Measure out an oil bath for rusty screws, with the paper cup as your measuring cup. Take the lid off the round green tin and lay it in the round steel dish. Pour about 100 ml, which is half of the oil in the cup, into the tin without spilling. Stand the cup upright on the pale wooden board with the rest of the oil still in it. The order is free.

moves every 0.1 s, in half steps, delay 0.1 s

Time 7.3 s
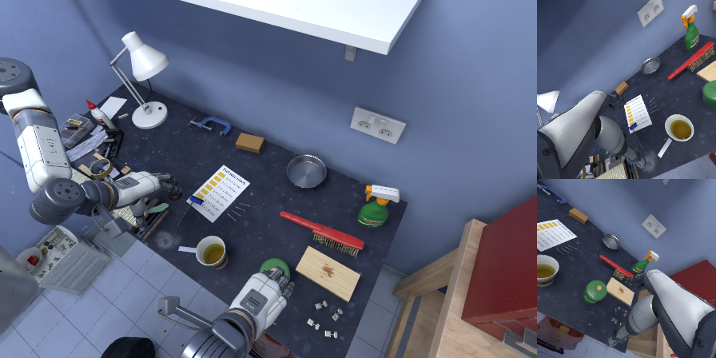C558 R476650269500600499553501585096t515488623i521606624m504606625r487607622l472604602e427593194 L417640320500600500447500415096t515512623i521394624m504394625r487393622l472396602e366575352

hold
R502496508503500502500t500511501i500489501m500488500r500488500l500491504 L496486503
R505488524509500505500 L487462507
R510480544515500506500t500513501i500487500m500488500r500489500l500494503 L482440513
R513472562522500510500t500512500i500489500m500488500r500489500l501492503 L477426517
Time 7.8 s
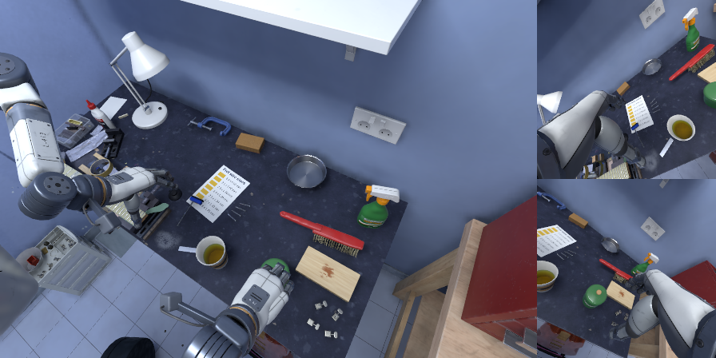C558 R477648273497600504553498585082t515498624i521595625m504595625r487596622l472596606e428593194 L415634321500600500448500415096t515512623i521394624m504394625r487393622l472396602e365573354

R515466571525502512500t500512500i500488500m500488500r500488500l501481503 L474420518e476450523
R517464572527502513500t500511500i500488500m500488500r500489500l500482502 L472418517e474442522
R515470563524500511500t500511500i500488500m500488500r500488500l500487500 L472418517e476422519
R513476551518500508500t500510500i500489500m500488500r500488500l500496500 L472416517e469398515
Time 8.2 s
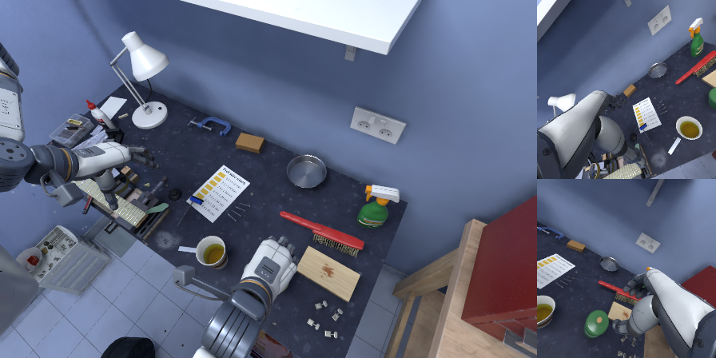C558 R480641288489597522555488583052t515513625i521579625m504580625r488581622l472577609e436597200 L410617325500600500447500415096t515512623i521394624m504394625r487393622l472396602e360563359

R507486532511500504500t500509500i500495500m500495500r500495500l500496500 L475424516e468402505
Rt500503500i500496500m500496500r500495500 L479434513e465420501
R499498502502500501500t500503500i500498500 L483452509e474450497
Rt500505499i500496499m500497499
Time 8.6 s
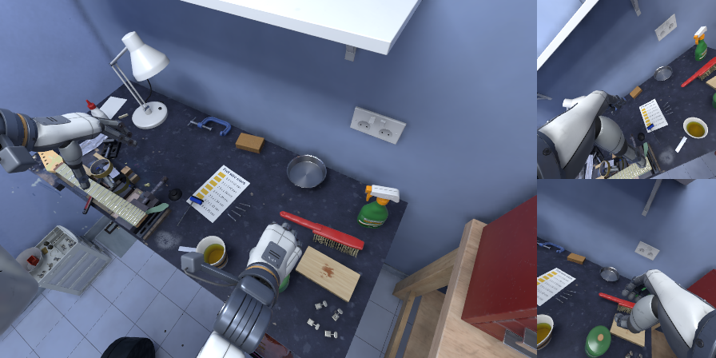C558 R481638294486595528555484582034t515522625i521571626m504571625r488572622l472572609e440598204 L405601328500600500448500415096t515512623i521394624m504394625r487393622l472396602e353544360

Rt500501500i500499500m500499500 L499496502
Rt500501500i500501500
Rt500499500
R500502500 L500504500
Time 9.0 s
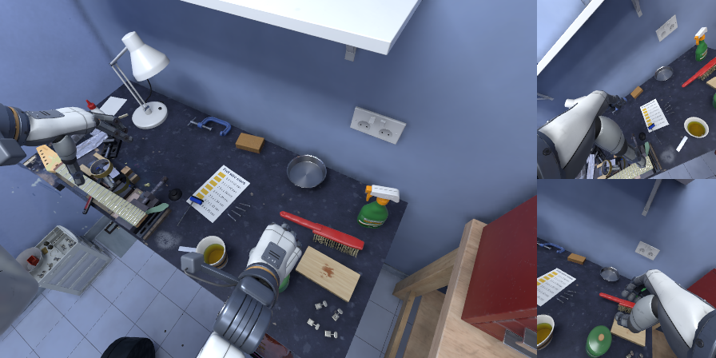C558 R481638294485595529555484582031t515524624i521569625m504570625r488570622l472572609e439598204 L405600328500600500448500415096t515512623i521394624m504394625r487393622l472396602e351541360

R500510500e499512502 L500512500e503508499
R502522501e499526502 L500522500e501520498
R500532500e500536500 L500532500e501532498
R500540500e500540500 L500540500e502540501
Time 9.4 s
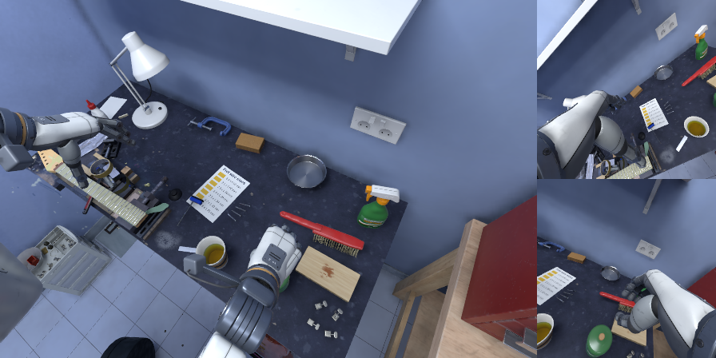C558 R481642294485595529555484582031t515524624i521570625m504570625r488570622l472572609e439601204 L405603328500600500448500415096t515512623i521394624m504394625r487393622l472396602e351543360

R500550500e497542501 L500550500e504548500
R500546500e497540501 L500546500e503544499
R500542500e498538499 L500540500e503538499
R500536500e501536498 L500536500e500536500
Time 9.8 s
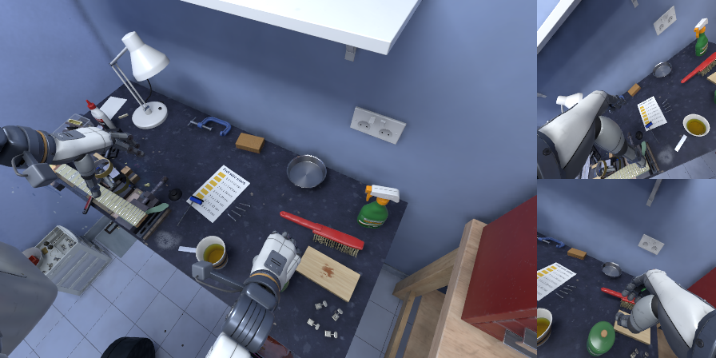C558 R481652294486595529555484582031t515524624i521570625m504570625r488570622l472572609e439610204 L405613328500600500448500415096t515512623i521394624m504394625r487393622l472396602e351553360

R500538500e501538498 L500538500e500538500
R501540498e500540500 L500540500e500540500
R501540498e498540499 L500538500e500540500
R500536500e500538500 L500536500e500538500
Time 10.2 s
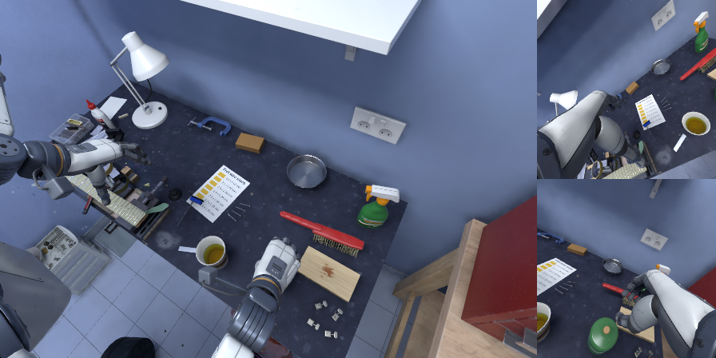C558 R481660294486595529555484582031t515524624i521570625m504570625r488570622l472572609e439618204 L405622328500600500448500415096t515512623i521394624m504394625r487393622l472396602e351561360

R500536500e501538498 L500536500e500538500
R500538500e501540498 L500540500e501540498
R500542500e500542500 L500542500e501542498
R500542500e500540500 L500540500e500540500
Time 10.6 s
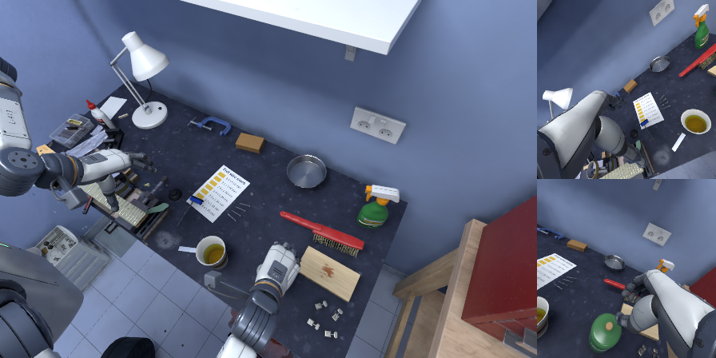C558 R481669294485595529555484582031t515524624i521570625m504570625r488570622l472572609e439627204 L404630328500600500448500415096t515512623i521394624m504394625r487393622l472396602e351570360

R500540500e500540500 L500540500e500540500
R500540500e500540500 L500542500e500540500
R500540500e500540500 L500540500e500540500
R500540500e500540500 L500540500e500540500
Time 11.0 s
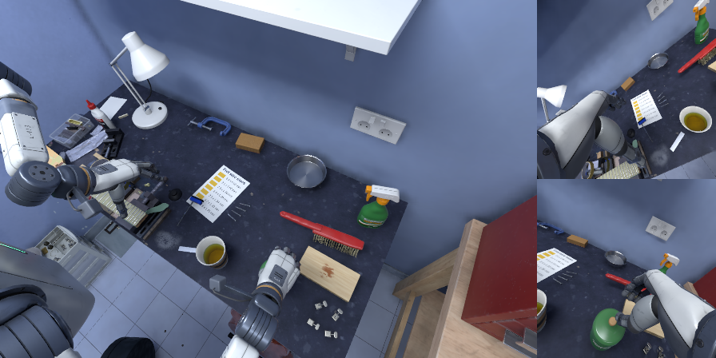C558 R481678294485595529555484582031t515524624i521570625m504570625r488570622l472572609e439635204 L405639328500600500448500415096t515512623i521394624m504394625r487393622l472396602e351579360

R500540500e500540500 L500538500e500540500
R500536500e500540500 L500536500e500538500
R500530500e501538498 L500530500e498534499
R500518500e503526499 L500518500e498522499
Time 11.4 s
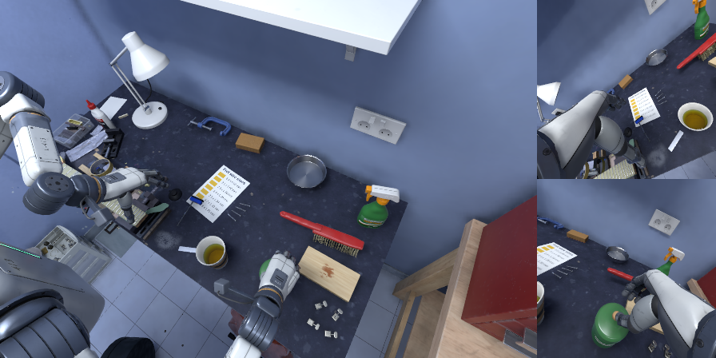C558 R481686294485595529555484582031t515524624i521570625m504570625r488570622l472572609e439644204 L404647328500600500448500415096t515512623i521394624m504394625r487393622l472396602e351587360

Re501512498
hold
hold
R500504500
R498514499
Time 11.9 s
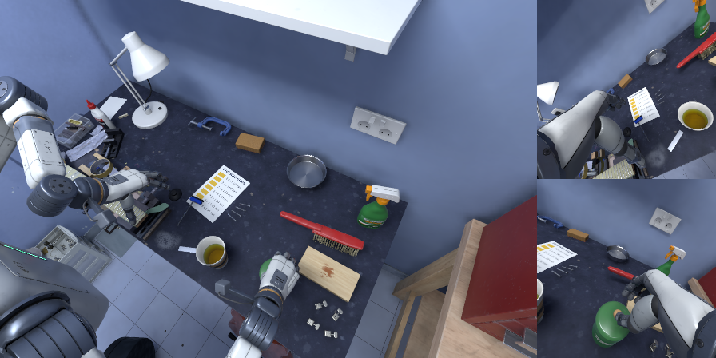C558 R481687294485595529555484582031t515524624i521570625m504570625r488570622l472572609e439648204 L405648328500600500448500415096t515512623i521394624m504394625r487393622l472396602e351590360

R498526499
R499536497
R499540497
R499536497
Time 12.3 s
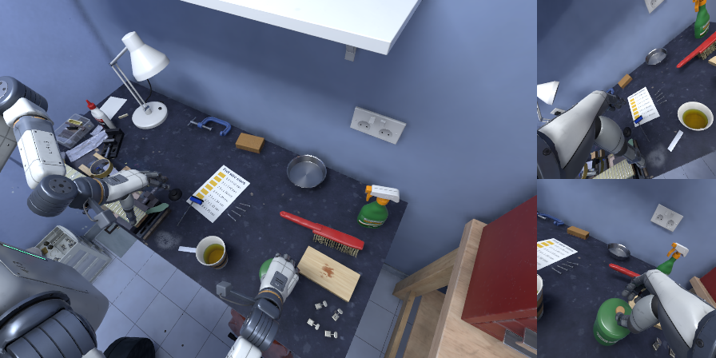C558 R481692294486595528555484582031t515524624i521570625m504570625r488570622l472572609e438649204 L405649328500600500448500415096t515512623i521394624m504394625r487393622l472396602e351590360

R498528499
R500516500
hold
hold
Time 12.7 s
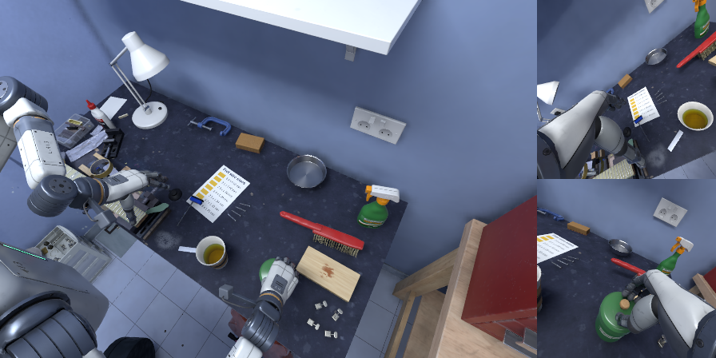C558 R481698293485595529555484582032t515523624i521570625m504570625r488570622l472572609e437650205 L405649328500600500448500415096t515512623i521394624m504394625r487393622l472396602e351590360

Rt500505500i500495500m500495500r500494500l500495500
hold
Ri500495500m500494500r500494500l500495500
Rt500505500i500495500m500495500r500494500l500495500
Ri500495500m500499500r500494500l500495500
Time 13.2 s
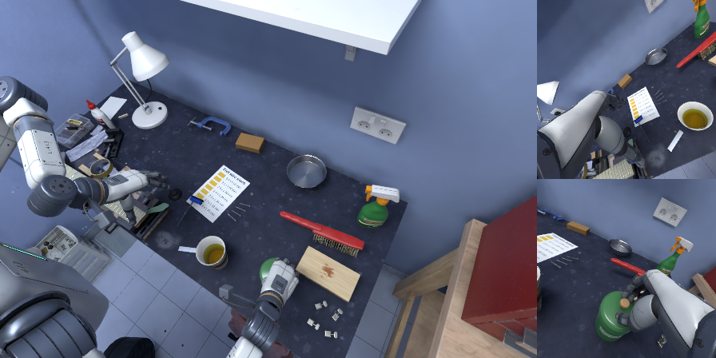C558 R481698293485595528555484582024t515526625i521565625m504565626r488564622l472567609e437650205 L404649328500600500448500415096t515512623i521394624m504394625r487393622l472396602e351590360

Rt500506500i500501500r500494500l500495500
Rt499507499r500494500l500495500
Rt500508499i500501499r500494500l501495500
Rt500508499r500494500l501495500
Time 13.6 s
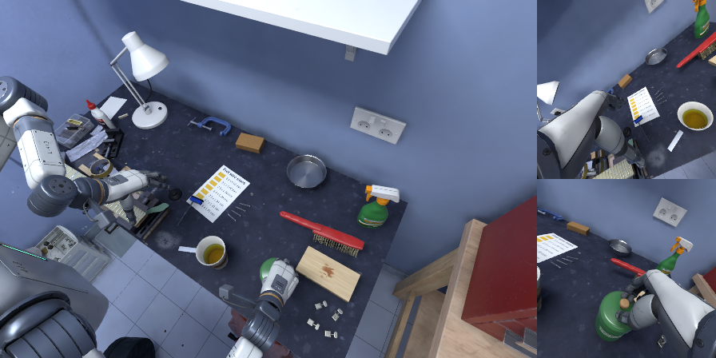C558 R481698293485595528555484582022t515528625i521566626m504565626r487556622l472561609e437650205 L404649328500600500448500415096t515512623i521394624m504394625r487393622l472396602e351590360

Rt500508499i500499500l500495500
Rt500508499i499500500l500495500
Rt499509499l500497500
hold
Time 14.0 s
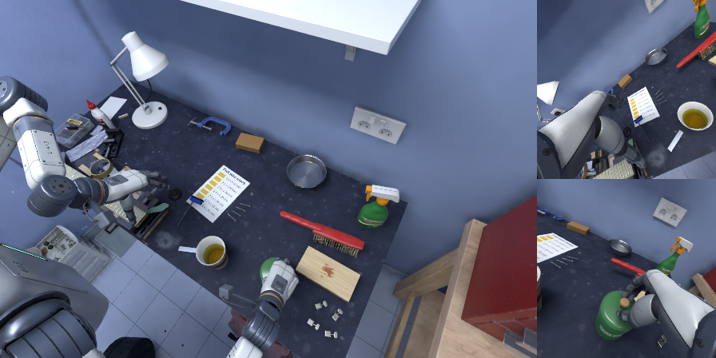C558 R481698293485595528555484582021t516531625i521567626m504566626r487551622l472554609e437650205 L404649328500600500448500415096t515512623i521394624m504394625r487393622l472396602e351590360

Rt500510499i500499500
Rt500510499
Rt500508498r500505500l500503500
Rt500508497i500495499m500496498r500509500l500509500
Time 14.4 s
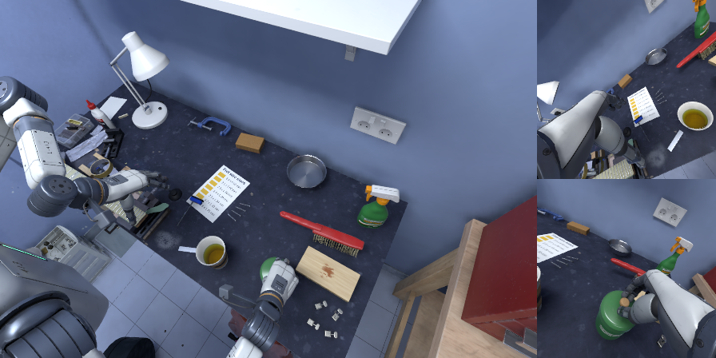C558 R481698293485595528555484582015t515536626i521567626m504566626r487551622l472553609e437650205 L404649328500600500448500415096t515512623i521394624m504394625r487393622l472396602e351590360

Rt501513495i500492498m500494498
Rt500512496i500493498
hold
R500496500
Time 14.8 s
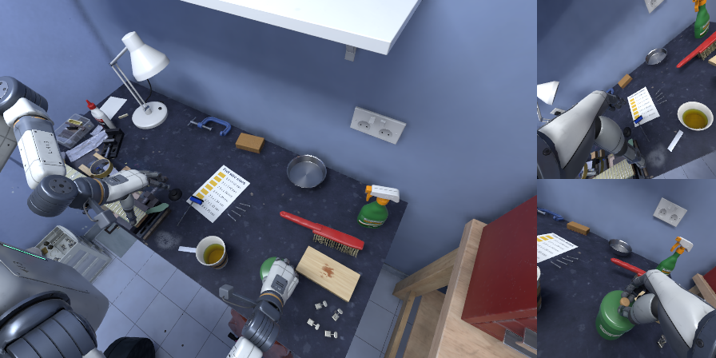C558 R481698293485595528555484582014t516537625i521566625m504565626r487559622l472561609e437650205 L405649328500600500448500415096t515512623i521394624m504394625r487393622l472396602e351590360

R500484500
R501470503500502500500
R503466511501504498500
R509466525503508499500
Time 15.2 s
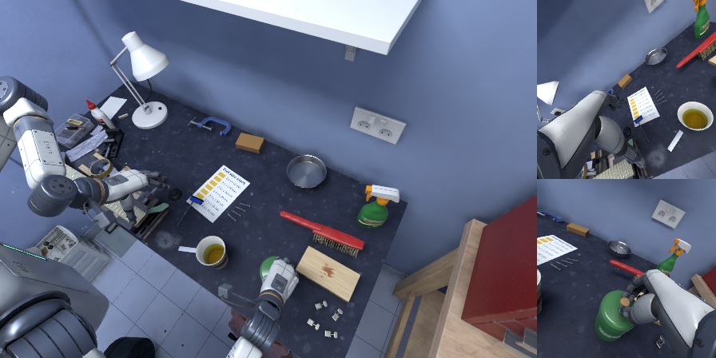C558 R481695294486595529556484582014t515537625i521566625m503565626r487559622l472562609e437650205 L405649328500600500448500415096t515512623i521394624m504394625r487393622l472396602e351590360

R517468551504512497500
R525468574505516498500
R531470588505516498500
R534470595505514498500t501513496
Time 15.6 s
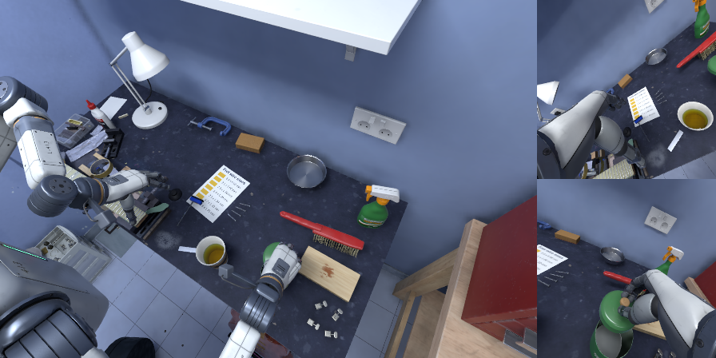C558 R484688304489594532562481576014t515537625i521566625m503565626r487559622l472562609e441653212 L405649328500600500448500415096t515512623i521394624m504394625r487393622l472396602e351590360

R535472597504514497500t501514495i500493498m501494498
R532476598503512499500t502516495i500492498
R532478598504512497500
R533478601505512498500i499492498
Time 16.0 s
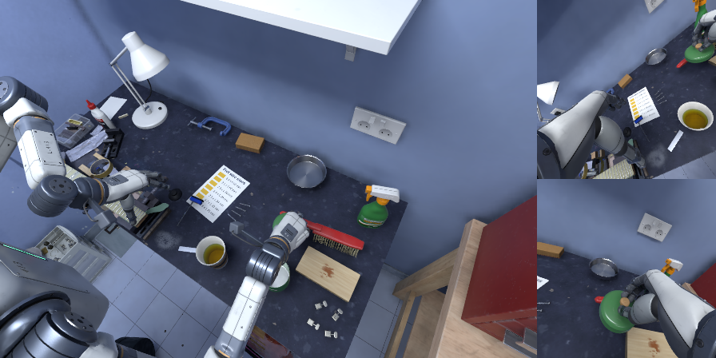C558 R492682325494593535569479569013t515538625i521566625m504566626r487559622l472562609e449658232 L405649328500600500448500415096t515512623i521394624m504394625r487393622l472396602e351590360

R533480601505512498500
R533480601504510497500
R531482600504510497500
R529482603504512497500
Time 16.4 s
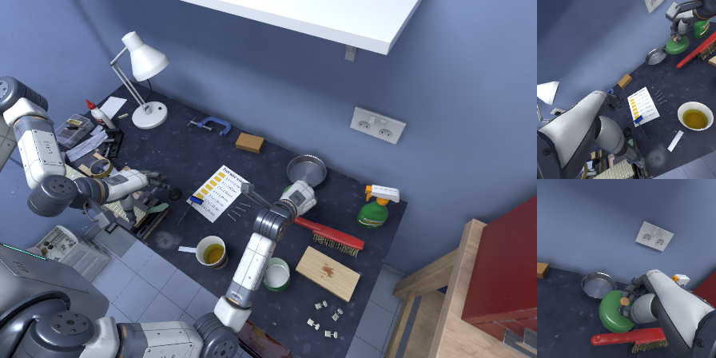C558 R499677347498592538574476562013t516538625i521566625m504566626r487560622l472562609e453658255 L405649328500600500448500415096t515512623i521394624m504394625r487393622l472396602e351590360

R527486602505512498500
R527486602505512498500
R523490593504514497500
R517492588504514497500
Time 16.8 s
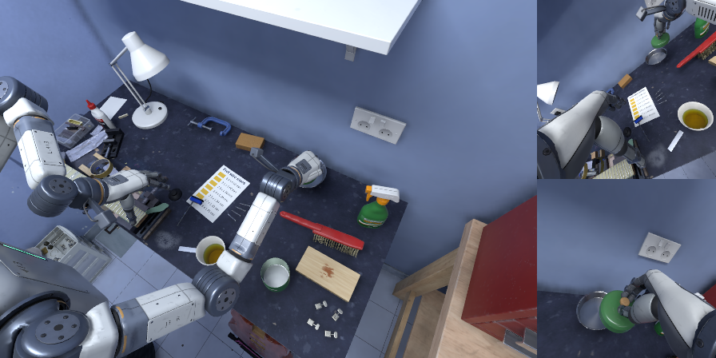C558 R506673369502591541579473555013t516538625i521566625m504566626r487560622l472562609e453649278 L405649328500600500448500415096t515512623i521394624m504394625r487393622l472396602e351590360

R512494573504510497500
R507498557503508499500
R502502533503506499500
R498502515
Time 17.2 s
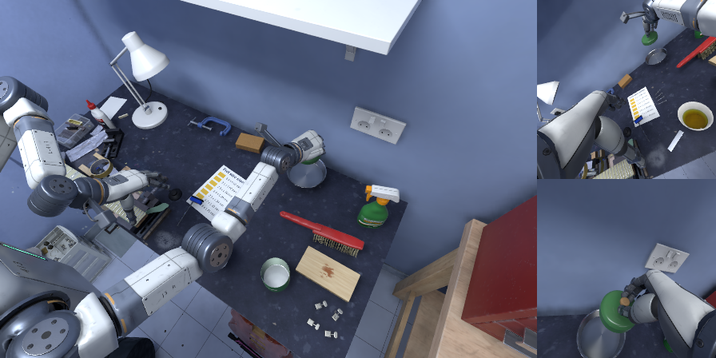C558 R510671385507590542583471548013t516538625i521566625m504566626r487560622l472562609e450633295 L405649328500600500448500415096t515512623i521394624m504394625r487393622l472396602e351590360

Rt501511496i499493498
Rt500510496m500495498
Ri500494498
hold
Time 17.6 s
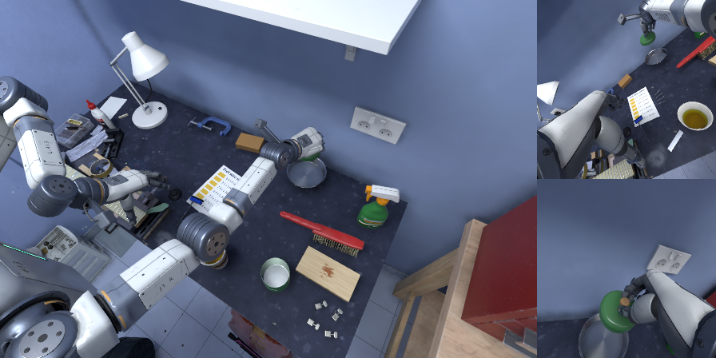C558 R510671387508590543584471546014t516537625i521566625m504565626r487560622l472562609e449630297 L405649328500600500448500415096t515512623i521394624m504394625r487393622l472396602e351590360

hold
R500506500 L500504500
R500514500e499512502 L500514500e500514500
R500526500e500530500 L500528500e500528500
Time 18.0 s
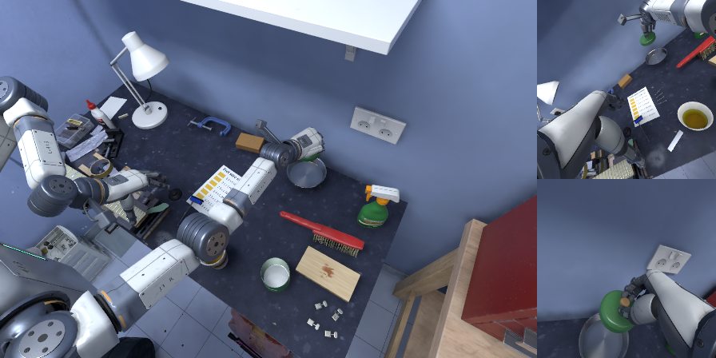C558 R510672386508590543584471546013t515537625i521566625m504565626r487560622l472562609e449630297 L405649328500600500448500415096t515512623i521394624m504394625r487393622l472396602e351590360

R500540500e500540500 L500540500e500538500
R500548500e499538502 L502546501e503544499
R499550502e498534503 L500550500e504546500
R499544502e499536502 L500544500e502544501
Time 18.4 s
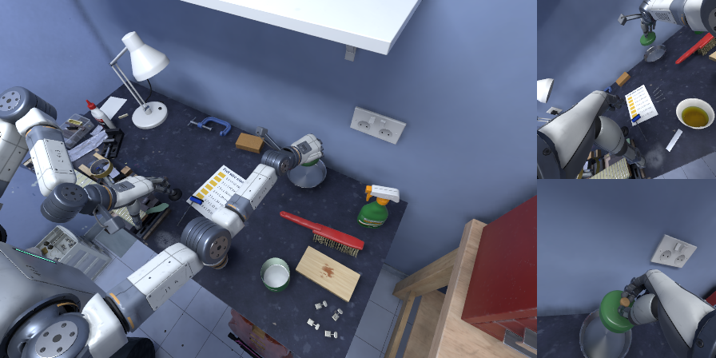C558 R510680386508590543584471546013t515537625i521566625m504565626r487560622l472562609e449637297 L405657328500600500448500415096t515512623i521394624m504394625r487393622l472396602e351598360

R500540500e500538500 L500540500e500540500
R501536498e500540500 L500538500e500538500
R503534499e500538500 L500536500e500536500
R500538500e500538500 L500538500e500538500
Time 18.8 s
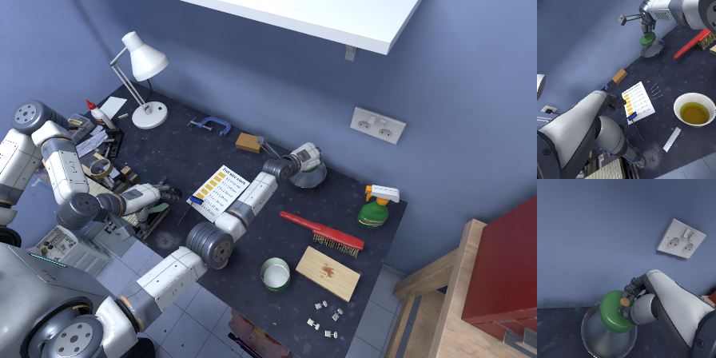C558 R510689386508590543584471546013t515537625i521566625m504565626r487560622l472562609e449645298 L405667328500600500448500415096t515512623i521394624m504394625r487393622l472396602e351607360

R499538502e500538500 L500536500e500538500
R500540500e500538500 L500540500e500540500
R500536500e500540500 L500538500e500538500
R500540500e500540500 L500540500e500540500
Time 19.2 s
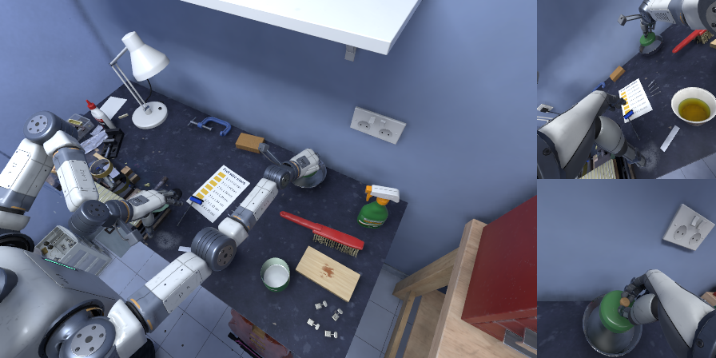C558 R510697387508590543584471546013t515537625i521566625m504565626r487560622l472562609e449653298 L405675328500600500448500415096t515512623i521394624m504394625r487393622l472396602e351615360

R500540500e500540500 L500540500e500540500
R500540500e500540500 L500540500e500540500
R500538500e500540500 L500538500e500538500
R500532500e501540498 L500532500e500534500
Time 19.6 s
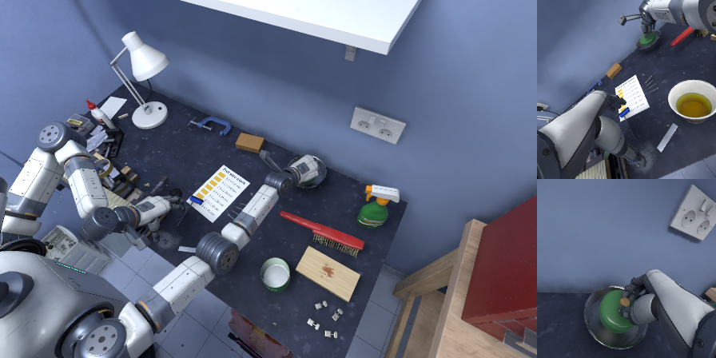C558 R510706387508590543584471546013t515537625i521566625m504565626r487560622l472562609e449662298 L405684328500600500448500415096t515512623i521394624m504394625r487393622l472396602e351624360

R500522500e502542497 L500522500e498528499
R500512500e502526497 L500510500e498516499
Rt501511497i499492499m501494498
R501506498t501512496i499491498m501493497
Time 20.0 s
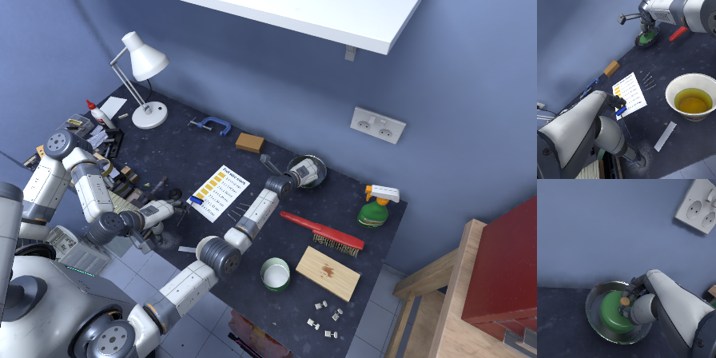C558 R510710387508590543583470546013t516538624i521567625m504566626r487560622l472562609e449669297 L405688328500600500448500415096t515512623i521394624m504394625r487393622l472396602e351630360

Rt501513496i499490497m501492497
hold
Rt500512496i499491497m500494497
Rt499505498i500496499m500497499
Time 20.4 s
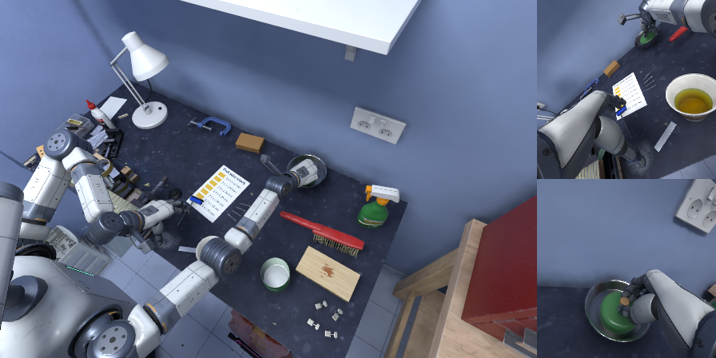C558 R510711387508590543584471546013t517538625i521567625m504566626r487560622l472562609e449669297 L405688328500600500448500415096t515512623i521394624m504394625r487393622l472396602e351630360

R500502500t500499500i500501500m500501500
Rt500497500i500502500m500503500r500503500l500503500
R500498500t500495500i500504500m500505500r500505500l500505500
R500482500t499481500i500512500m501511500r500515500l499513500
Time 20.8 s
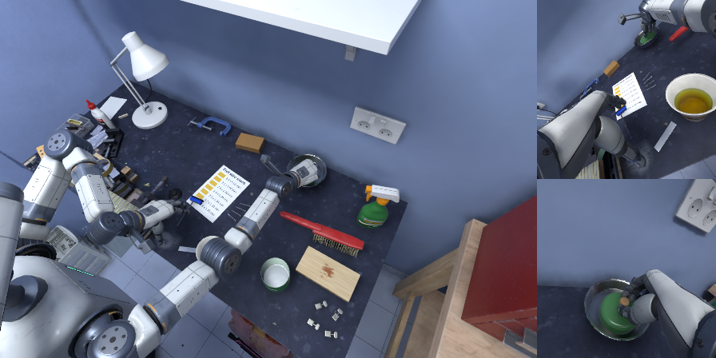C558 R510711387508590543584471546016t518537624i521569625m504567626r487560622l472563609e449669297 L405688328500600500448500415096t515512623i521394624m504394625r487393622l472396602e351630360

R500462500t498470499i500522500m501517500r500520500l500522500
R496460491505498507500t498464500i500529500m500524501r500527500l500526498
R489472478512492516500t499468499i500522499m500527500r500525500l499524494
R483482465517488523500m500520499r500520499l501515494
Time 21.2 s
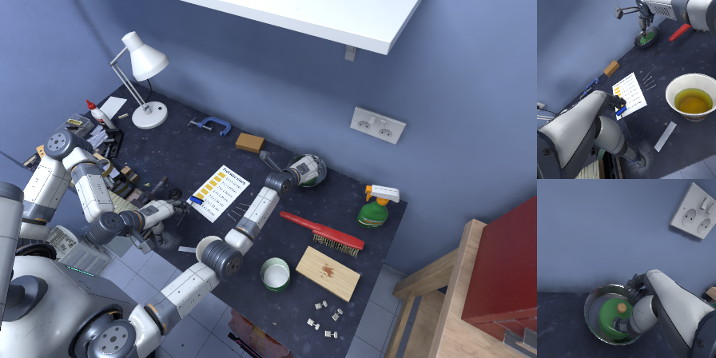C558 R509705386506589544584472546067t516508625i521593627m504587626r487583623l472587609e450672295 L405688328500600500448500415096t515512623i521394624m504394625r487393622l472396602e351630360

R476484457519486524500t500491498i500504498r500512499l501508496
R468482447520486525500i500503499r500508499l500507496
R462482437519486527500
R455482429519486527500
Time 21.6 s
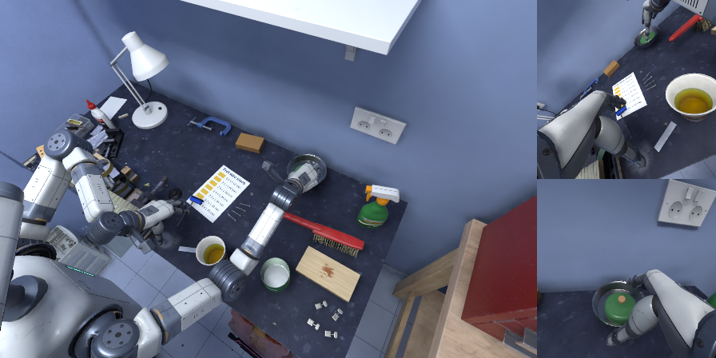C558 R503701377486582555584480551096t515488623i521603625m504606625r487605622l472602604e452684284 L405688328500600500448500415096t515512623i521394624m504394625r487393622l472396602e351630360

R447480422519484527500
R445482421517486523500
R446482420515488522500
R443484418515488522500
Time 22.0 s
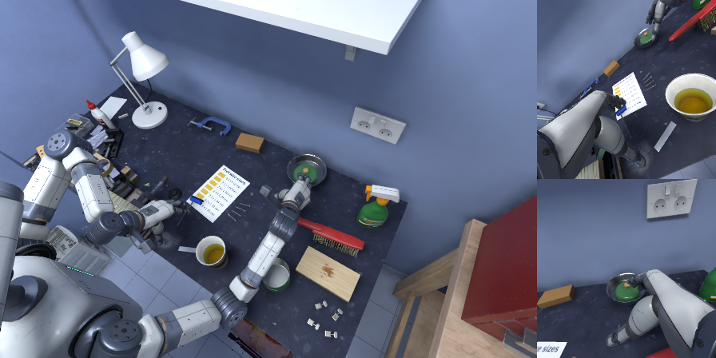C558 R492696362466569563581488557096t515488623i521606624m504606625r487607621l472602604e450695269 L405688328500600499448500415096t515512623i521394624m504394625r487393622l472396602e351630360

R445484419513488521500
R443486418514490519500
R442488419513490518500
R440490418511490518500
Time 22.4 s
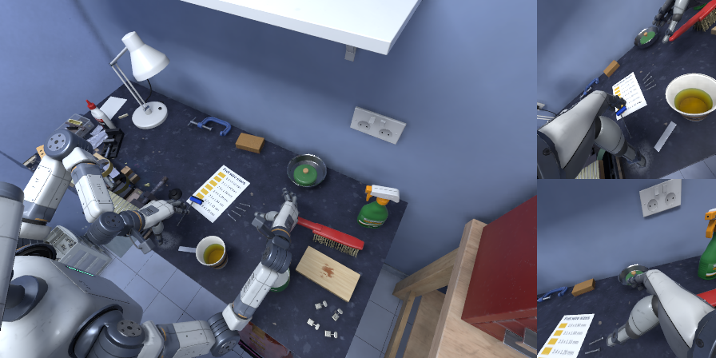C558 R479692344452557567578493562096t515488623i521606624m504606625r487607621l472602604e444703254 L405688328500600499448500415096t515512623i521394624m504394625r487393622l472396602e351630360

R441488417511490518500
R443490418512492516500
R442492419510492515500
R444496420510492515500e436512450
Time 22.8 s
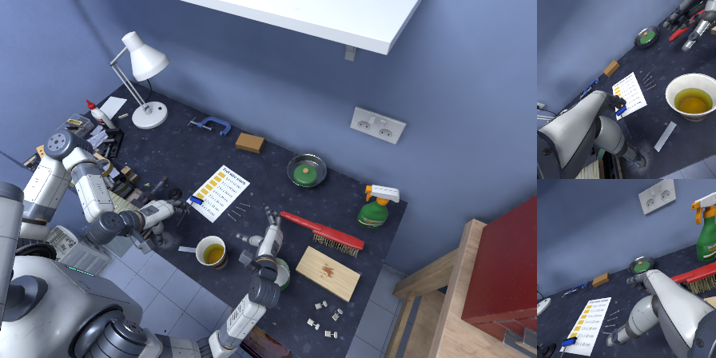C558 R466689326442545568575496566096t515488623i521606624m504606625r487607621l472602603e434708240 L405688328500600499448500415096t515512623i521394624m504394625r487393622l472396602e351630360

R444498420510492515500e430510454
R442504419508492514500e426502445
R445510423508492514500e431484422
R456516439507494513500e444474420
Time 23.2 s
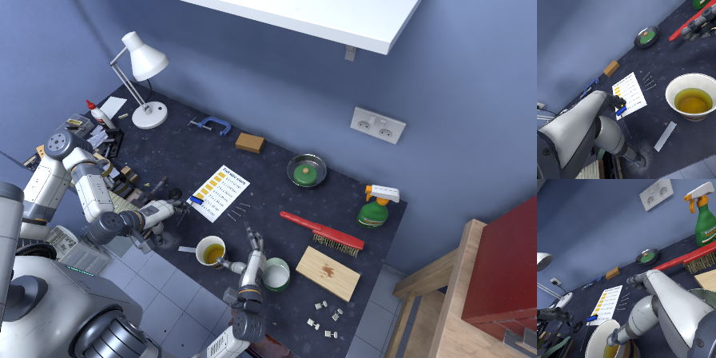C558 R453688308435535567571498570096t515488623i521606624m504606625r487607621l472602603e420710229 L405689328500600499448500415096t515512623i521394624m504394625r487393622l472396602e351630360

R472520459506496510500e459474438
R485516478e479482460
R496510491503500504500e493488476
Re501494487
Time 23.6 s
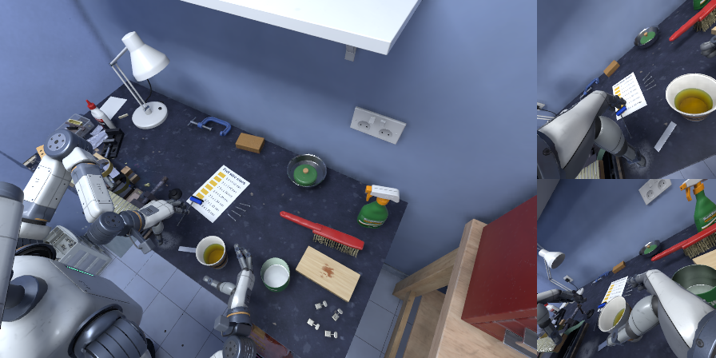C558 R445691299430527566569500572096t515488623i521606624m504606625r487607621l472602603e410705215 L405689328500600500448500415096t515512623i521394624m504394625r487393622l472396602e351630360

R500502500
hold
hold
hold
R495520504
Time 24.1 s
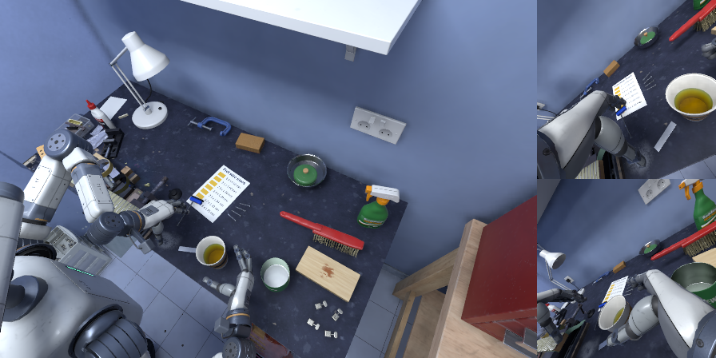C558 R445691298430526567569500572096t515488623i521606624m504606625r487607621l472603603e410704213 L405688328500600500448500415096t515512623i521394624m504394625r487393622l472396602e351630360

R489540512e486496497
R479554521e486488483
R471558527e490486481
R466550532e486494492
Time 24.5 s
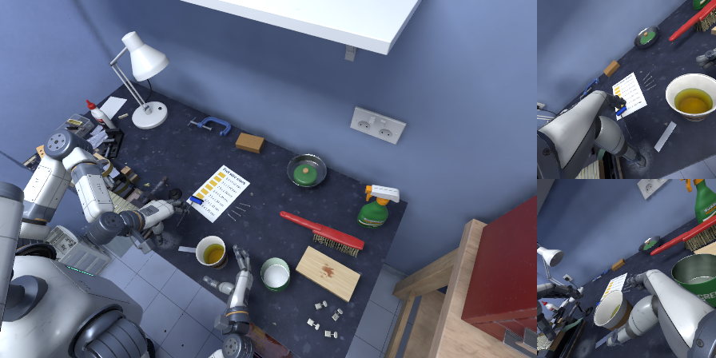C558 R443698301430526567569500572096t515488623i521606624m504606625r487607621l472603603e408703212 L405688328500600500448500415096t515512623i521394624m504394625r487393622l472396602e351630360

R467536534e490498497
R473522528e499496493
R477516521e500496496
R481508517
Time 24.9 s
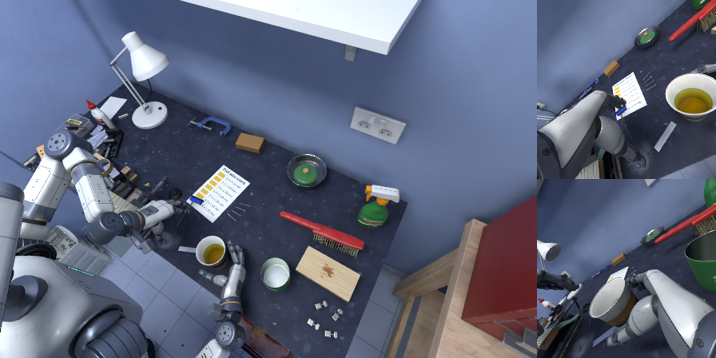C558 R436707308430526567569500572096t515488623i521606624m504606625r487607621l472603603e406702210 L405689328500600500448500415096t515512623i521394624m504394625r487393622l472396602e351630360

R485504515
R492502507
hold
R500500500
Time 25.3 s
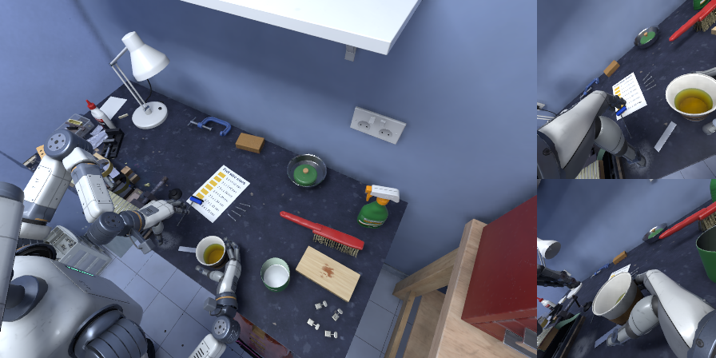C558 R433708310430526567569500572096t515488623i521606624m504606625r487607621l472603603e405702211 L405688328500600500448500415096t515512623i521394624m504394625r487393622l472396602e351630360

hold
Rt500506502i500497501m500496500r500496500l500497502
Rt500518502i500488501m500488500r500488500l500490505
Rt500516501m500488500r500488500l500490505
Rt500511500i500489500m500488500r500488500l500490504
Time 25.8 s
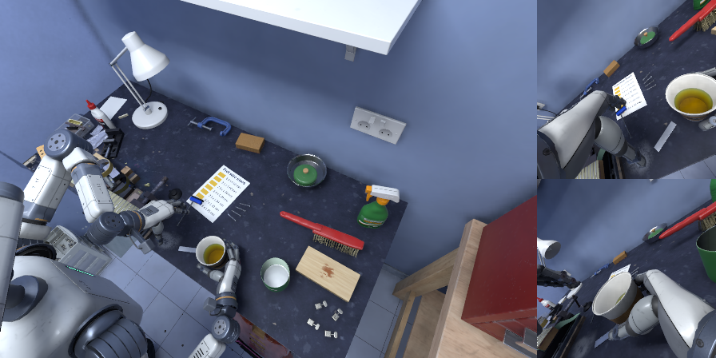C558 R433708310430526567569500572082t515500625i521597626m504598625r487598622l472596606e405702211 L405689328500600500448500415096t515512623i521394624m504394625r487393622l472396602e351630360

Rt499509500i500489500m500488500r500488500l501489502
Rt500498500i500501500m500488500r500488500l501488501
Rt500504500i500500501m500501500r500499500l500501500
Rt500511500i500499500r500501500
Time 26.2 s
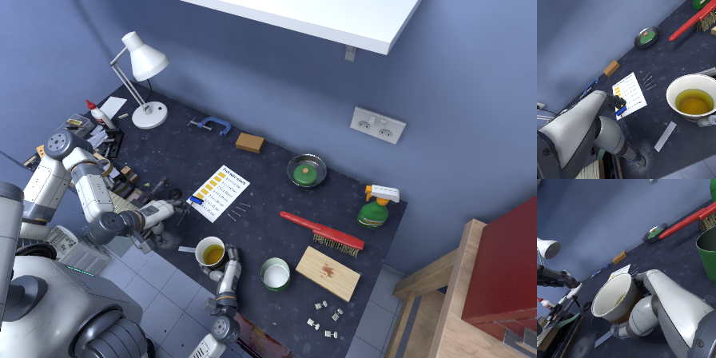C558 R433708310430526567569500572073t515501624i521591626m504587626r487586622l473582610e405702211 L405688328500600500448500415096t515512623i521394624m504394625r487393622l472396602e351630360

Rt500517500i500494500m500503500
Rm500498500
Ri500493501m500496500l500499500
R503490499499500497500i500493500r501498500
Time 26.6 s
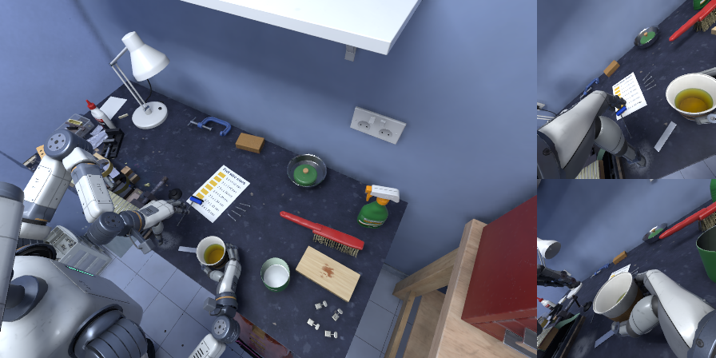C558 R433708310430526567569500572068t515508625i521591625m504590626r487589621l472588609e405702211 L405688328500600500448500415096t515512623i521394624m504394625r487393622l472396602e351630360

R508478498
R519462495501502494500i500494500
R531452490500502491500
R545450486500504491500t502511499i500493500m500496499r500497500l500499500
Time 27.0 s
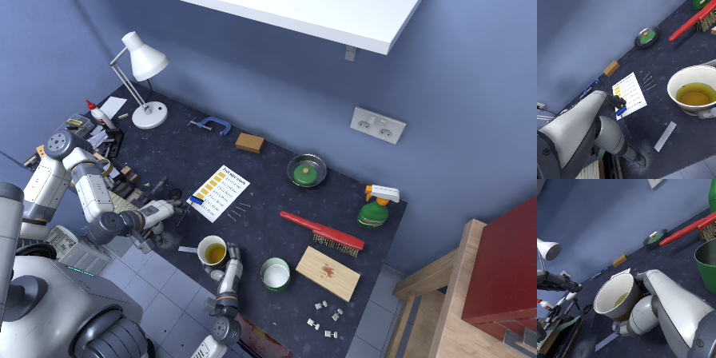C558 R436703310432529567570497572066t514509625i521590625m504589626r488588622l472588609e407702210 L405688328500600500448500415096t515512623i521394624m504394625r487393622l472396602e351630360

R554450482500504491500
R561454481500504491500
R564458481500504491500
R566462480500504491500
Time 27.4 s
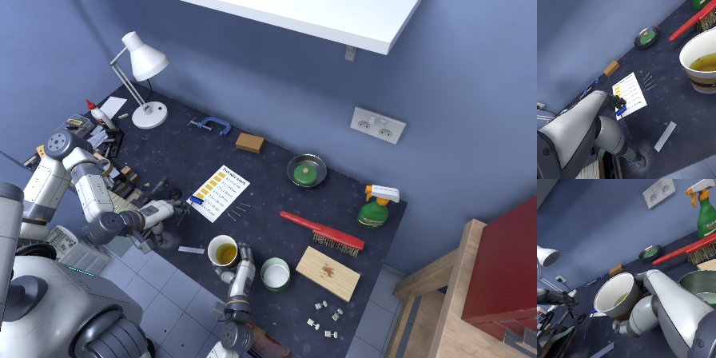C558 R448693306436534569571493570063t515510624i521589625m504588625r488587622l472586609e417700209 L405688328500600500448500415096t515512623i521394624m504394625r487393622l472396602e351630360

R567464478500504488500
R569468479500504488500
R571470480501504487500
R571474480499506486500t502512500i500492501m500495500r499498500l500497500
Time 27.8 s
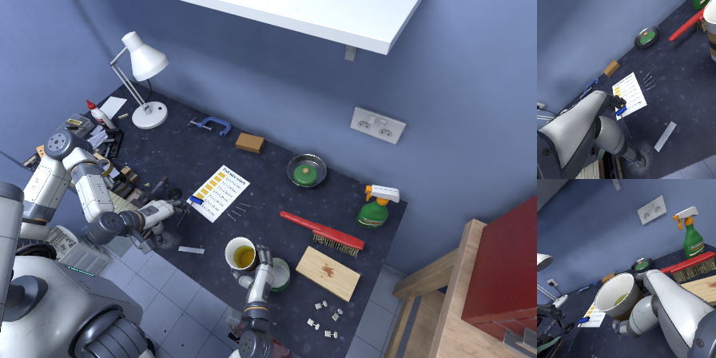C558 R463686301441539571572487568062t515511624i521588625m504588625r488587622l472586609e427698209 L405688328500600500448500415096t515512623i521394624m504394625r487393622l472396602e351630360

R571478480500506484500
R571484480501506482500
R573488479500508479500t501512499r500498500
R570496482498510478500
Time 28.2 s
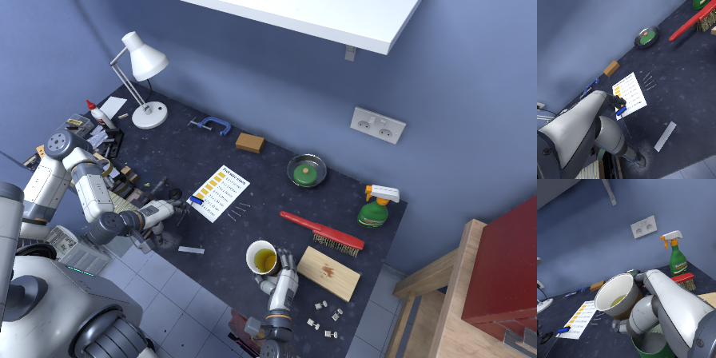C558 R479682297449546573573478565061t516511625i521587626m504587625r487586622l472583610e436695210 L405689328500600500448500415096t515512623i521394624m504394625r487393622l472396602e351630360

R566502484498510476500
R558510487499510474500
R550516489499510474500
R538522494500510475500
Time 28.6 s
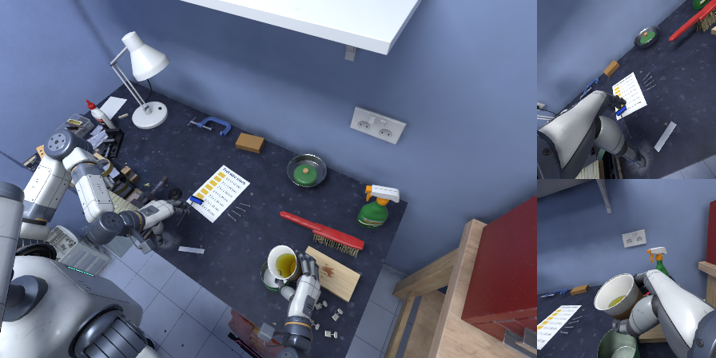C558 R493683294464555575572465560060t516512624i521587626m504586625r487585622l472583609e441694213 L405689328500600500448500415096t515512623i521394624m504394625r487393622l472396602e351630360

R529528498500510475500
R521532500499510474500
R513534501498510476500
R508532502500508479500
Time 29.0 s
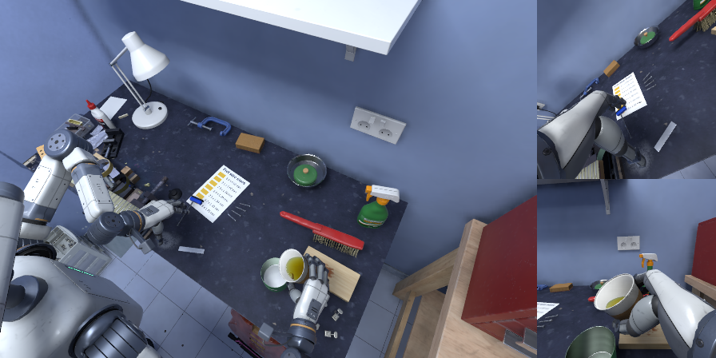C558 R500690293480560577568452555060t516512624i521587626m504586625r487585622l472583609e439697215 L405688328500600500448500415096t515512623i521394624m504394625r487393622l472396602e351630360

R503526502500506484500
R502516501499504490500
R500508500
hold
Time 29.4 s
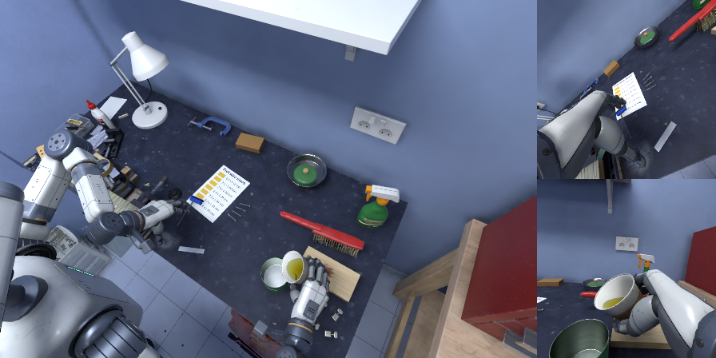C558 R501695294489562577565446553060t516512624i521587626m504586625r487585622l472583609e435701217 L405688328500600500448500415096t515512623i521394624m504394625r487393622l472396602e351630360

hold
hold
hold
hold
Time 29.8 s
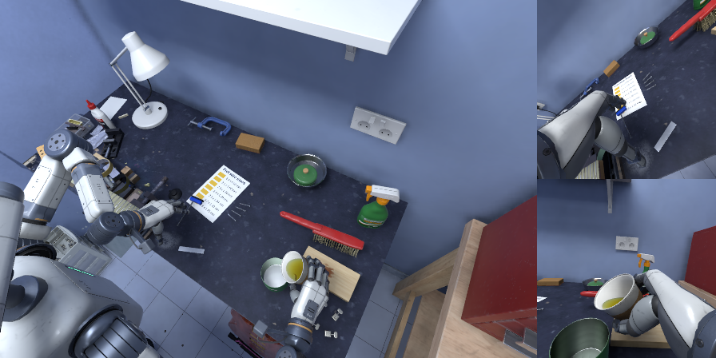C558 R501695294489562577565446553060t516512624i521587626m504586625r487585622l472583609e434701218 L405689328500600500448500415096t515512623i521394624m504394625r487393622l472396602e351630360

hold
hold
hold
hold
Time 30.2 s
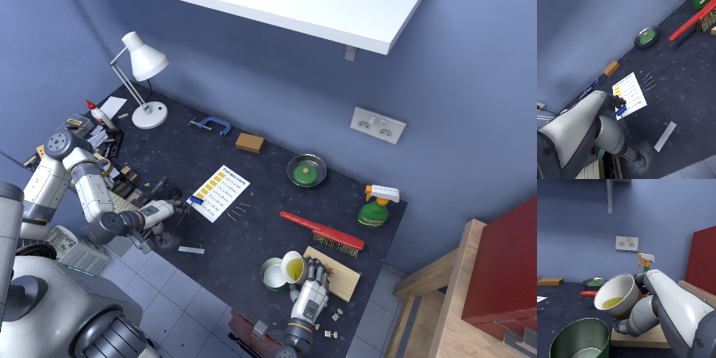C558 R501695294489562577566446553060t516512624i521587626m504586625r487585622l472583609e434701217 L405689328500600500448500415096t515512623i521394624m504394625r487393622l472396602e351630360

R497494501501494489500
R494492499505490480500
R494494499502494476500
R496496500498498478500
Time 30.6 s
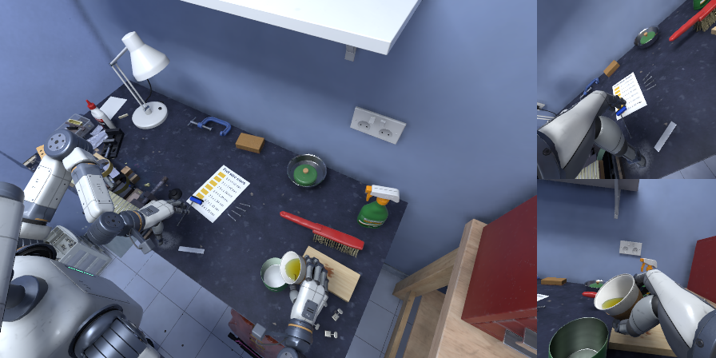C558 R500694294491562578558439555060t516512624i521587626m504586625r487585622l472583609e434701219 L405689328500600500448500415096t515512623i521394624m504394625r487393622l472396602e351630360

R497496501498500483500
R500498500500500488500
R500498500500500488500
R498498499499500490500
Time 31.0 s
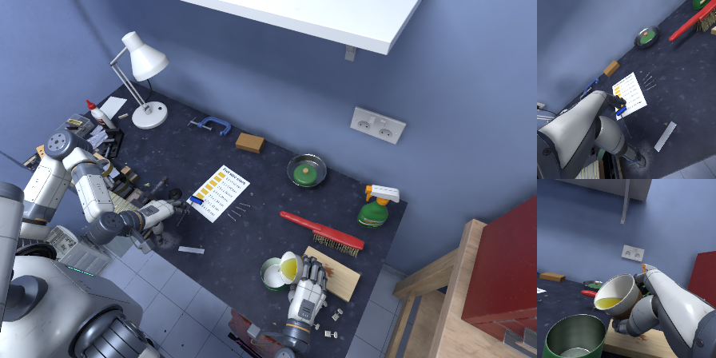C558 R500694294499563577550433555060t516512624i521587626m504586625r487585622l472583609e433703219 L405689328500600500448500415096t515512623i521394624m504394625r487393622l472396602e351630360

R498498499499500490500
R498500499499500490500
R497498501500500491500
R497498501500500491500
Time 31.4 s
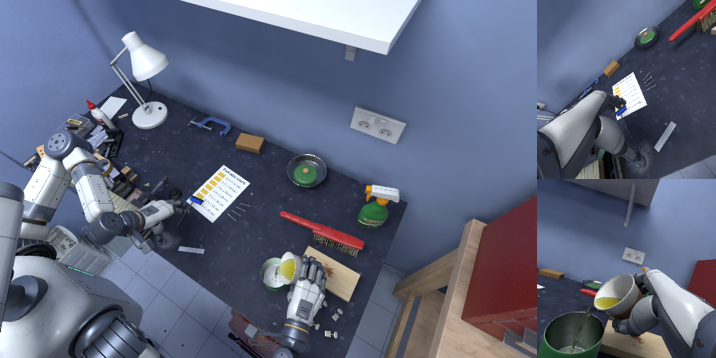C558 R500694294503564577545430556060t516512624i521587626m504586625r487585622l472583609e432703220 L405689328500600500448500415096t515512623i521394624m504394625r487393622l472396602e351630360

R497498501500500491500
R498500499498500492500
R498498499498500492500
R498498499500500491500
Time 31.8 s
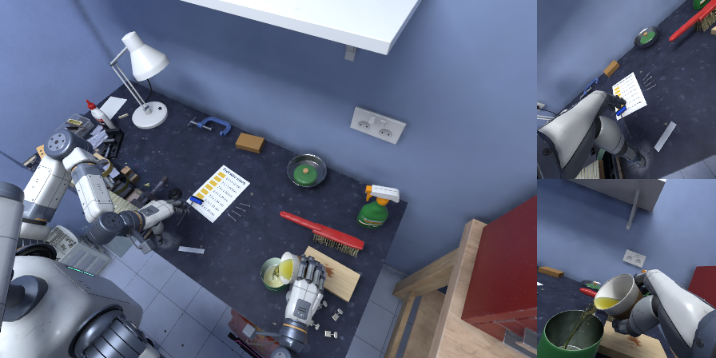C558 R499694294507564576541428556060t516512624i521587626m504586625r487585622l472583609e431704221 L405689328500600500448500415096t515512623i521394624m504394625r487393622l472396602e351630360

R499498502500500491500
R499500502499500493500
R497500501499500493500
R498500499499500493500
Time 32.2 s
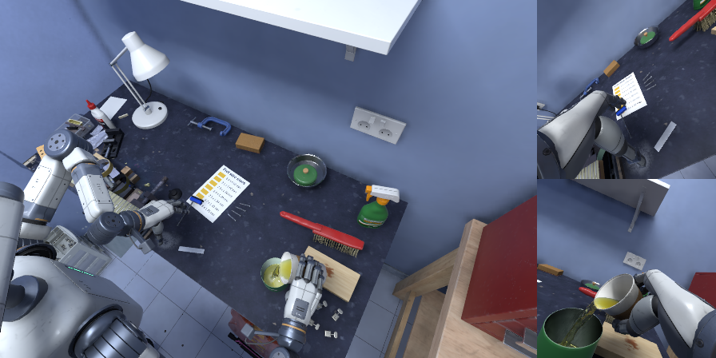C558 R499694294511564576536426556060t516512624i521587626m504586625r487585622l472583609e430704221 L405689328500600500448500415096t515512623i521394624m504394625r487393622l472396602e351630360

R498498499499500493500
R498498499498500495500
hold
hold
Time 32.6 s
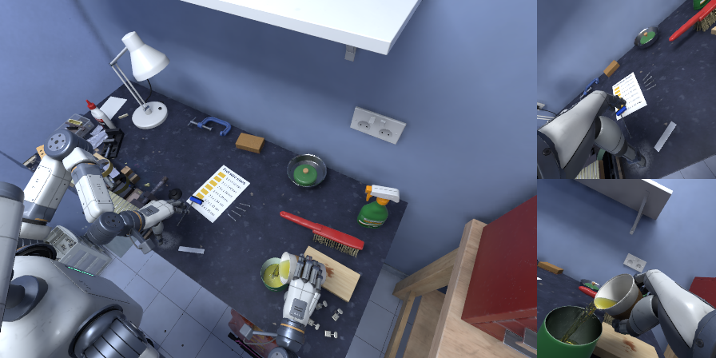C558 R499693294514563576533425557060t516512624i521587626m504586625r487585622l472583609e429705221 L405689328500600500448500415096t515512623i521394624m504394625r487393622l472396602e351630360

R500500500
hold
hold
hold
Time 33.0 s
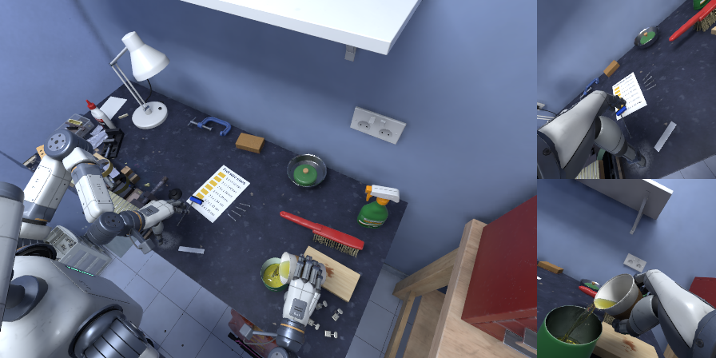C558 R499693294514564576533425557060t516512624i521587626m504586625r487585622l472583609e429705221 L405689328500600500448500415096t515512623i521394624m504394625r487393622l472396602e351630360

hold
hold
R503500499500500512500
R505500498502500524500
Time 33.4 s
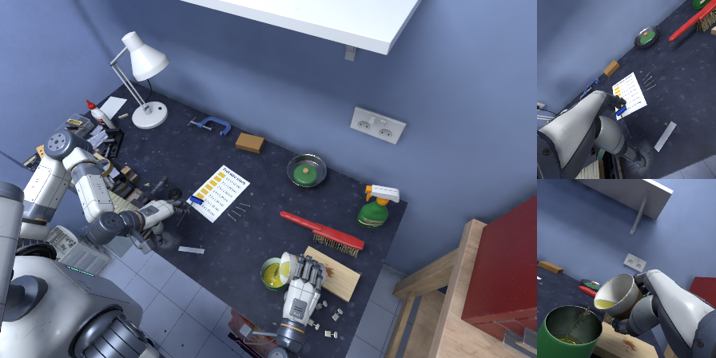C558 R499693294513564576534425557060t516512624i521587626m504586625r487585622l472583609e429705221 L405689328500600500448500415096t515512623i521394624m504394625r487393622l472396602e351630360

R507502499503500531500
R506502501503500531500
R504502500502500524500
R503500499502500517500
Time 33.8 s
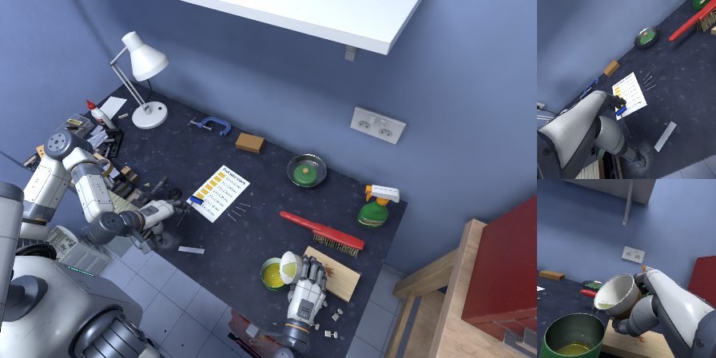C558 R500694294499563577550433555060t516512624i521587626m504586625r487585622l472583609e432703220 L405689328500600500448500415096t515512623i521394624m504394625r487393622l472396602e351630360

hold
hold
R500500500500500500500
hold
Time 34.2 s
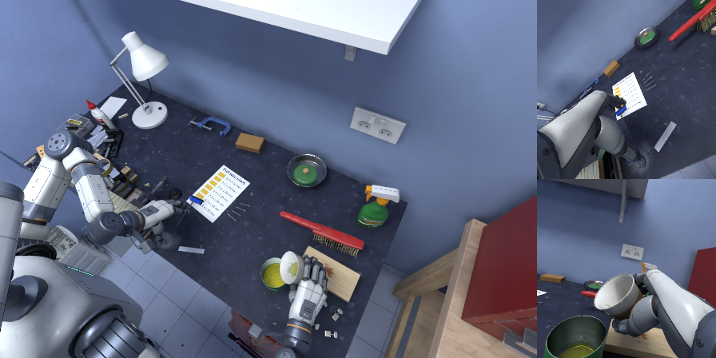C558 R500694294496563578553436555060t516512624i521587626m504586625r487585622l472583609e433702220 L405689328500600500448500415096t515512623i521394624m504394625r487393622l472396602e351630360

hold
hold
R504498500501500510500
R511496501503502520500
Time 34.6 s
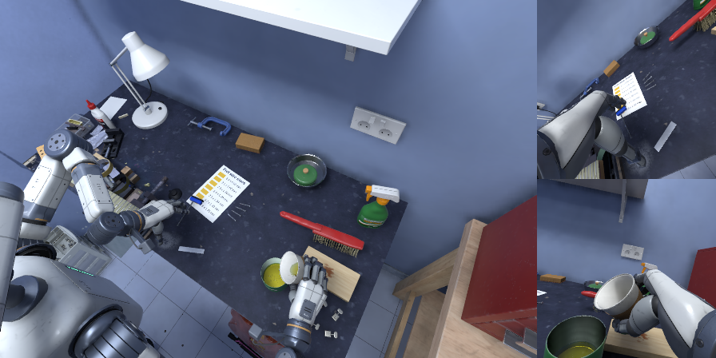C558 R500694294495563578554436555060t516512624i521587626m504586625r487585622l472583609e433702220 L405688328500600500448500415096t515512623i521394624m504394625r487393622l472396602e351630360

R520496502505504528500
R523496504505504532500
R525494505504504534500
R528492504504504534500
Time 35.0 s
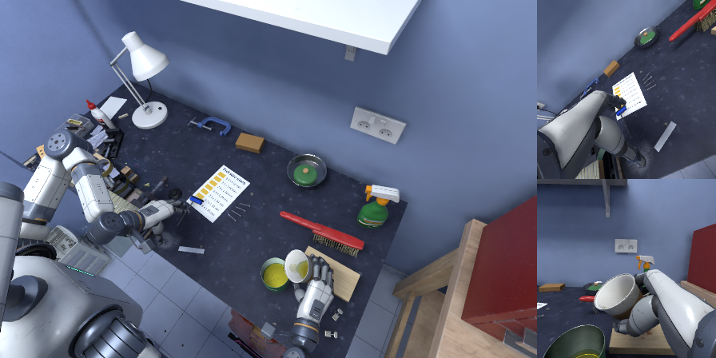C558 R504693295484558580568448552060t516512624i521587626m504586625r487585622l472583609e437700219 L405689328500600500448500415096t515512623i521394624m504394625r487393622l472396602e351630360

R530494503506504533500
R532496504506504533500
R536498506504504534500
R538498505504504534500
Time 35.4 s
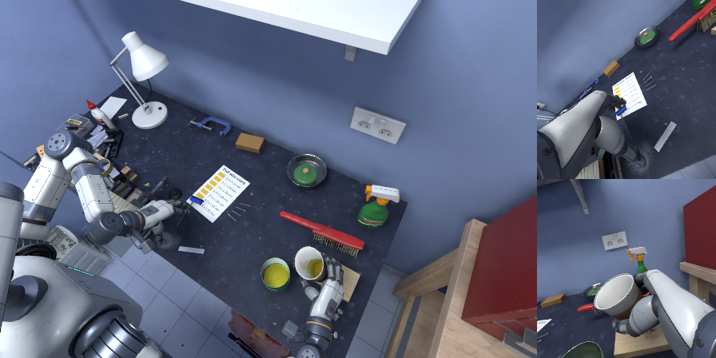C558 R510692296472549583581465548060t516512624i521587626m504586625r487585622l472583609e444697221 L405689328500600500448500415096t515512623i521394624m504394625r487393622l472396602e351630360

R538504505506504535500
R538510505505506532500
R537520507504504530500
R533530507503504527500
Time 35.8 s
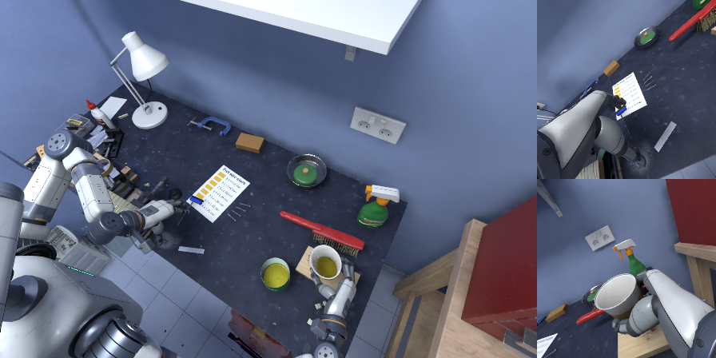C558 R518693297464538585588485544059t516512624i521587626m504586625r487585622l472583609e451693224 L405688328500600500448500415096t515512623i521394624m504394625r487393622l472396602e351630360

R525540505502504517500
R515544502501502510500
R506538501
R502526501
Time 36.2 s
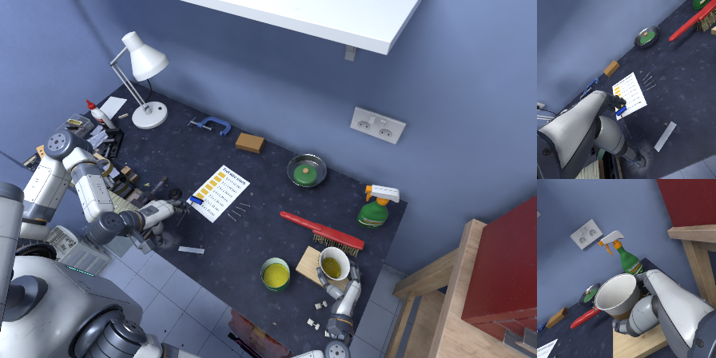C558 R522701298461532586590496543059t516512624i521587626m504586625r487585622l472583609e455692229 L405688328500600500448500415096t515512623i521394624m504394625r487393622l472396602e351630360

R500512500
R500504500
hold
hold
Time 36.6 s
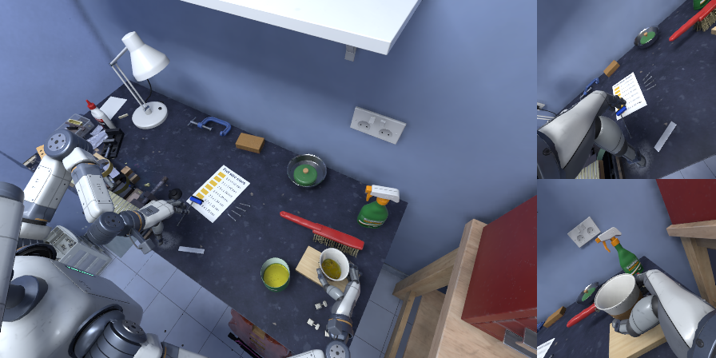C558 R523704298461532586590495543059t516512624i521587626m504586625r487585622l472583609e455692230 L405688328500600500448500415096t515512623i521394624m504394625r487393622l472396602e351630360

Rt500506500i500496500m500498500
R501500498t500501500i500499500m500499500
R502500497t500498500i500502500m500502500r500502500l500502500
Rt500497500i500504500m500504500r500505500
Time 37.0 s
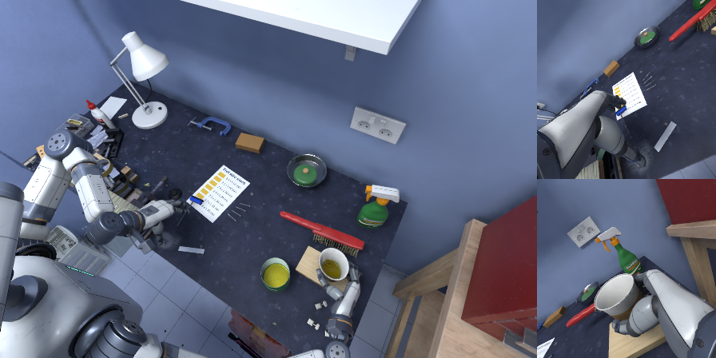C558 R523704298461532586590495543061t516510625i521587626m504586626r487585622l472584609e455692230 L405689328500600500448500415096t515512623i521394624m504394625r487393622l472396602e351630360

R502500497t500489500i500510500m500510500r500510500l500511498
R500500496t500477498i500517498m500518500r500519500l500519493
R500500496t500481498i500512498l500514494
R503500495t499490498i500506498r501510499l500508496
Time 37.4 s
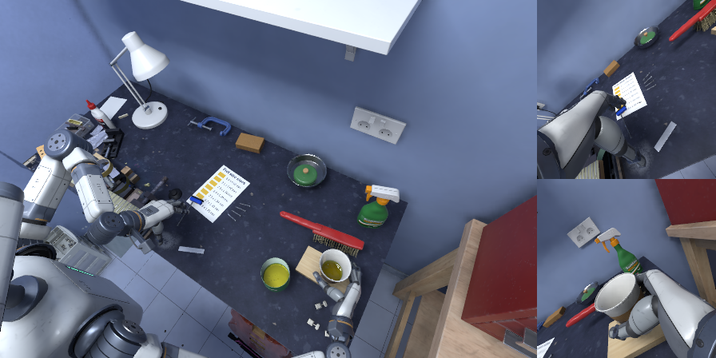C558 R523704297461532586590495543094t516493624i521603625m504602626r487601622l472599605e455692230 L405688328500600500448500415096t515512623i521394624m504394625r487393622l472396602e351630360

R509494480i500501500l500503498
R515488465i500501500
R521478454
R524468449
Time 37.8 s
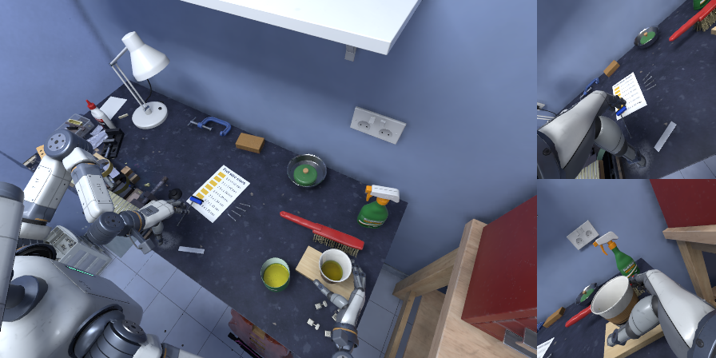C558 R525702292461532586590496543096t515488623i521606624m504606626r488607621l473602604e457690229 L405688328500600500448500415096t515512623i521394624m504394625r487393622l472396602e351630360

R525454443
R526442441
R524434449
R518430460e519454479
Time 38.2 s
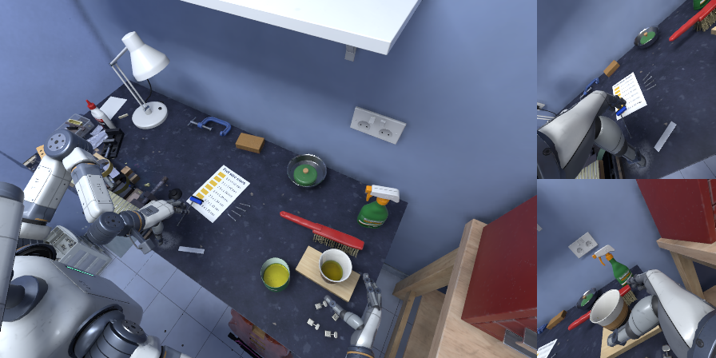C558 R531691280461532586590495543096t515488623i521606624m504606626r488607621l473601604e461683225 L405688328500600500448500415096t515512623i521394624m504394625r487393622l472396602e351630360

R509438475
R504452489
R501474498
hold
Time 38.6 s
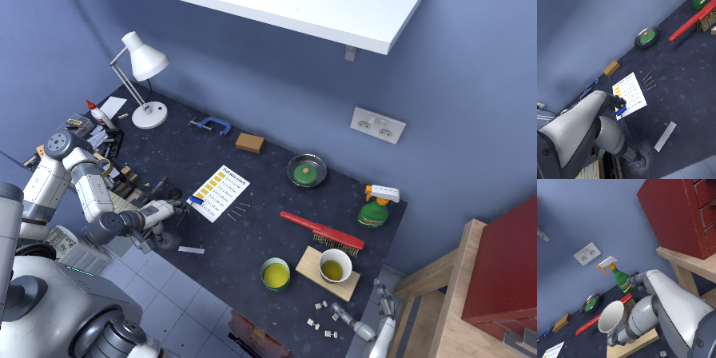C558 R533679275461532586590495543096t515488623i521606624m504606626r488607621l473601604e464675222 L405689328500600500448500415096t515512623i521394624m504394625r487393622l472396602e351630360

hold
hold
hold
hold
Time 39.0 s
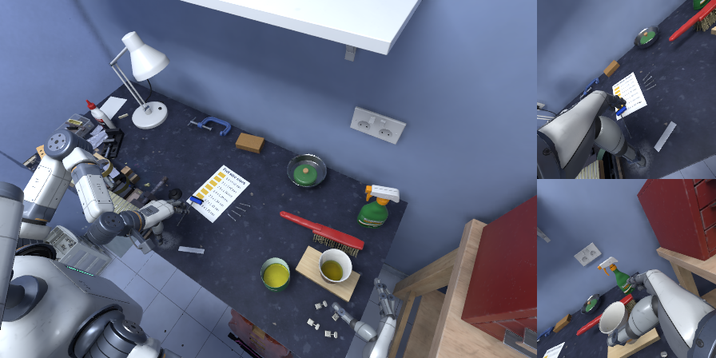C558 R533679275461532586590495543096t515488623i521606624m504606626r488607621l473602604e464675221 L405689328500600500448500415096t515512623i521394624m504394625r487393622l472396602e351630360

hold
hold
hold
hold
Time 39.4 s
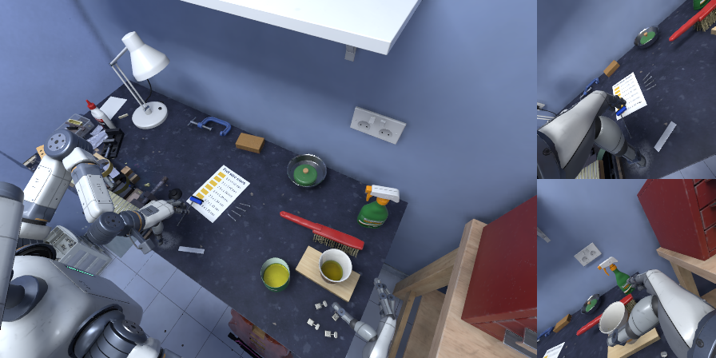C558 R533679275461532586590495543096t515488623i521606624m504606626r488607621l473602604e464675222 L405688328500600500448500415096t515512623i521394624m504394625r487393622l472396602e351630360

hold
hold
hold
hold
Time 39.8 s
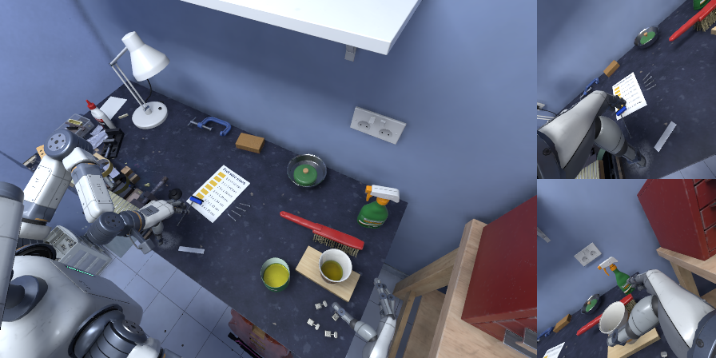C558 R533679275461532586590495543096t515488623i521606624m504606626r488607621l473602604e464675222 L405688328500600500448500415096t515512623i521394624m504394625r487393622l472396602e351630360

hold
hold
hold
hold
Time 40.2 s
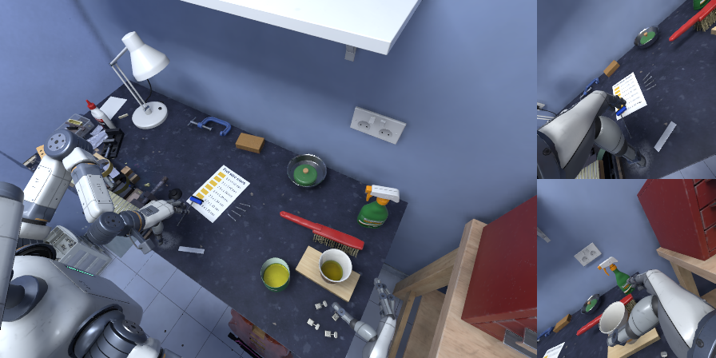C558 R533679275461532586590495543096t515488623i521606624m504606626r488607621l472602603e464675222 L405688328500600500448500415096t515512623i521394624m504394625r487393622l472396602e351630360

done
